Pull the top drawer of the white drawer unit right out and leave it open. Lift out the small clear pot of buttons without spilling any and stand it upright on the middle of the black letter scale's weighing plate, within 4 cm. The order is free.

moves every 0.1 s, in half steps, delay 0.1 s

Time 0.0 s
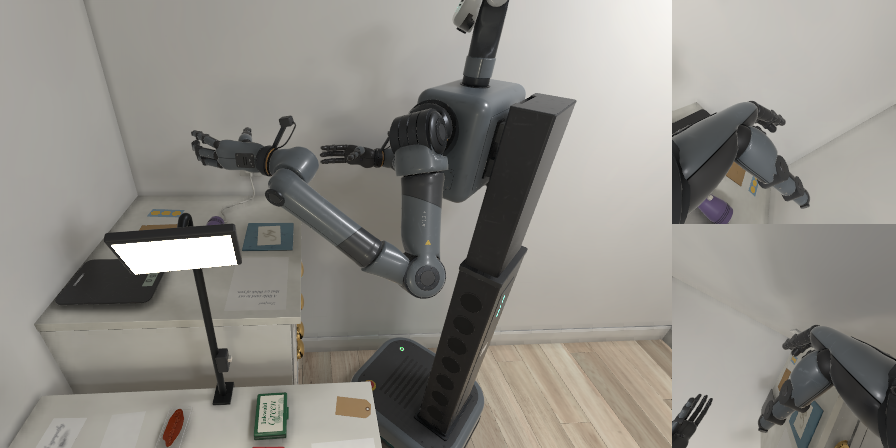C532 R505603534431487429428511568096t517487622i529606624m506607625r482607621e644620546 L437566460451495587587496549096t517513622i529394624m506393625r482393621e551620407

hold
Lt507496501i500497499m500499500
Lt537474501i501488494m500491498r500496499
Lt558444488i503473483m500475493r499487495
Lt550419467i504469477m500467487r497473485
Lt510413454i503477481m500471484r497470480
Lt482437463m500480484
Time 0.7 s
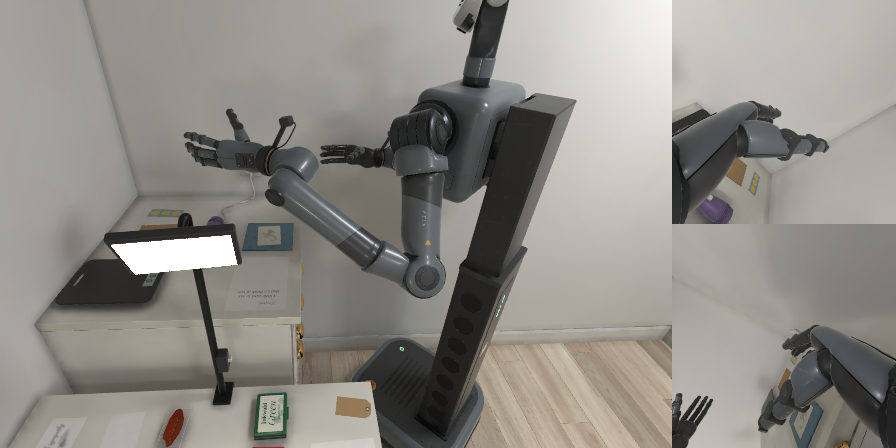C532 R505603534431487429428511568096t517487622i529606624m506607625r482607621e644620546 L437566460451495587587496549074t577461611i532372611m506368618r481378615e551620407

Lt481471483m500491491
Lt493493497i500499498m500497497
Lt498499501i498515507m500511508r500504503
Lt500502502i496538509m500534515r502523513
Lt501503503i495549500m500549508r504546512
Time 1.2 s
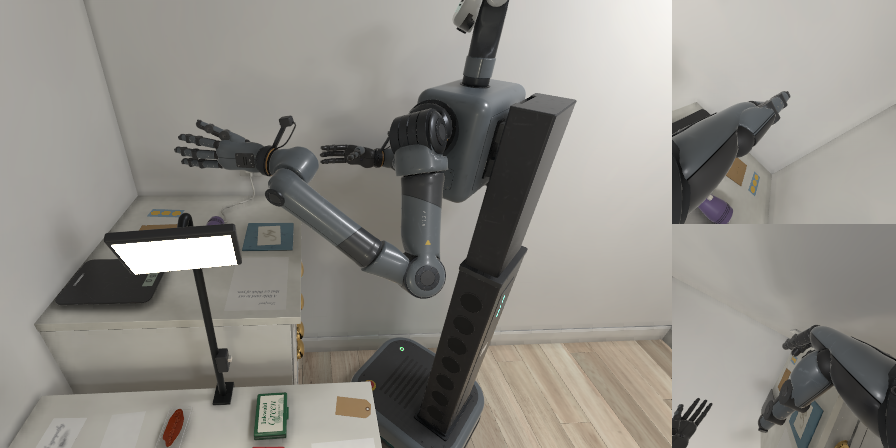C532 R505603534431487429428511568096t517487622i529606624m506607625r482607621e644620546 L437566460451495587587496549025t565401576i532367607m506353606r479359601e551620407

Lt501503503i497536492m500546498r504547503
Lt503503502m500528495r503535494
Li500506497m500513498
Li500502499m500506498r501508497
Lr500504498
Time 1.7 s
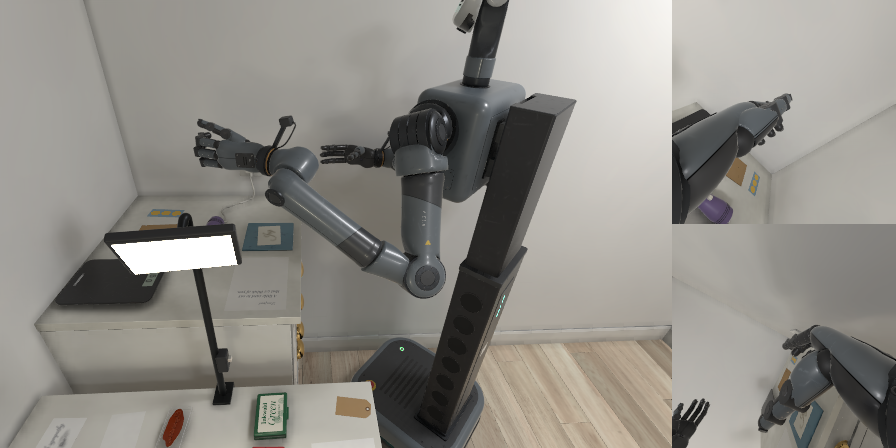C532 R505603534431487429428511568096t517487622i529606624m506607625r482607621e644620546 L437566460451495587587496549000t566405580i527418605m506412613r484417608e551620407

L500500502
L502502510502502500500
L507508523506506501500e505498495
L512512536511510502500e508494490
L516518548514514499500e510492490
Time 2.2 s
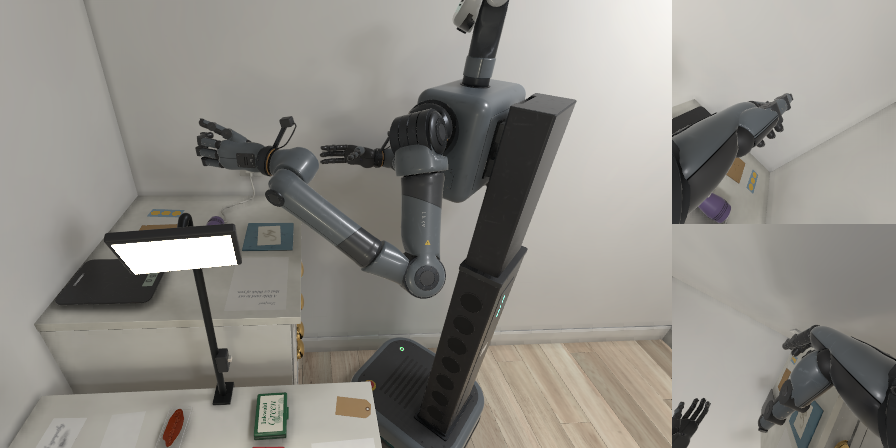C532 R505603534431487429428511568096t517487622i529606624m506607625r482607621e644621546 L438567463453493588588495547000t567405580i527419605m506415611r484421606e551620407

L522524559520516498500e514492489
L529532563526516497500e518490486
L536540566529518494500e519488484
L544548564532516489500e521486481
L549556559536512485500
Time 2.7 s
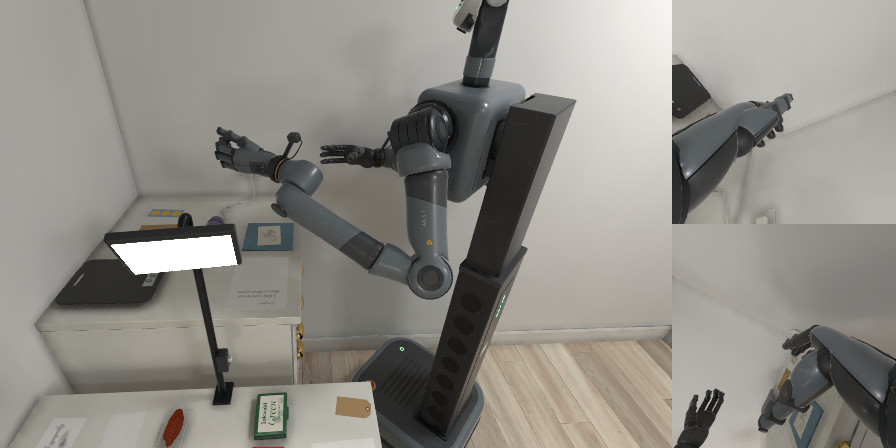C532 R505603534431487429428511568096t517487622i529606624m506607625r482607621e644620546 L445574478466476591594485532000t567405580i527419605m506415611r484421606e555617404

L556562554537510480500
L560572545536506474500e526478478
L566582535535500470500e529478480
L570584524534494466500e526478478
L575590515529492463500e527476480
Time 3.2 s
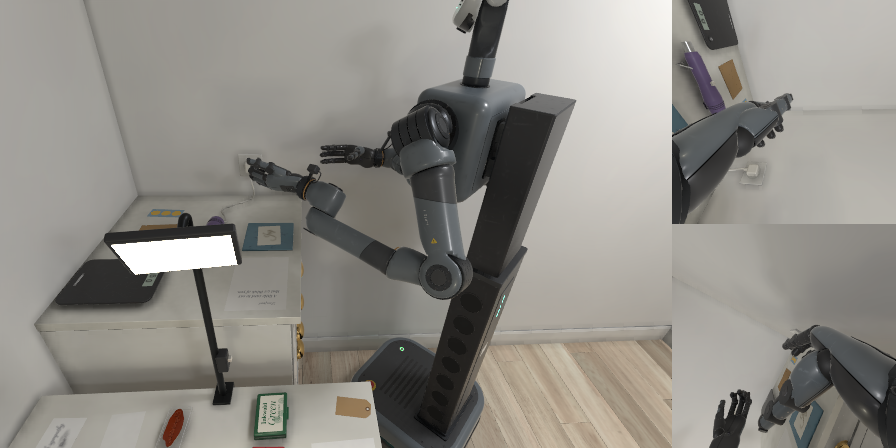C532 R505603534431487429428511568096t517487622i529606624m506607625r482607621e644620546 L460592491463453580589458517000t567405580i527419605m506415611r484421606e563613399

L577592507525488462500e529476482
L580586500519486463500e525476485
L580582494513486465500e523476485
L578572490510486467500e522480487
L573562489507486472500e518482490
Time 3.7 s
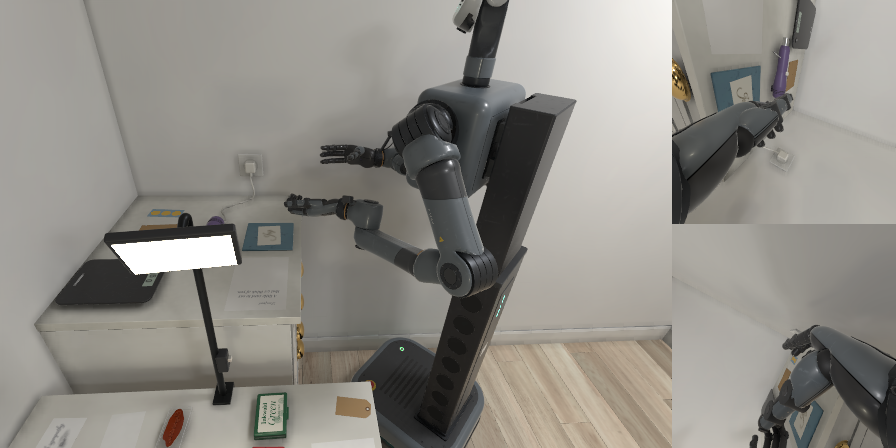C532 R505603534431487429428511568096t517487622i529606624m506607625r482607621e644620546 L481616492438455564567427515000t567405580i527419605m506415611r484421606e571606394

L565552489503488475500e514484491
L551538490502490481500e511488494
L535524493501494487500e507492496
L518512496501496494500e504496497
L506504499
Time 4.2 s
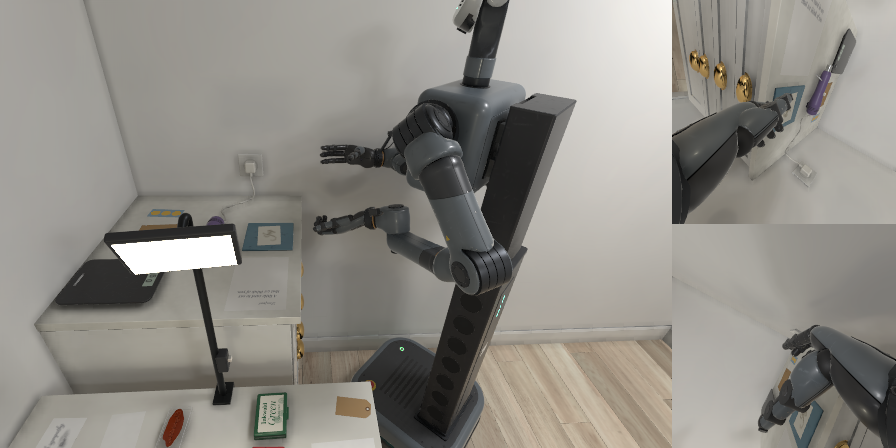C532 R505603534431487429428511568096t517487622i529606624m506607625r482607621e644621546 L497629489423468555549415518000t567405580i527419605m506415611r484421606e575602392

hold
hold
L498500500
L498502502502500498500
L497508505507500493500e488506500
L494514509514498487500e473514499
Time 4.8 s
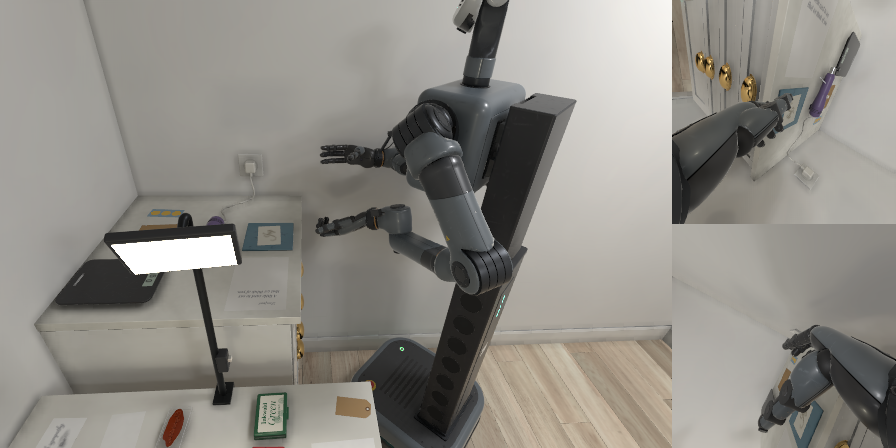C532 R505603534431487429428511568096t517487622i529606624m506607625r482607621e644620546 L497630489422469554547413517000t567405580i527419605m506415611r484421606e575602392

L491522514519498482500e462520502
L490532520523496475500e452524504
L491542524524496468500e440528508
L492554528525496462500e431530510
L492566532524494456500e419530515
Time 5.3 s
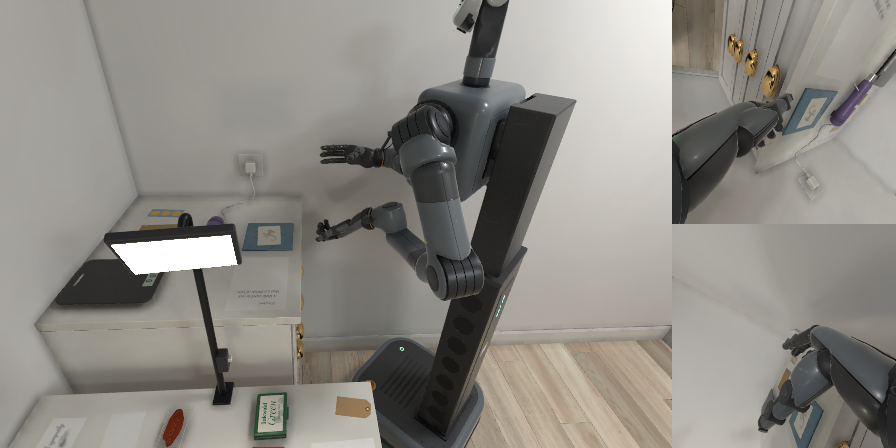C532 R505603534431487429428511568096t517487622i529606624m506607625r482607621e644620546 L495639493414477546526403500000t567405580i527419605m506415611r484421606e563608393

L496574531519492453500e412526520
L498580529513492452500e407522523
L501584524506492452500e401516526
L501586516501490453500e400508529
L498586502493486455500e398500531
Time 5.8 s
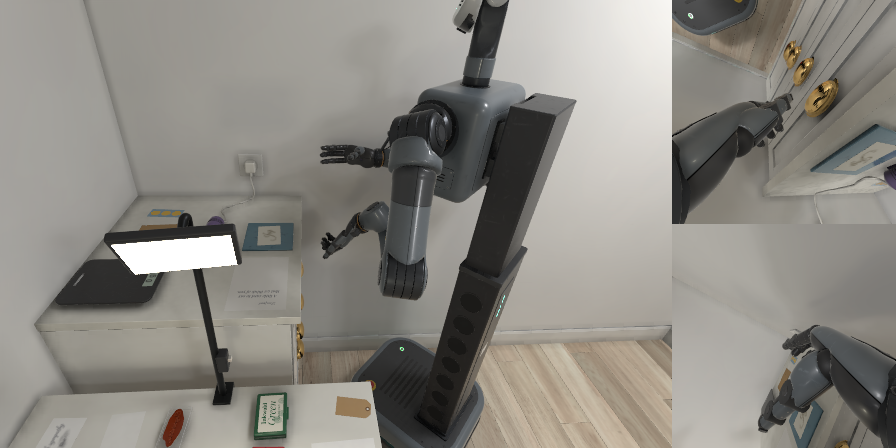C532 R505603534431487429428511568096t517487622i529606624m506607625r482607621e644621545 L494661501407509537485402487000t567405580i527419605m506415611r484421606e540614398

L494582489487484458500e401492533
L489572478483482465500e409486533
L485562468477480470500e415482534
L482550463476480474500e424478530
L477540460477480478500e434476528
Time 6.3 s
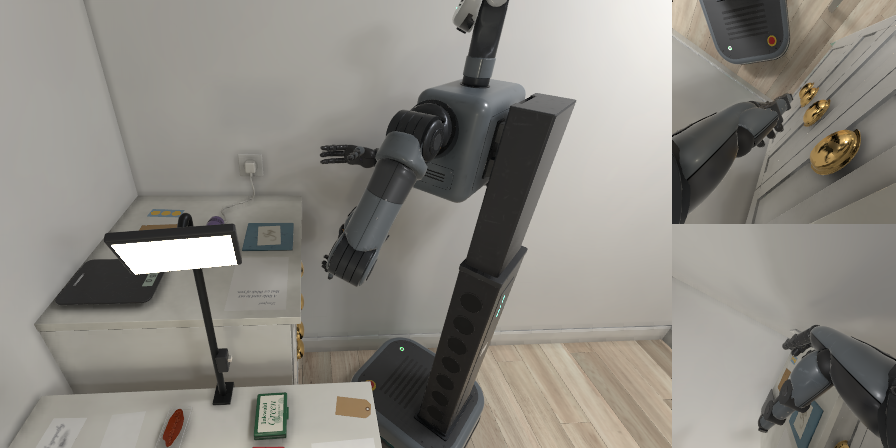C532 R505603534431487429428511568096t517487622i529606624m506607625r482607621e644620545 L491682495411543517456410495000t567405580i527419605m506415611r484421606e514612407

L477528460478482484500e446476523
L480518463481484488500e455478519
L483512469484486491500e466482515
L487508478489490494500e478486511
L492504489493494497500e487492507
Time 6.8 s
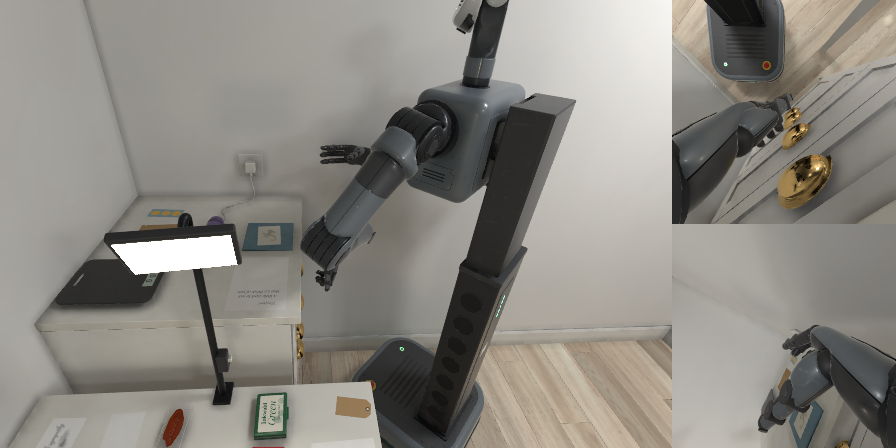C532 R505603534431487429428511568096t517487622i529606624m506607625r482607621e644621545 L486689485416554496446416502000t567405580i527419605m506415611r484421606e500606413

L497500495
hold
hold
hold
Le489494506
Le472482514
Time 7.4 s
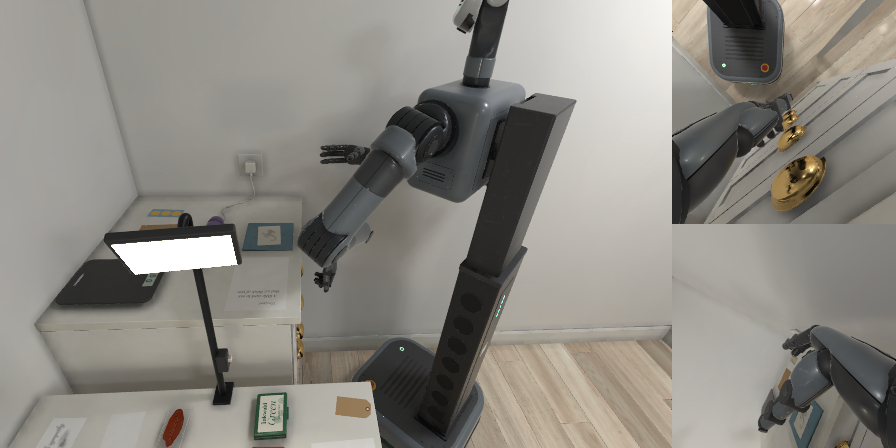C532 R505603534431487429428511568096t517487622i529606624m506607625r482607621e644620546 L485689483416554493445416503000t567405580i527419605m506415611r484421606e499605413

L500500500e463474520
Le462472524
L498500498i499509496m500510495r501509495e468474521
L487494499i499513493m500515493r501513493e483482506
L479492496i499512493m500514492r501513492e494488493
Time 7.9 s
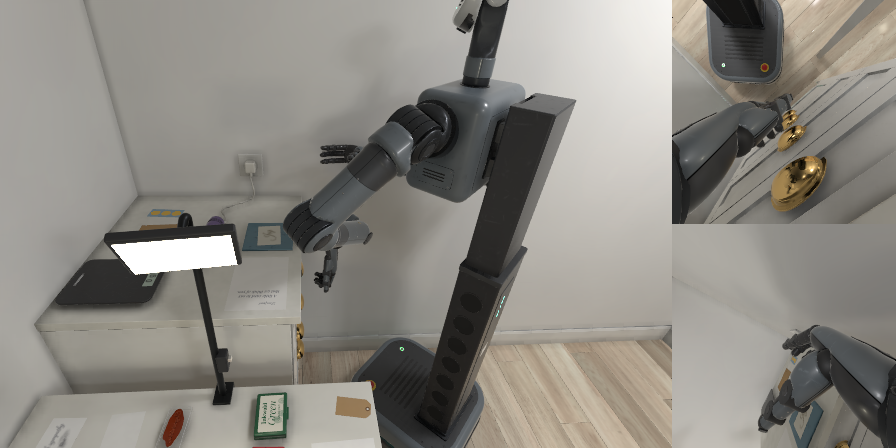C532 R505603534431487429428511568096t517487622i529606624m506607625r482607621e644620546 L485689483416554493446416503000t567405580i527424602m506421608r485427603e490598418

L475496497500498500500t499500500i500503498m500503498r500503498
L475500497t498499500i500503498m500503498r500503498
L473500499t500500499
L471500500t501500500
L473500497r500501499
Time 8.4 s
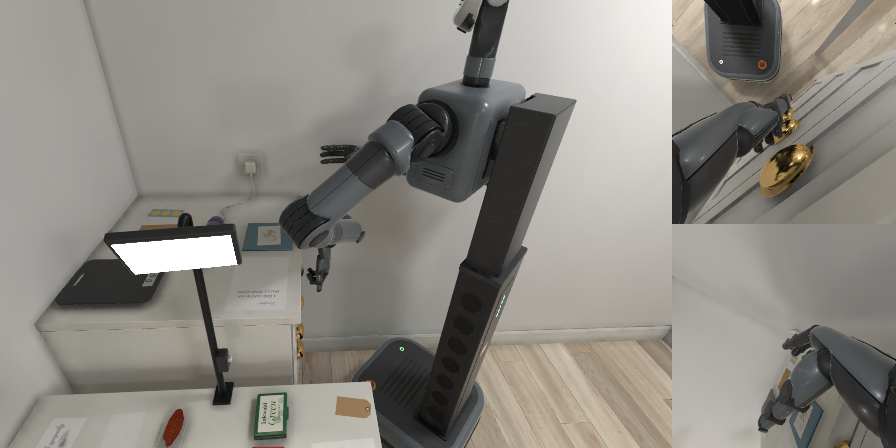C532 R505603534431487429428511568096t517487622i529606624m506607625r482607621e644620546 L479688483416554493445416502000t566404579i526433597m506431602r485436597e489596417

L473500497
L477498497
L481494498
L485492499
L492490500
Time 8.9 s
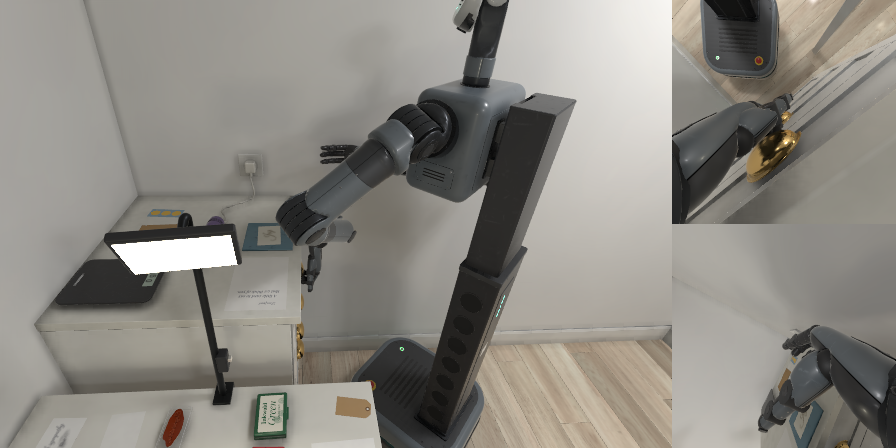C532 R505603534431487429428511568096t517487622i529606624m506607625r482607621e644620546 L472687482416554493445416502000t567405580i526434596m506431602r485436596e487594417

L496486501
L498486500
L500488500
L502490500
L506494501
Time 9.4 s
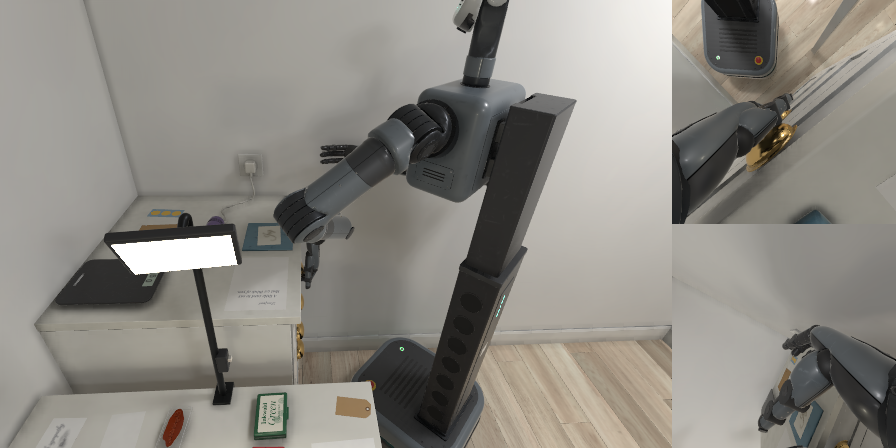C532 R505603534431487429428511568096t517487622i529606624m506607625r482607621e644620546 L471684482416554493445416502000t567405580i526434596m506431602r485436596e487592416

L513498501
L523500501
L537500503
L560500504
L583498507i500499499
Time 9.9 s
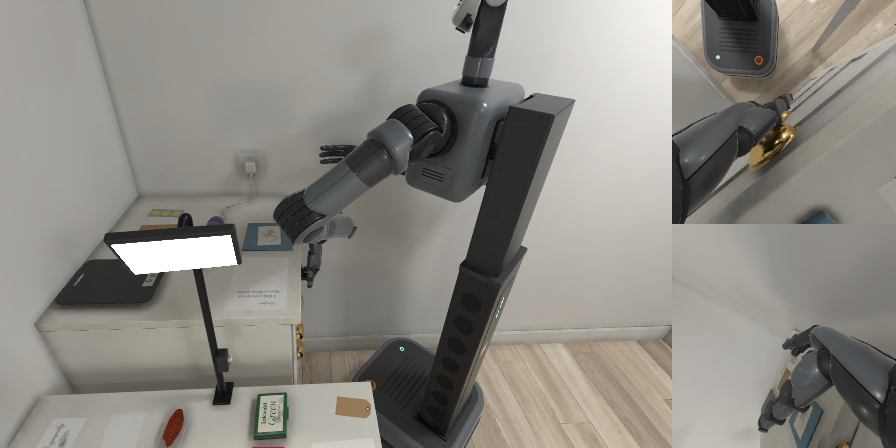C532 R505603534431487429428511568096t517487622i529606624m506607625r482607621e644620546 L473684482416553492447415502000t567405580i526435597m506431602r485437597e487593416

L608498508
L614498509i500498499
L610498510
L606500509
L604500507
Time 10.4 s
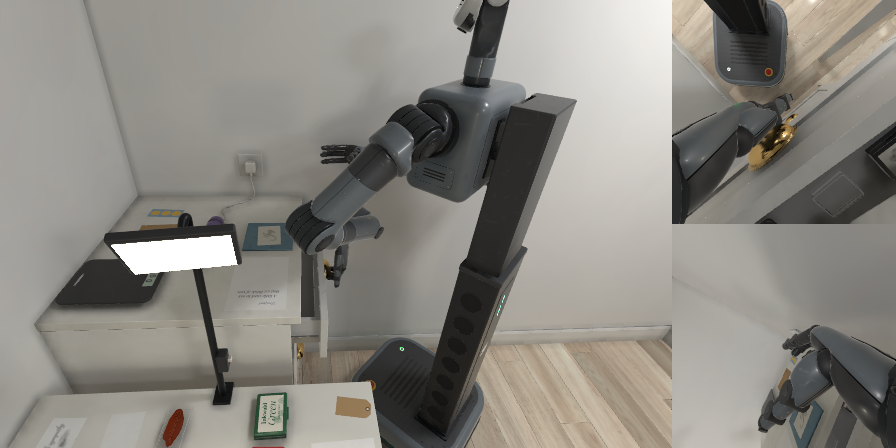C532 R505603534431487429428511568096t517487622i529606624m506607625r482607621e644620546 L499683484416554492446416503000t567405580i526434596m506432602r485437597e494604419

L606498509502500498500
L610498508r500500499
L610498508
L608498508
L606498509
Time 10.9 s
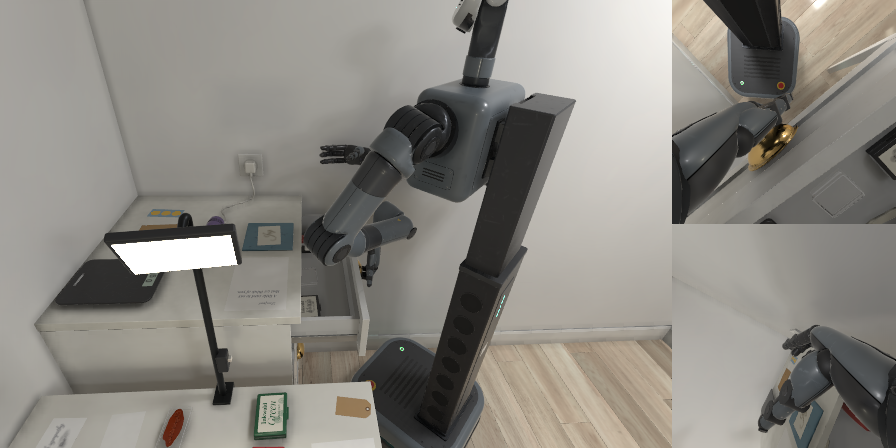C532 R505603534431487429428511568096t517487622i529606624m506607625r482607621e644620546 L522684486416554493446416502000t567405580i526434596m506432602r485437596e503613424

L608498508
L608498508i500500499
L608498508
L608498508
L608498508
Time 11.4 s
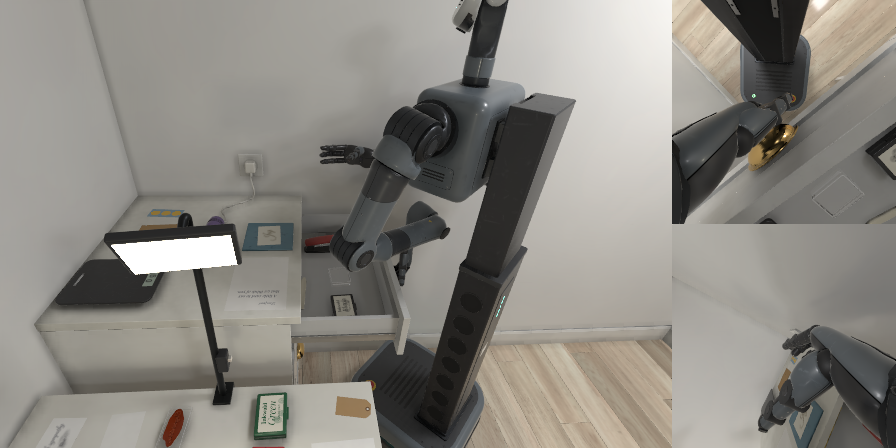C532 R505603534431487429428511568096t517487622i529606624m506607625r482607621e644620546 L551684489416554492446416502000t567405580i526434596m506432602r485437596e522624434

L604498507
L591498508
L579498506
L562498504
L544498503r500500501
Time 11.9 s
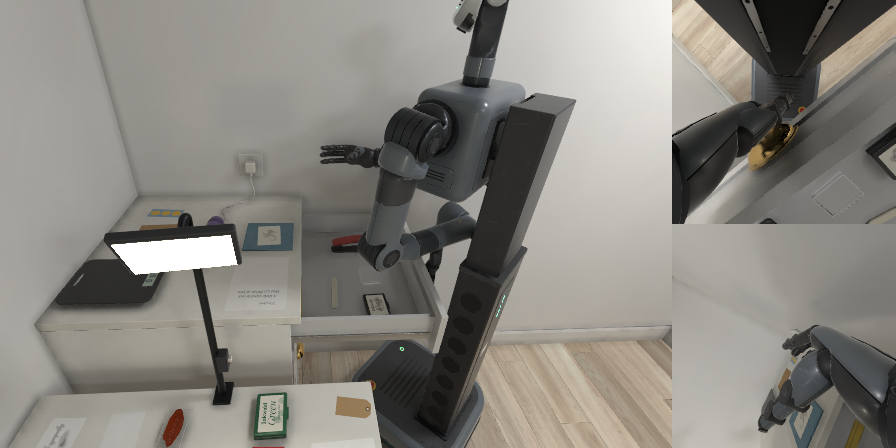C532 R505603534431487429428511568096t517487622i529606624m506607625r482607621e644620546 L572684491416554493446416502000t567405580i526434596m506432602r485437596e535628440

L529498502
L521498502i500500501
L515498501
L512498500r500500499
Li500500499
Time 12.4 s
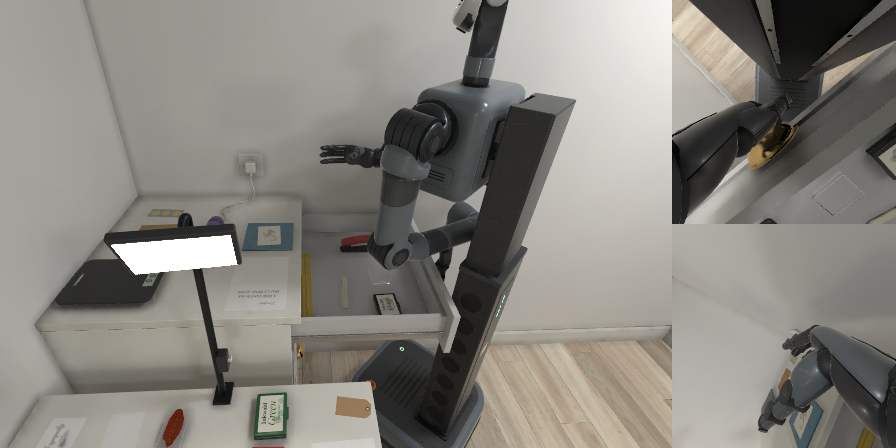C532 R505603534431487429428511568096t517487622i529606624m506607625r482607621e644620546 L579684491416554493446416502000t567405580i526434597m506432602r485437597e540628442

hold
L506498501
hold
Le492500512
Le472498534
Le458494556
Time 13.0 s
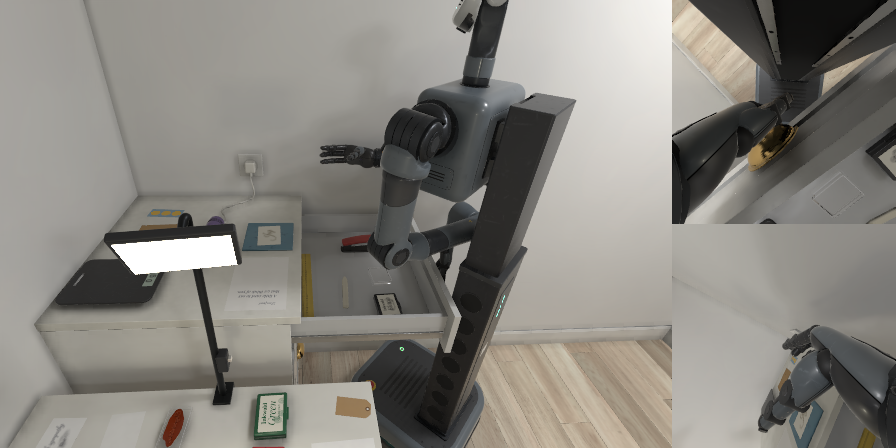C532 R505603534431487429428511568096t517487622i529606624m506607625r482607621e644620546 L579684491416554492446416502000t567405580i526434596m506432602r485437596e538628445

Le454488565
Le457482570
Le462478573
Le464474575
L504498499e471468577
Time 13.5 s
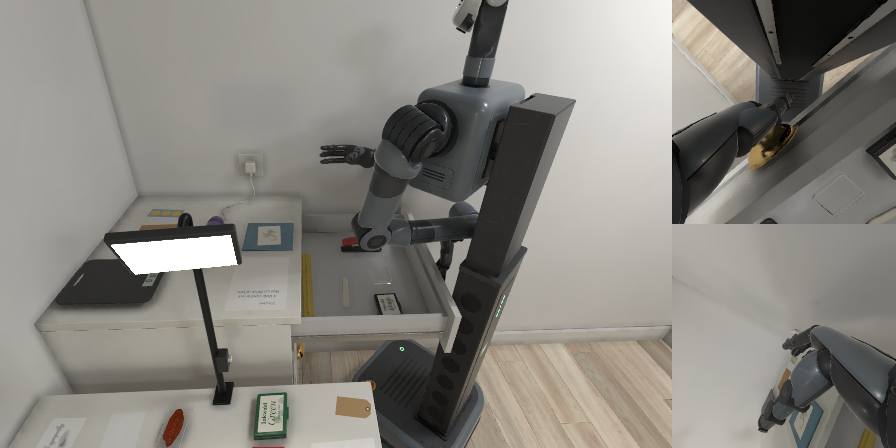C532 R505603534431487429428511568096t517487622i529606624m506607625r482607621e644620545 L579684491416554493446416502000t567405580i526434596m506432602r485437596e528625460

Le477464576
L506500499e484462573
L510500498
L514498499r500500499
L516498499
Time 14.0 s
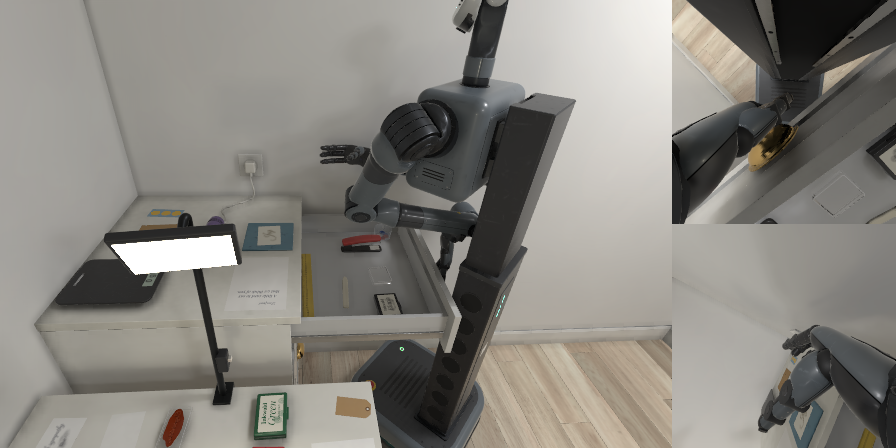C532 R505603534431487429428511568096t517487622i529606624m506607625r482607621e644620545 L579684491416554493446416502000t567405580i526434596m506432602r485437596e523617477

L518498500
L518498500
L520498500
L520498500i500499499
L500498500500500500500
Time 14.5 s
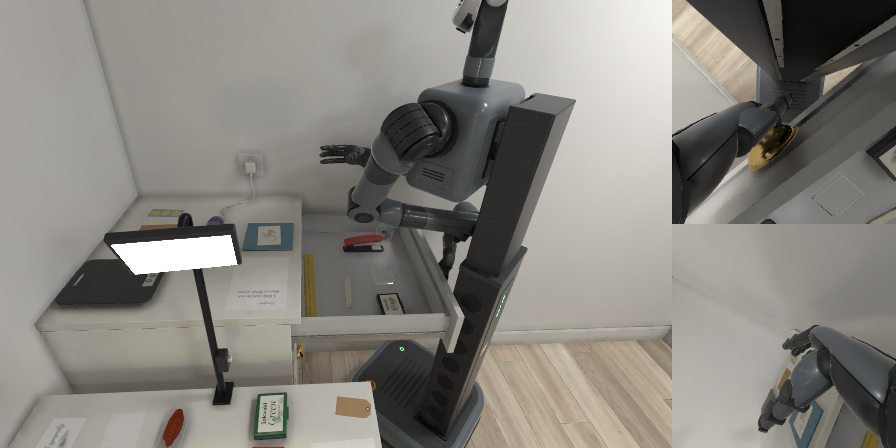C532 R505603534431487429428511568096t517487622i529606624m506607625r482607621e644620546 L582684491416554492446416502000t567405580i526435596m506432602r485437596e526617477

L500498498r500499500
L504498499500502498500
Li500499500
hold
hold
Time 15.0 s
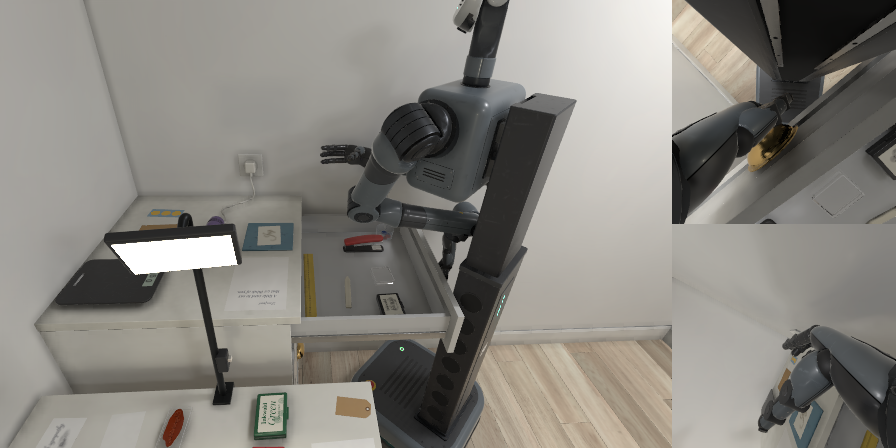C532 R505603534431487429428511568096t517487622i529606624m506607625r482607621e644620545 L581684491416554493446416502000t567405580i526434596m506432602r485437596e525617477

L504506499
L502516498e503508485
L500522498500500498500e505514476
L502520500501500496500i500501501e505512476
L513516501502500489500e505514474
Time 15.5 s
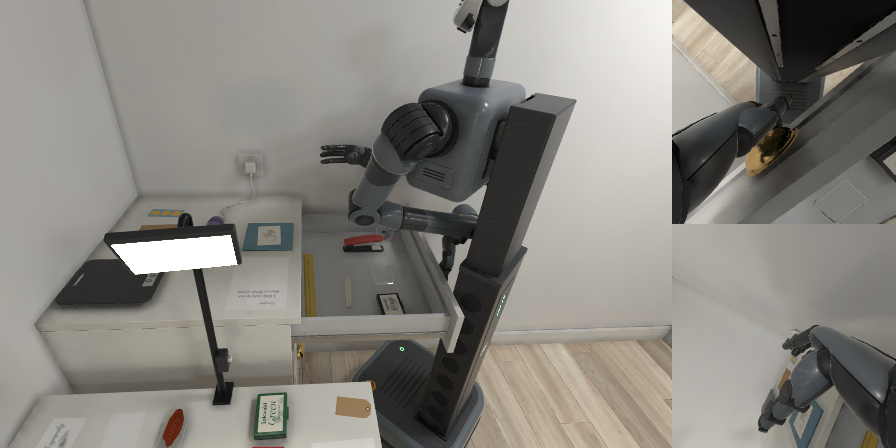C532 R505603534431487429428511568096t517487622i529606624m506607625r482607621e644620546 L581687491417555493445416502000t567405580i526433596m506432602r485437596e526619475

L525512501501500484500e506516468
L533504503502500479500e501512475
L537498503503502477500
L525498501501502484500
hold
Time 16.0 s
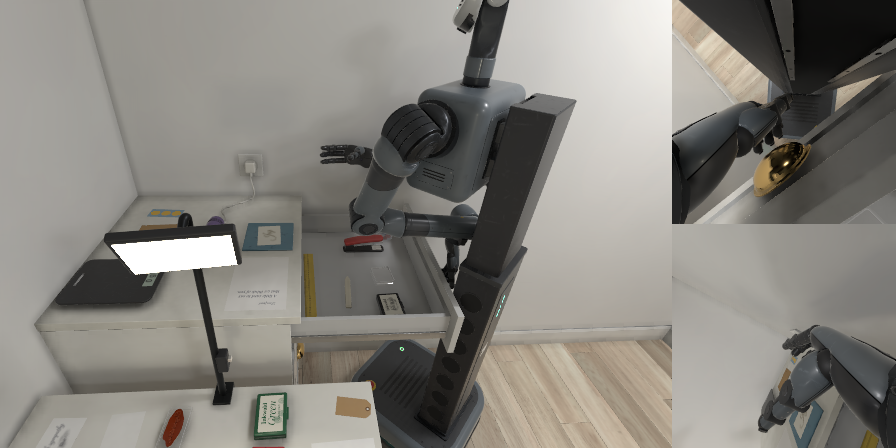C532 R505603534431487429428511568096t517487622i529606624m506607625r482607621e644620546 L589689492427568494432427501000t567405580i526434597m506432602r485437596e526622469

hold
hold
R500462500 L502484508
R500428500 L503468516
R500420498 L503458524
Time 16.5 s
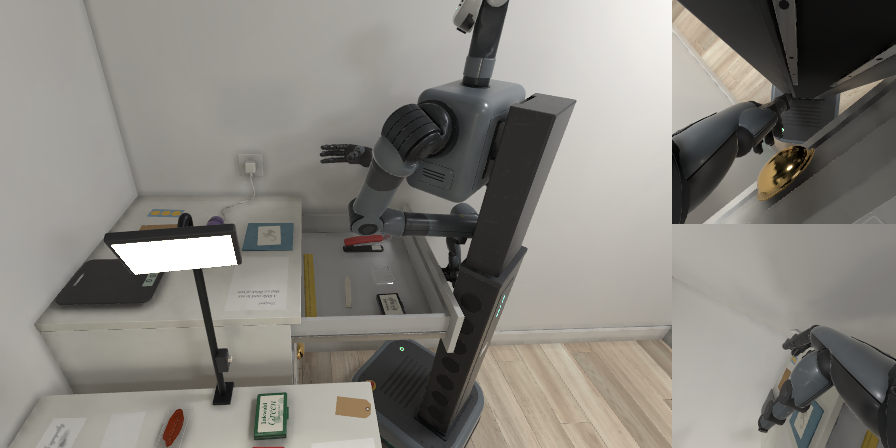C532 R505600534431487429428511568096t517487622i529606624m506607625r482607621e644621545 L590688493428569494431428501000t567405580i526434597m506432602r485437596e526621469

R500432498 L501458533502500498500
R498448500 L504466538503502485500
R498464500 L507476542507504474500
R500482500 L509482545512506467500
L510484547514506467500
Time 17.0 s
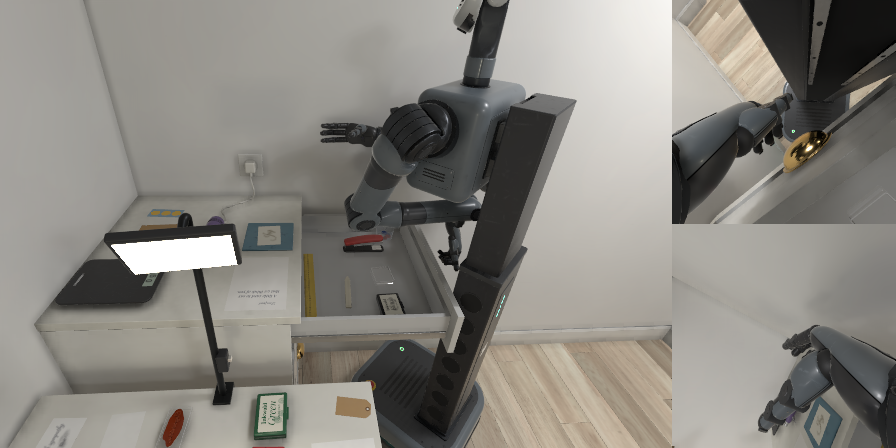C532 R505584534431487429428511568096t517487622i529606624m506607625r482607621e639623545 L591679502435576497424435501000t567405580i526434597m506432602r485437596e523620471

L512486547514506467500
R500500500 L512488547514506467500
L511488545515506466500
L511486545517506466500
L507484542516506468500
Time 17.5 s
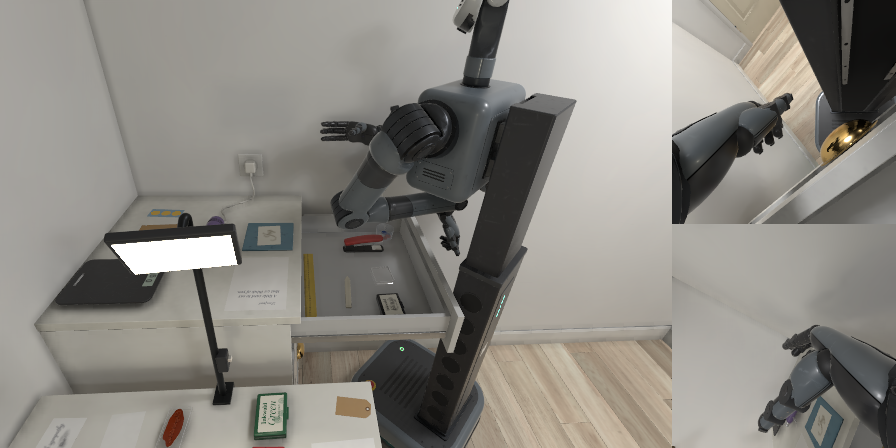C532 R506583534431487429428511568096t517487622i529606624m506607625r482607621e639623546 L595676515463592511407463499000t567405580i526434597m506432602r485437596e514617469

L500480541516506468500
L485472538518504468500
L468464535517504466500
L447452529516504470500
L428442525517504474500
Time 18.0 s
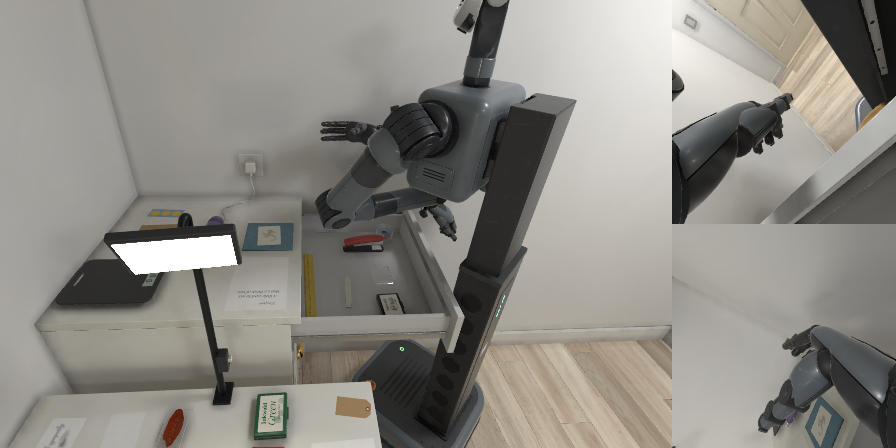C532 R506583534431487429428511568096t517487622i529606624m506607625r482607621e639623546 L594669526493596527400493500000t567405580i526434597m506432602r485437596e503613462

L418442519516504480500
L411448514516506489500
L406462511514508497500
L402474510511510506500
L412488508508510511500
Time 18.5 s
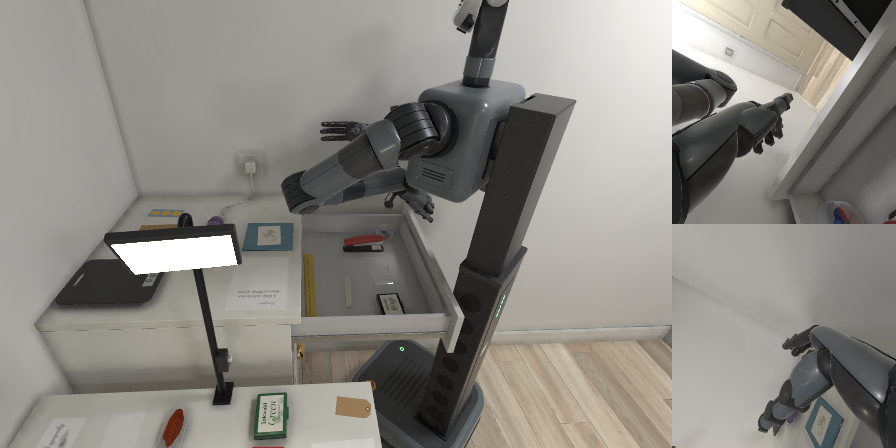C532 R505583534431487429428511568096t517487622i529606624m506607625r482607621e639623546 L572654532509590542400507505000t567405580i526434597m506432602r485437596e483596453

L420498506507508513500
L440502504504506511500
L460502502502504508500
L480502500
L492500500
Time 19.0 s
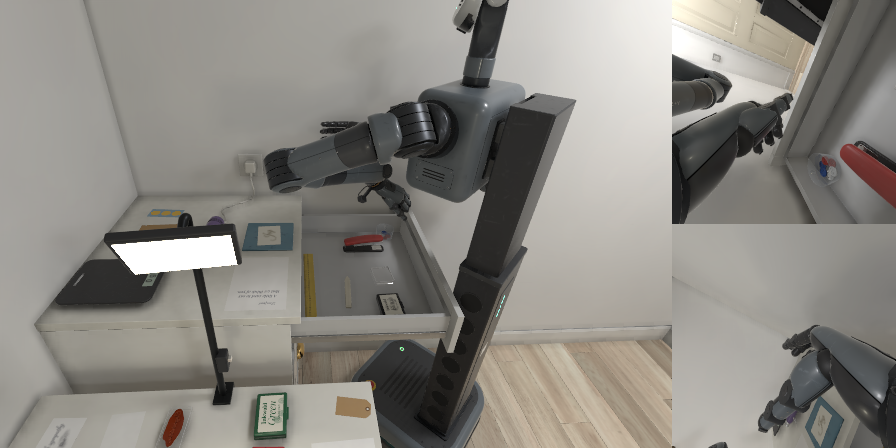C532 R505583534431487429428511568096t517487622i529606624m506607625r482607621e639623546 L553653533504588547401498512000t567405580i526434597m506432602r485437596e475582450

hold
hold
hold
Lt507509505i500498508m500499502
Lt511537524i501487523m500492511r500506496
Lt495567539i502470526m500478519r501516490
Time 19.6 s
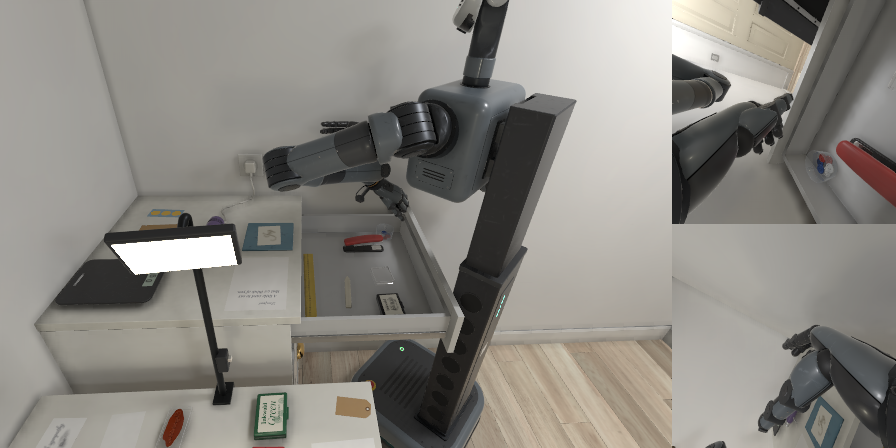C532 R505583534431487429428511568096t517487622i529606624m506607625r482607621e639623546 L552653533503588547401497512000t569406581i526434599m506431602r485437596e475581450

Lt458587538i503466516m500471518r501519479
Lt445572520i502479504m500474510r501516477
Lr500508483
Lt481520497i500497499m500491501
Lt490508497r500501496
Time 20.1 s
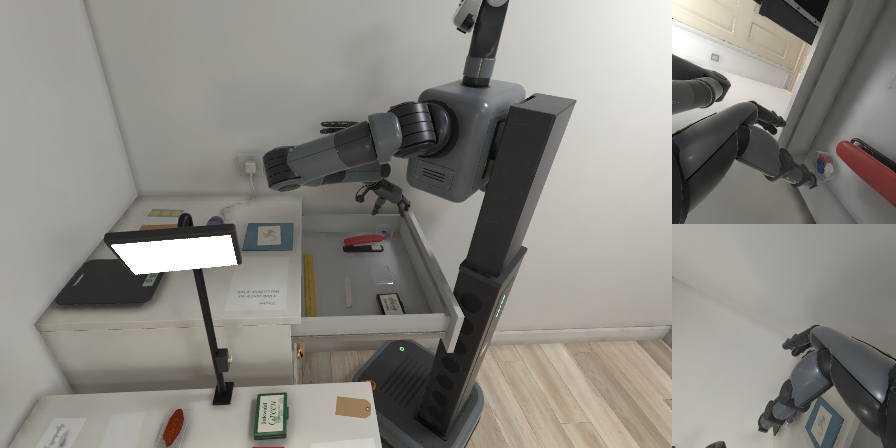C532 R505583534431487429428511568096t517487622i529606624m506607625r482607621e639623546 L552653533503588547401497512094t525508624i529398625m506397625r487459569e475581450

hold
L501504504t496496501i500503501m500503500r500500499
L503526524t498494502i500505501m500505499
L503550542
L502568549t500499500i500501500m500499500
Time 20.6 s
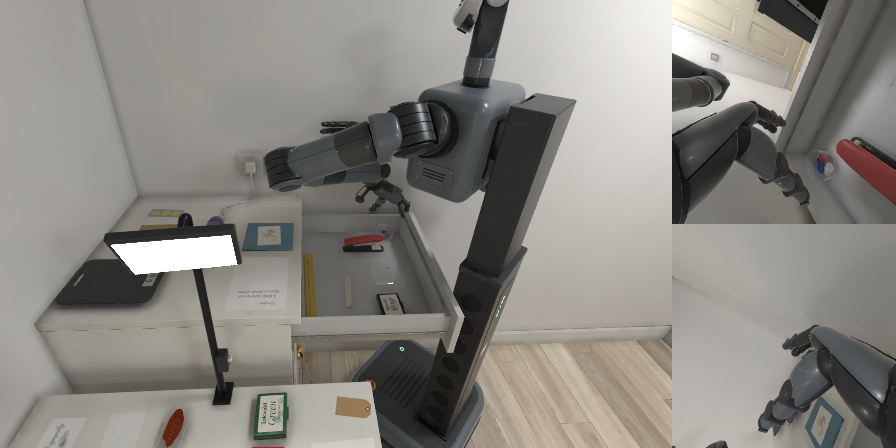C532 R505583534431487429428511568096t517487622i529606624m506607625r482607621e639623546 L552655535503588547401497512096t517509623i529398625m506396625r487460567e475583452

L503578544t500494502i500503501m500502501r500500499
L503578532t500499500i500501500m500502500r500500501
L502572520m500503500r500500501
L500558512
L499546506i500499500
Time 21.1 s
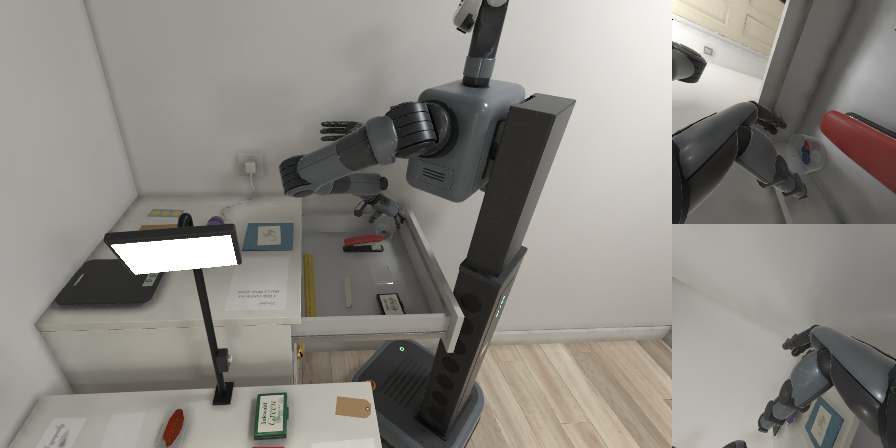C532 R505583534431487429428511568096t517487622i529606624m506607625r482607621e639623545 L553675546504589546401498512089t517505624i528401625m506399625r487460567e483592463

L499534504t500501500r500500499
L500522502
L500512500
hold
hold
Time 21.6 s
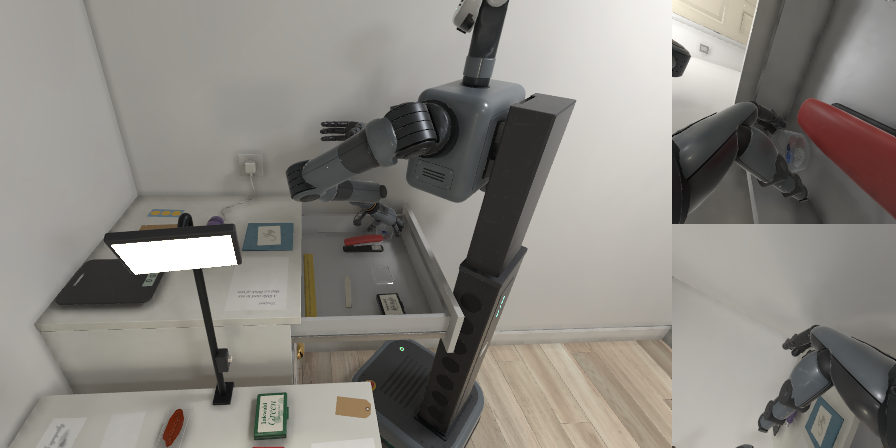C532 R505583534431487429428511568096t517487622i529606624m506607625r482607621e639623546 L553683547503588547401497512091t517507624i528400625m506400625r487460566e486596465

L500500500
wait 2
Lt500497500i500502500m500503500
Lt500492500i499507500m500508500
Lt500489500i499511500m500512500
Lt500490500i499510500m500512500
Lt500490500i499510500m500512500
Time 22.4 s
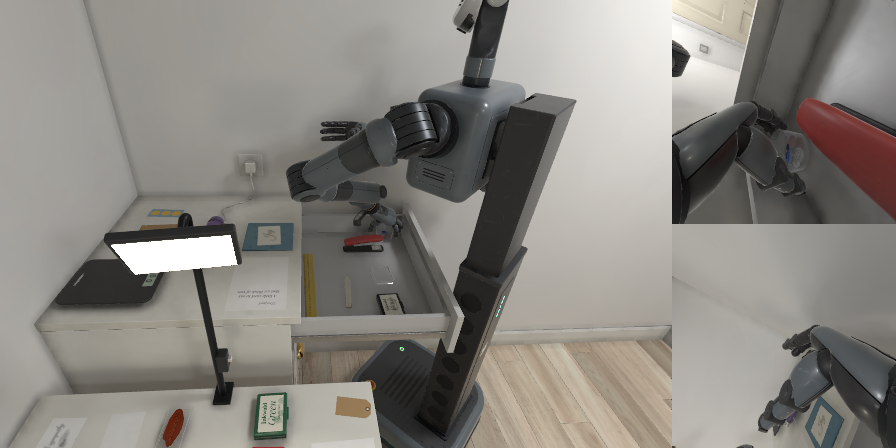C532 R505583534431487429428511568096t517487622i529606624m506607625r482607621e639623546 L553684547503588547401497512075t517499624i528408625m506407625r487460566e486596465

Lt500489500i499510500m500512500
Lt500495500i499510500m500501500
Lt500499500i500497500m500501500
Lt500495500i500497500m500503499r500500498
Lt500490500i500500499m500506499r500500497
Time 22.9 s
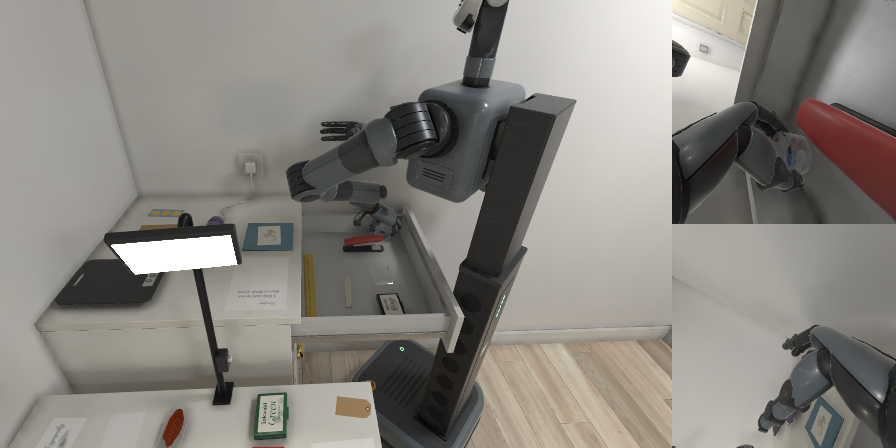C532 R505583534431487429428511568096t517487622i529606624m506607625r482607621e639623546 L553684547503588547401497512060t517493624i527418625m506416625r487460566e486596465

Li500503500r500500497
Lt500490500i500504500m500507499r500500497
Lt500490499m500508499r500500497
Lr500500497
Lr500500497
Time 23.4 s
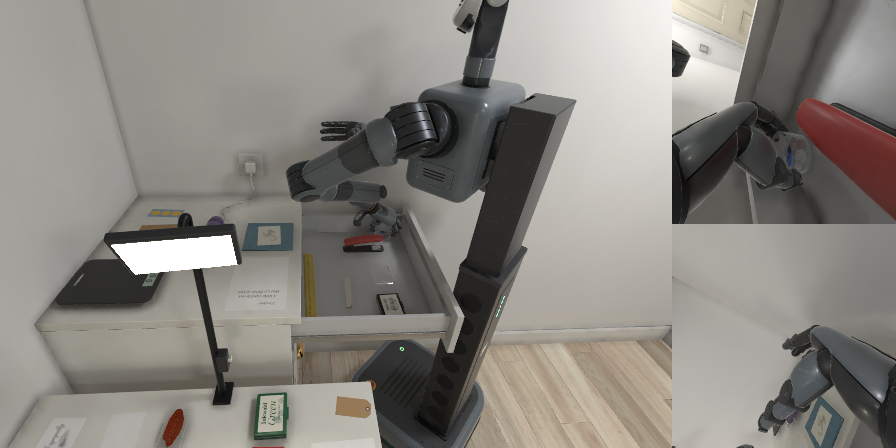C532 R505583534431487429428511568096t517487622i529606624m506607625r482607621e639623546 L553684547503588547401497512058t517491624i527417625m506416625r487460561e486596465

hold
Lr500499497
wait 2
Lr500499499
hold
L500494500
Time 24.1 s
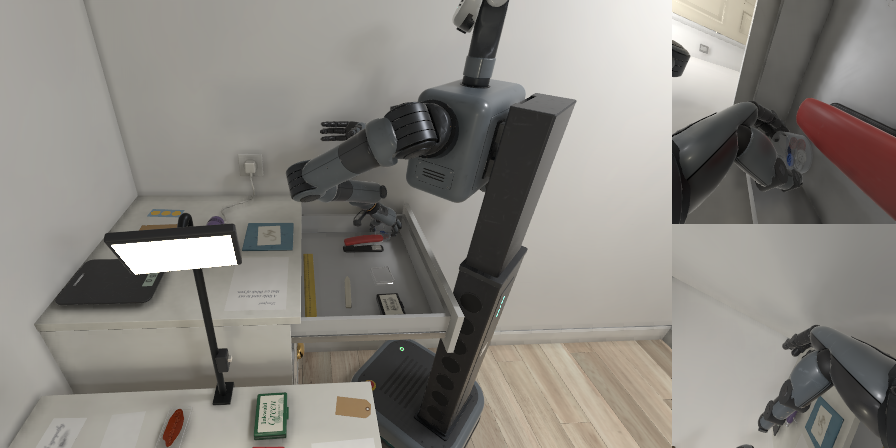C532 R505583534431487429428511568096t517487622i529606624m506607625r482607621e639623546 L553684547503588547401497512058t517492624i527417625m506416625r487458557e486596465

L500488500
L500474498
L499458494
L500438488
L500428482
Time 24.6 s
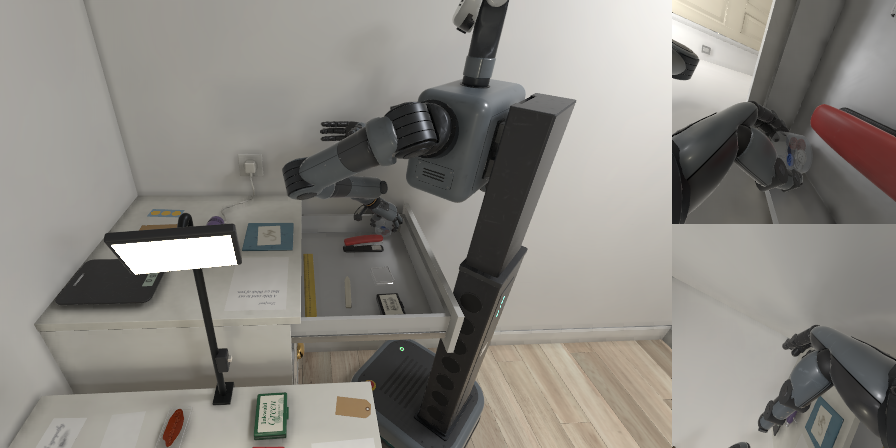C532 R505583534431487429428511568096t517487622i529606624m506607625r482607621e639623546 L553676546503588547401497512058t517492624i527417625m506416625r486458556e484593464

L499452486
L499484496
hold
hold
hold
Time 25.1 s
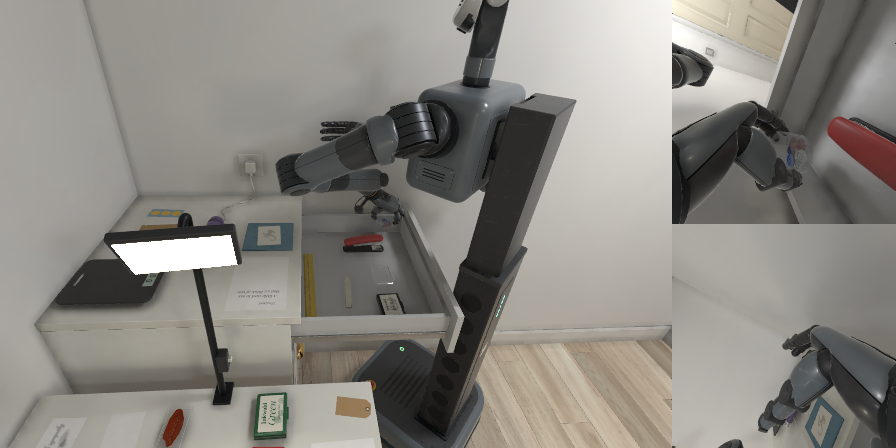C532 R505583534431487429428511568096t517487622i529606624m506607625r482607621e639623546 L553668544503588547401497512058t517492624i527417625m506416625r486458556e480589460

hold
L480486504500494500500
L457470511500484500500
L433458512500476500500
L418452511500472500500
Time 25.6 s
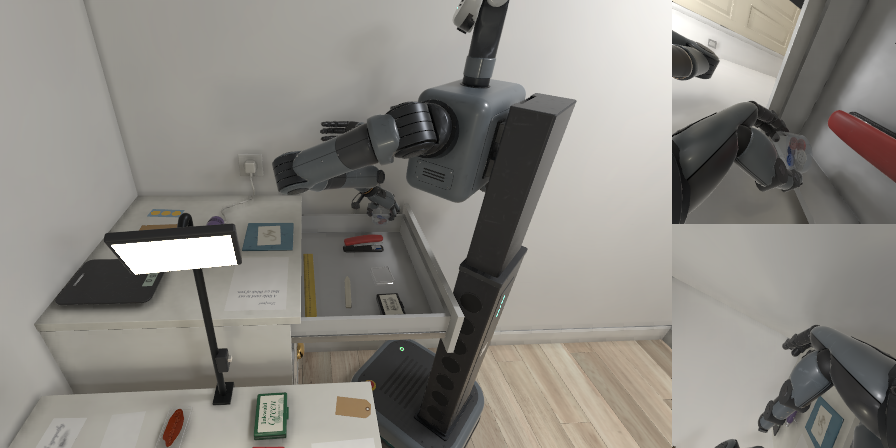C532 R505583534431487429428511568096t517487622i529606624m506607625r482607621e639623546 L546664545500588547400497504058t517492624i527417625m506416625r486458556e478587458

L407448507500472500500
L407448503500472500500
L407452497500470500500
L405454493500470502500
L405456487500472500500
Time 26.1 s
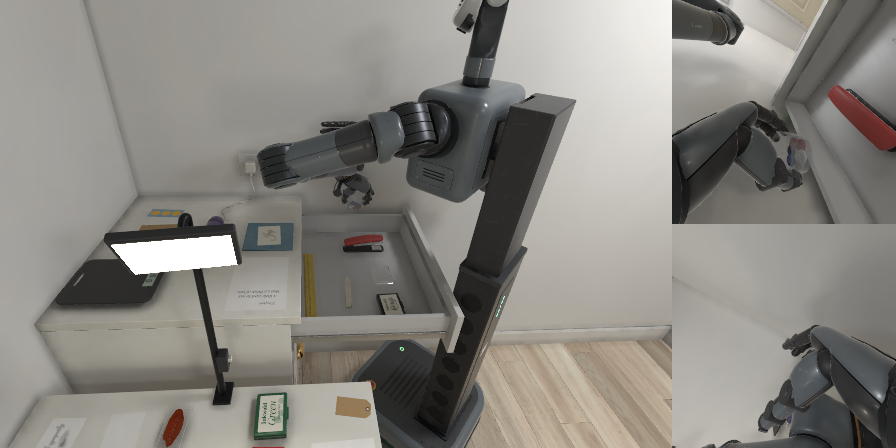C532 R505583534431487429428511568096t517487622i529606624m506607625r482607621e639623546 L518649545486588544403497474058t517492624i527417625m506416625r486458556e472575442

L407458482500472500500
L405460477500472500500
L405462473500472500500
L406464468500472500500
L407466464500472502500
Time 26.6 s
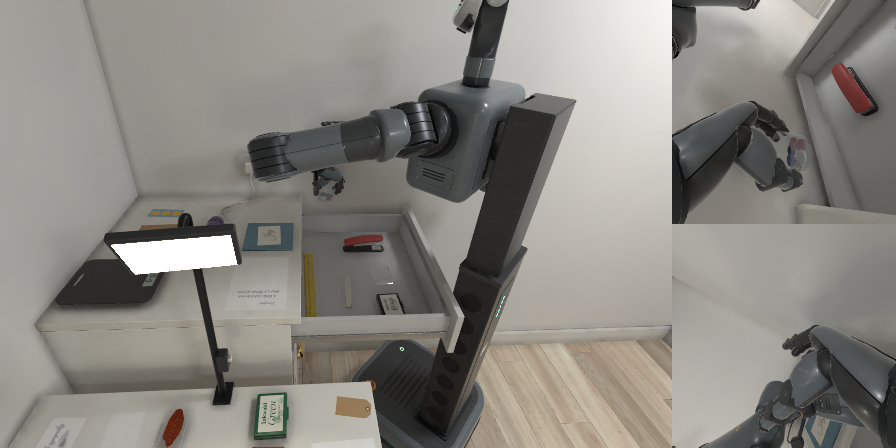C532 R505583534431487429428511568096t517487622i529606624m506607625r482607621e639623546 L495639539476588540412498452058t517492623i527417625m506416625r486458556e472566429

L408468460500474502500
L407468456500474500500
L411470453498474500500
L410470451498474500500
L410472449500474500500
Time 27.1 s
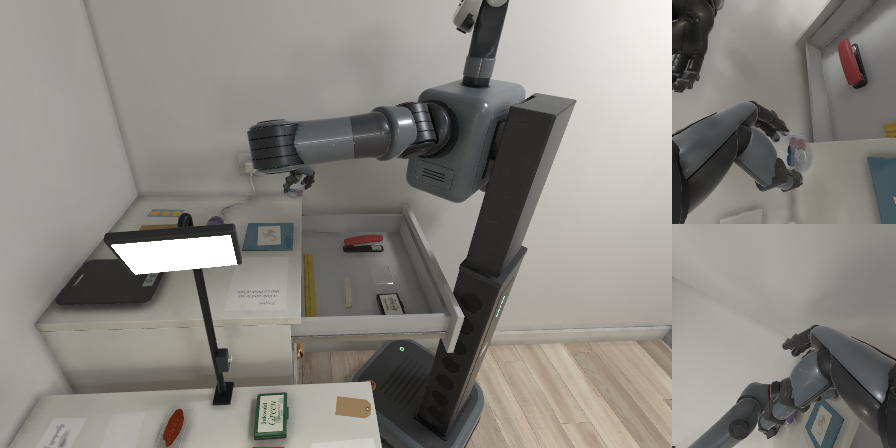C532 R505583534431487429428511568096t517487622i529606624m506607625r482607621e639623546 L469630527466588533427497432058t517492623i527417625m506416625r486458556e475555416

L410474449500474500500e519462465
L409476447500474500500e517466474
L411478447500476500500
L409482445498474500500
L409486443498474500500
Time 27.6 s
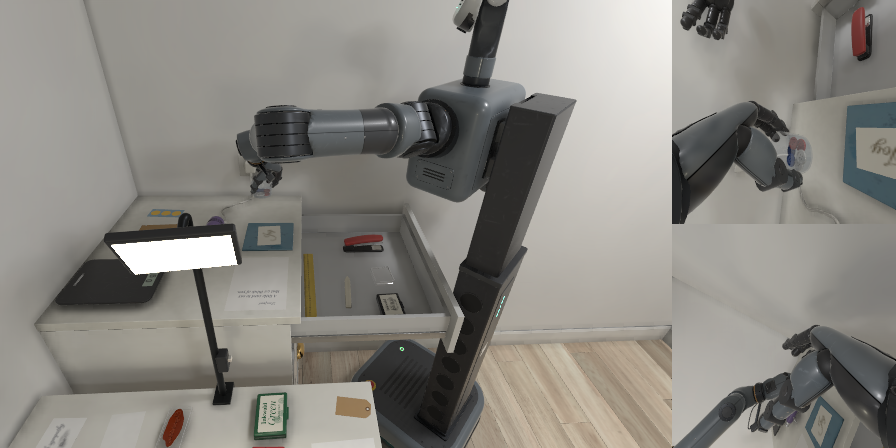C532 R505583534431487429428511568096t517487622i529606624m506607625r482607621e639622546 L445624512460588524445498417058t517492623i527417625m506416625r486458556e480546407

L411492443500474500500
L410496441500472500500
L412500440498472502500
L414504438498474502500
L416510438500474500500
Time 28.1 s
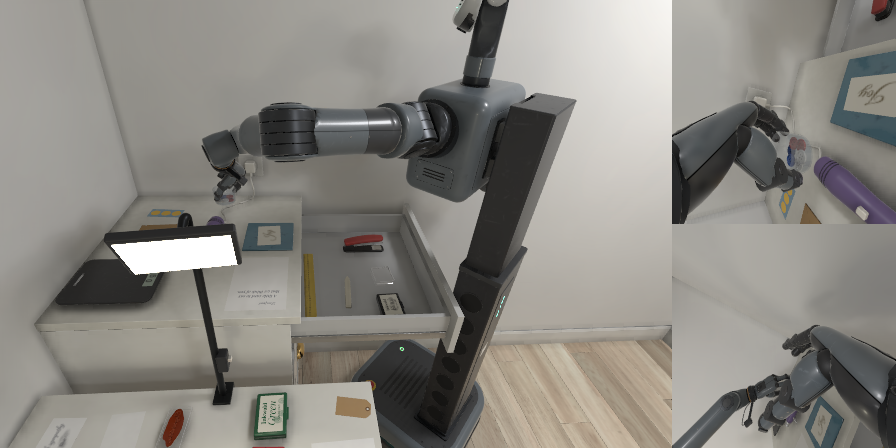C532 R505583534431487429428511568096t517487622i529606624m506607625r482607621e639622546 L420622496455588513468497405058t517492623i527417625m506416625r486458556e483544404

L415512436500472500500e498504502
L419514433500472500500e495500507
L420516431500472502500e495508505
L424518430498472502500
L425522426498470500500
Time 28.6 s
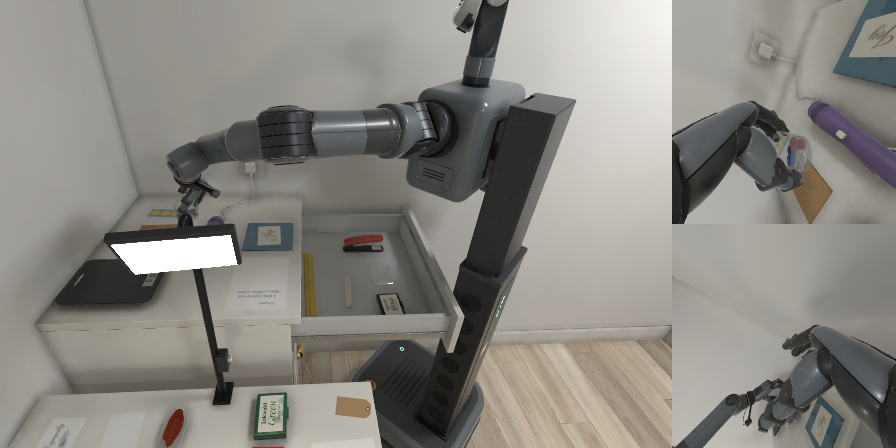C532 R505583534431487429428511568096t517487622i529606624m506607625r482607621e639622545 L398626477453588501493497400058t517492623i527417625m506416625r486458556e482546405

L426520427500470500500
L427522425500470502500
L431522422498470502500
L434522420498468500500e486522523
L436524419500468500500e485524528
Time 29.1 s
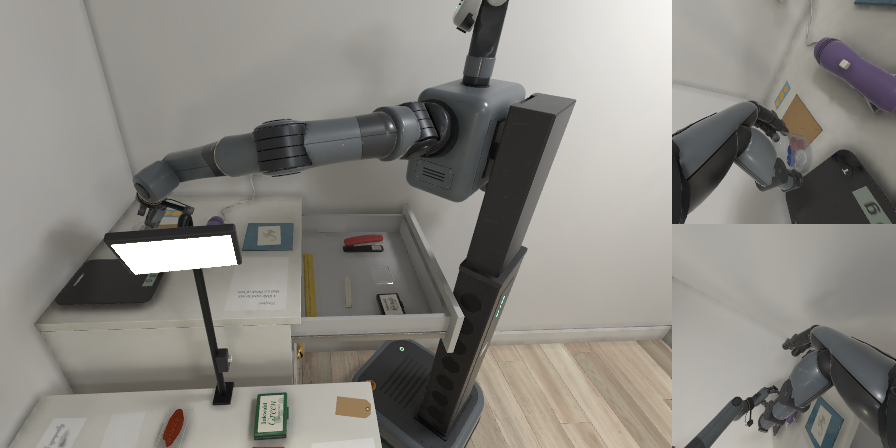C532 R505583534431487429428511568096t517487622i529606624m506607625r482607621e639622545 L379632456455588487521497402058t517492623i527417625m506416625r486458556e479552408

L441524420500468502500
L451528422498468502500
L461526430498472502500
L473520448498480502500
L485514464498486500500
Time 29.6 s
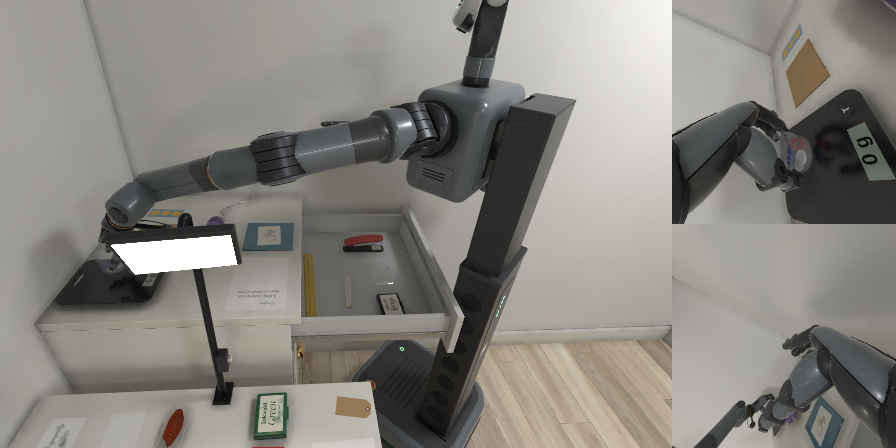C532 R505583534431487429428511568096t517487622i529606624m506607625r482607621e639622545 L366639435460588476547497412058t517492623i527417625m506416625r486458556e476560415

L492508481500492500500
hold
hold
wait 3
L500502502
L500506500
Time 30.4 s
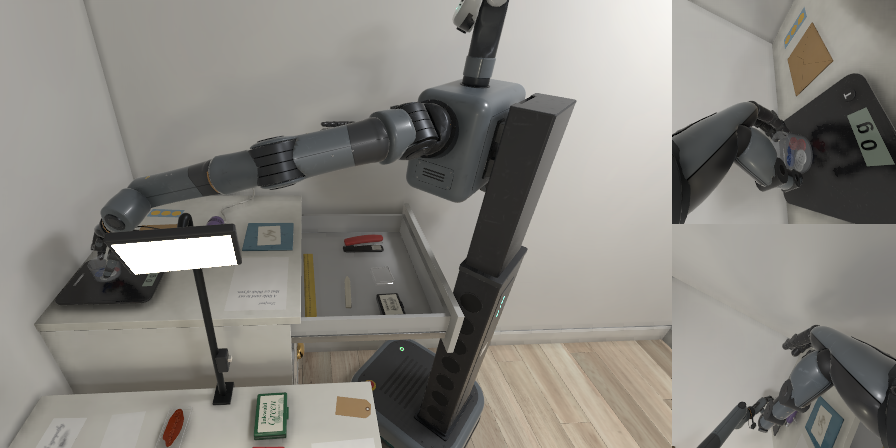C532 R505583534431487429428511568096t517487622i529606624m506607625r482607621e639622546 L364641431461588474551497414058t517492623i527417625m506416625r486458556e475563417

L500508500
L500510500
L498510502
L498510502
L500508500
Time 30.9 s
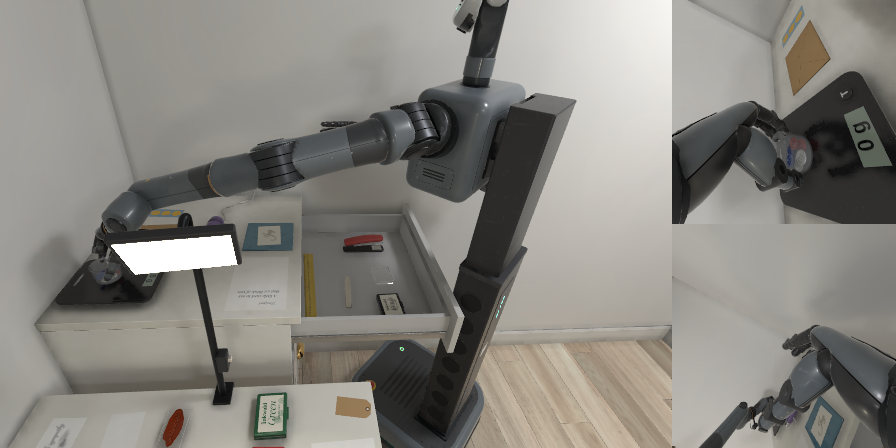C532 R505583534431487429428511568096t517487622i529606624m506607625r482607621e639622546 L364643432461588474551497414058t517492623i527417625m506416625r486458556e475565419

L502510500
L500510498
L500510500
L500500500
hold
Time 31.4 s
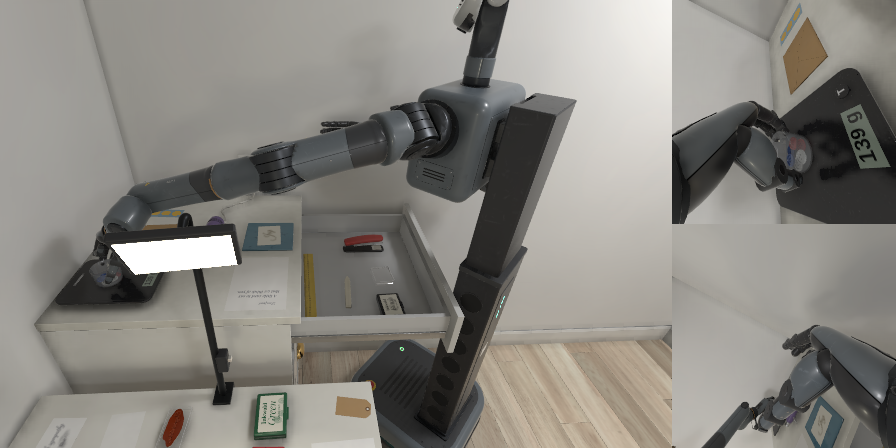C532 R505583534431487429428511568096t517487622i529606624m506607625r482607621e639622546 L364645432461588474552498414058t517492623i527417625m506416625r486458556e475567420

L500500500
hold
hold
hold
Lt501490500m500507499r500499500
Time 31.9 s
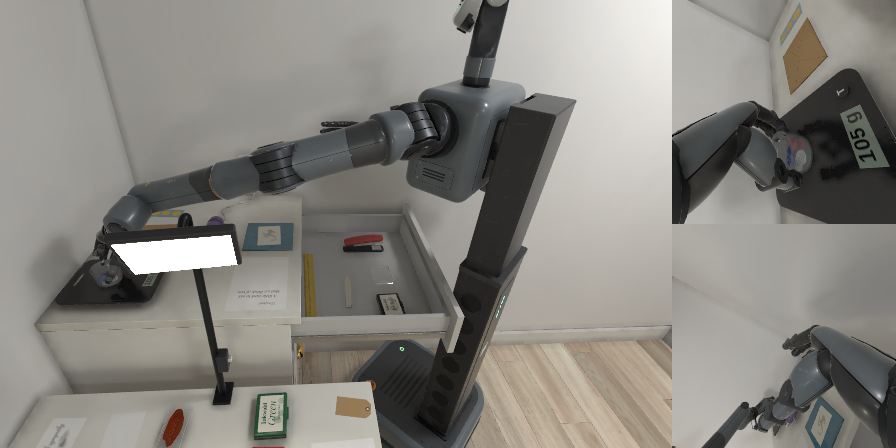C532 R505583534431487429428511568096t517487622i529606624m506607625r482607621e639622546 L364645431461588474551497414058t517492623i527417625m506416625r486458556e475567420

Lt500496500i500501500m500503499
Lt500501500i500499500m500499500r500501500
Lt500501500r500501500
Lt500502500i500498500m500498500
Lt500502500i500497500m500498500
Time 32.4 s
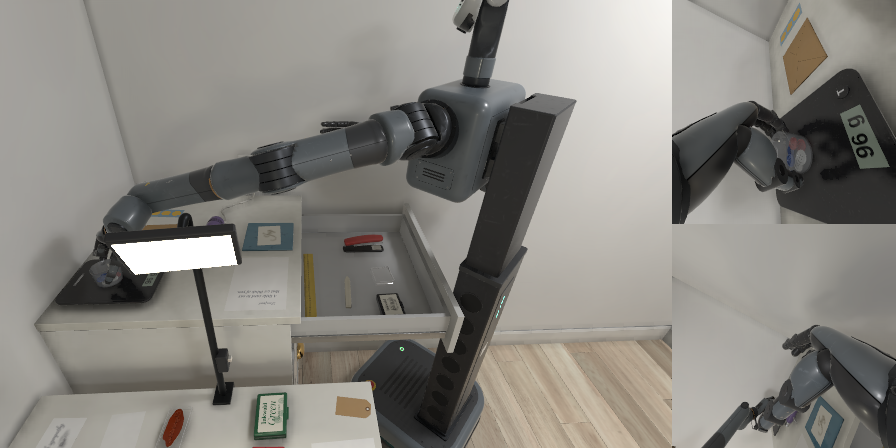C532 R505583534431487429428511568096t517487622i529606624m506607625r482607621e639622546 L364645432461588474551497414061t517493623i527416625m506415625r487458556e475567420

Lt500504500i500496500m500496500
Lt500508500i501491500m500491500r500501504
Lt500512500i501487500m500486500r500502506
Lt500511500i501488500m500488500r500501508
hold
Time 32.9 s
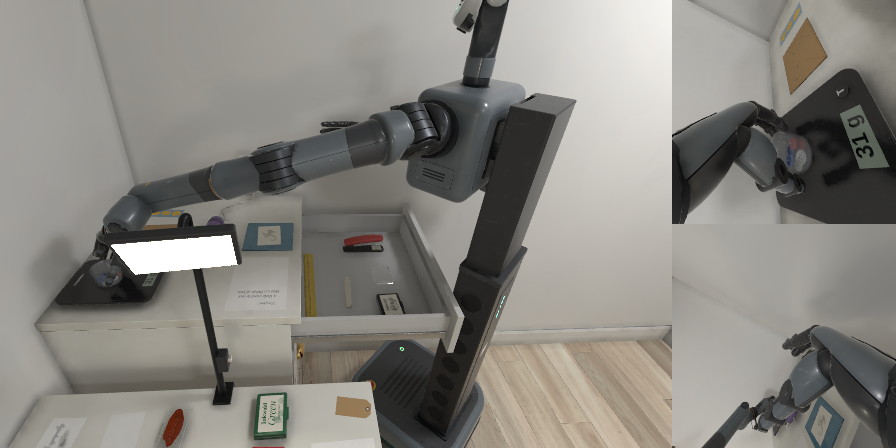C532 R505583534431487429428511568096t517487622i529606624m506607625r482607621e639622546 L364645432461588474551497414080t516502624i528406625m506405625r487459560e475567420

Lr500500504
hold
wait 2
L500498500
L500496500
L502488500i500499500
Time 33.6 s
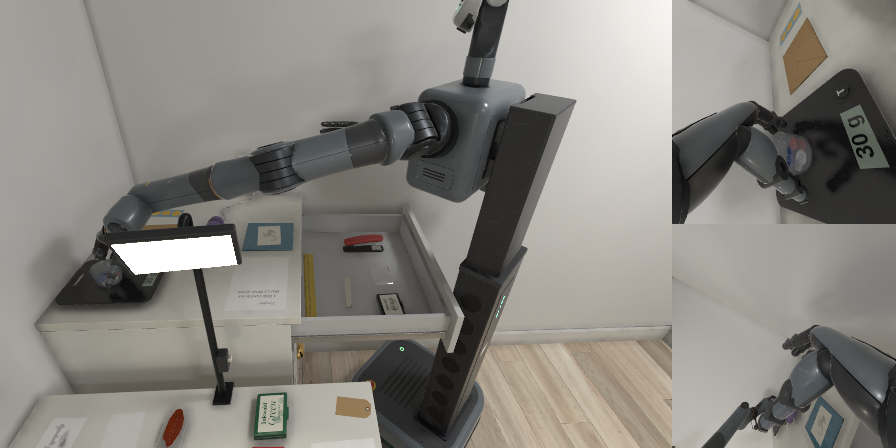C532 R505583534431487429428511568096t517487622i529606624m506607625r482607621e639622546 L364645432461588474551497414093t516509623i529399625m506398625r487460566e475567420

L504478499
L508462500
L516448501
L527434501
L539426502
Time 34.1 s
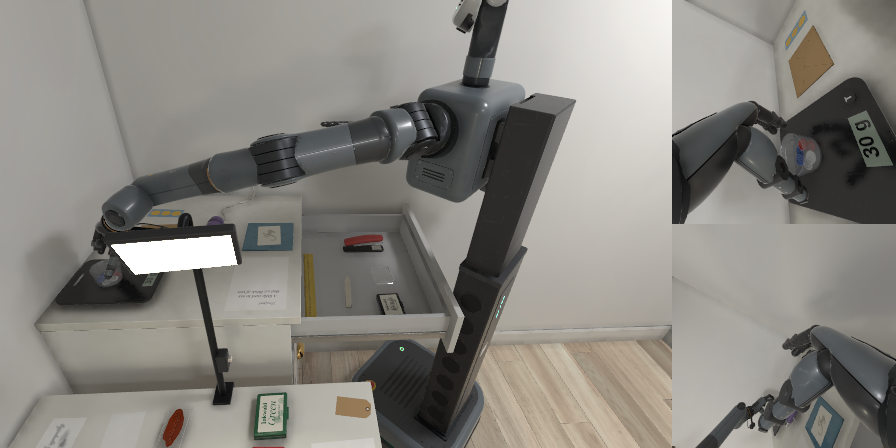C532 R505583534431487429428511568096t517487622i529606624m506607625r482607621e639622546 L366637432461588474551497414093t516509623i529399625m506398625r487460566e476560414

L558428502
L573436505
L571454506
L558474504
L533490503
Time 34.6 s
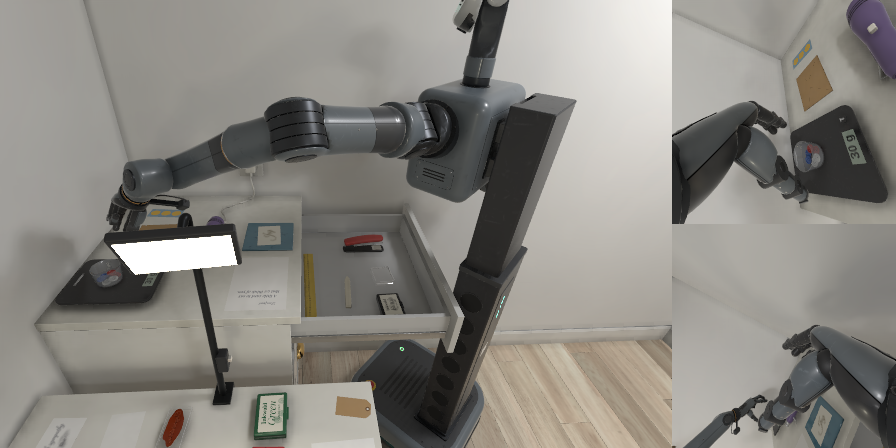C532 R506583534431487429428511568096t517487622i529606624m506607625r482607621e639622546 L381620433460588473552497414093t516509623i529399625m506398625r487460566e488540398

L513498501
hold
hold
hold
hold
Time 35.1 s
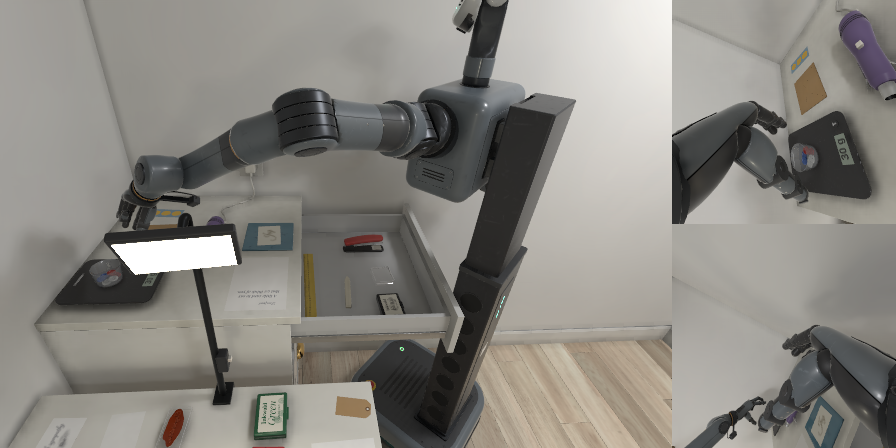C532 R505583534431487429428511568096t517487622i529606624m506607625r482607621e639622546 L385619433461588474551497414093t516509623i529399625m506398625r487460566e491537396

hold
hold
hold
hold
hold
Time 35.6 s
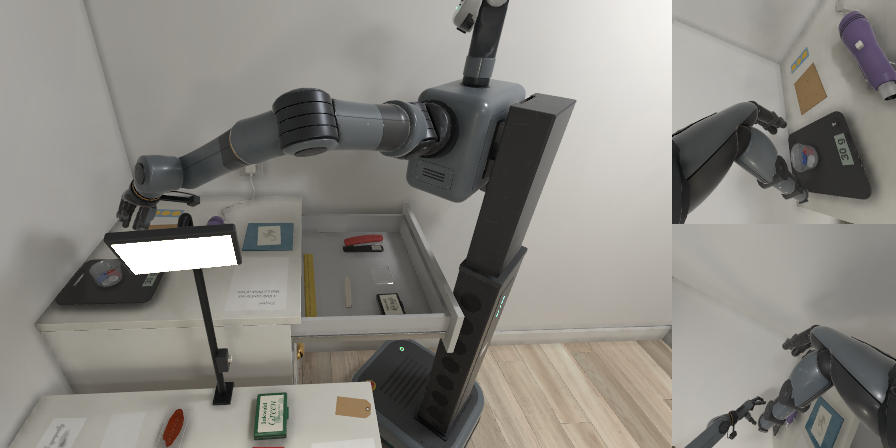C532 R505583534431487429428511568096t517487622i529606624m506607625r482607621e639622546 L385619433461588474551497414093t516509623i529399625m506398625r487460566e491537396

hold
L500500500
hold
hold
hold
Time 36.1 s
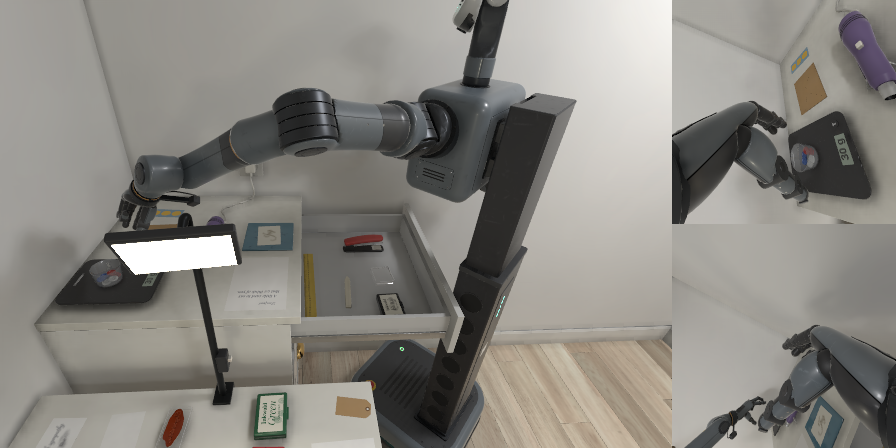C532 R505583534431487429428511568096t517487622i529606624m506607625r482607621e639622546 L385619433461588474551497414093t516509623i529399625m506398625r487460566e491537396

done
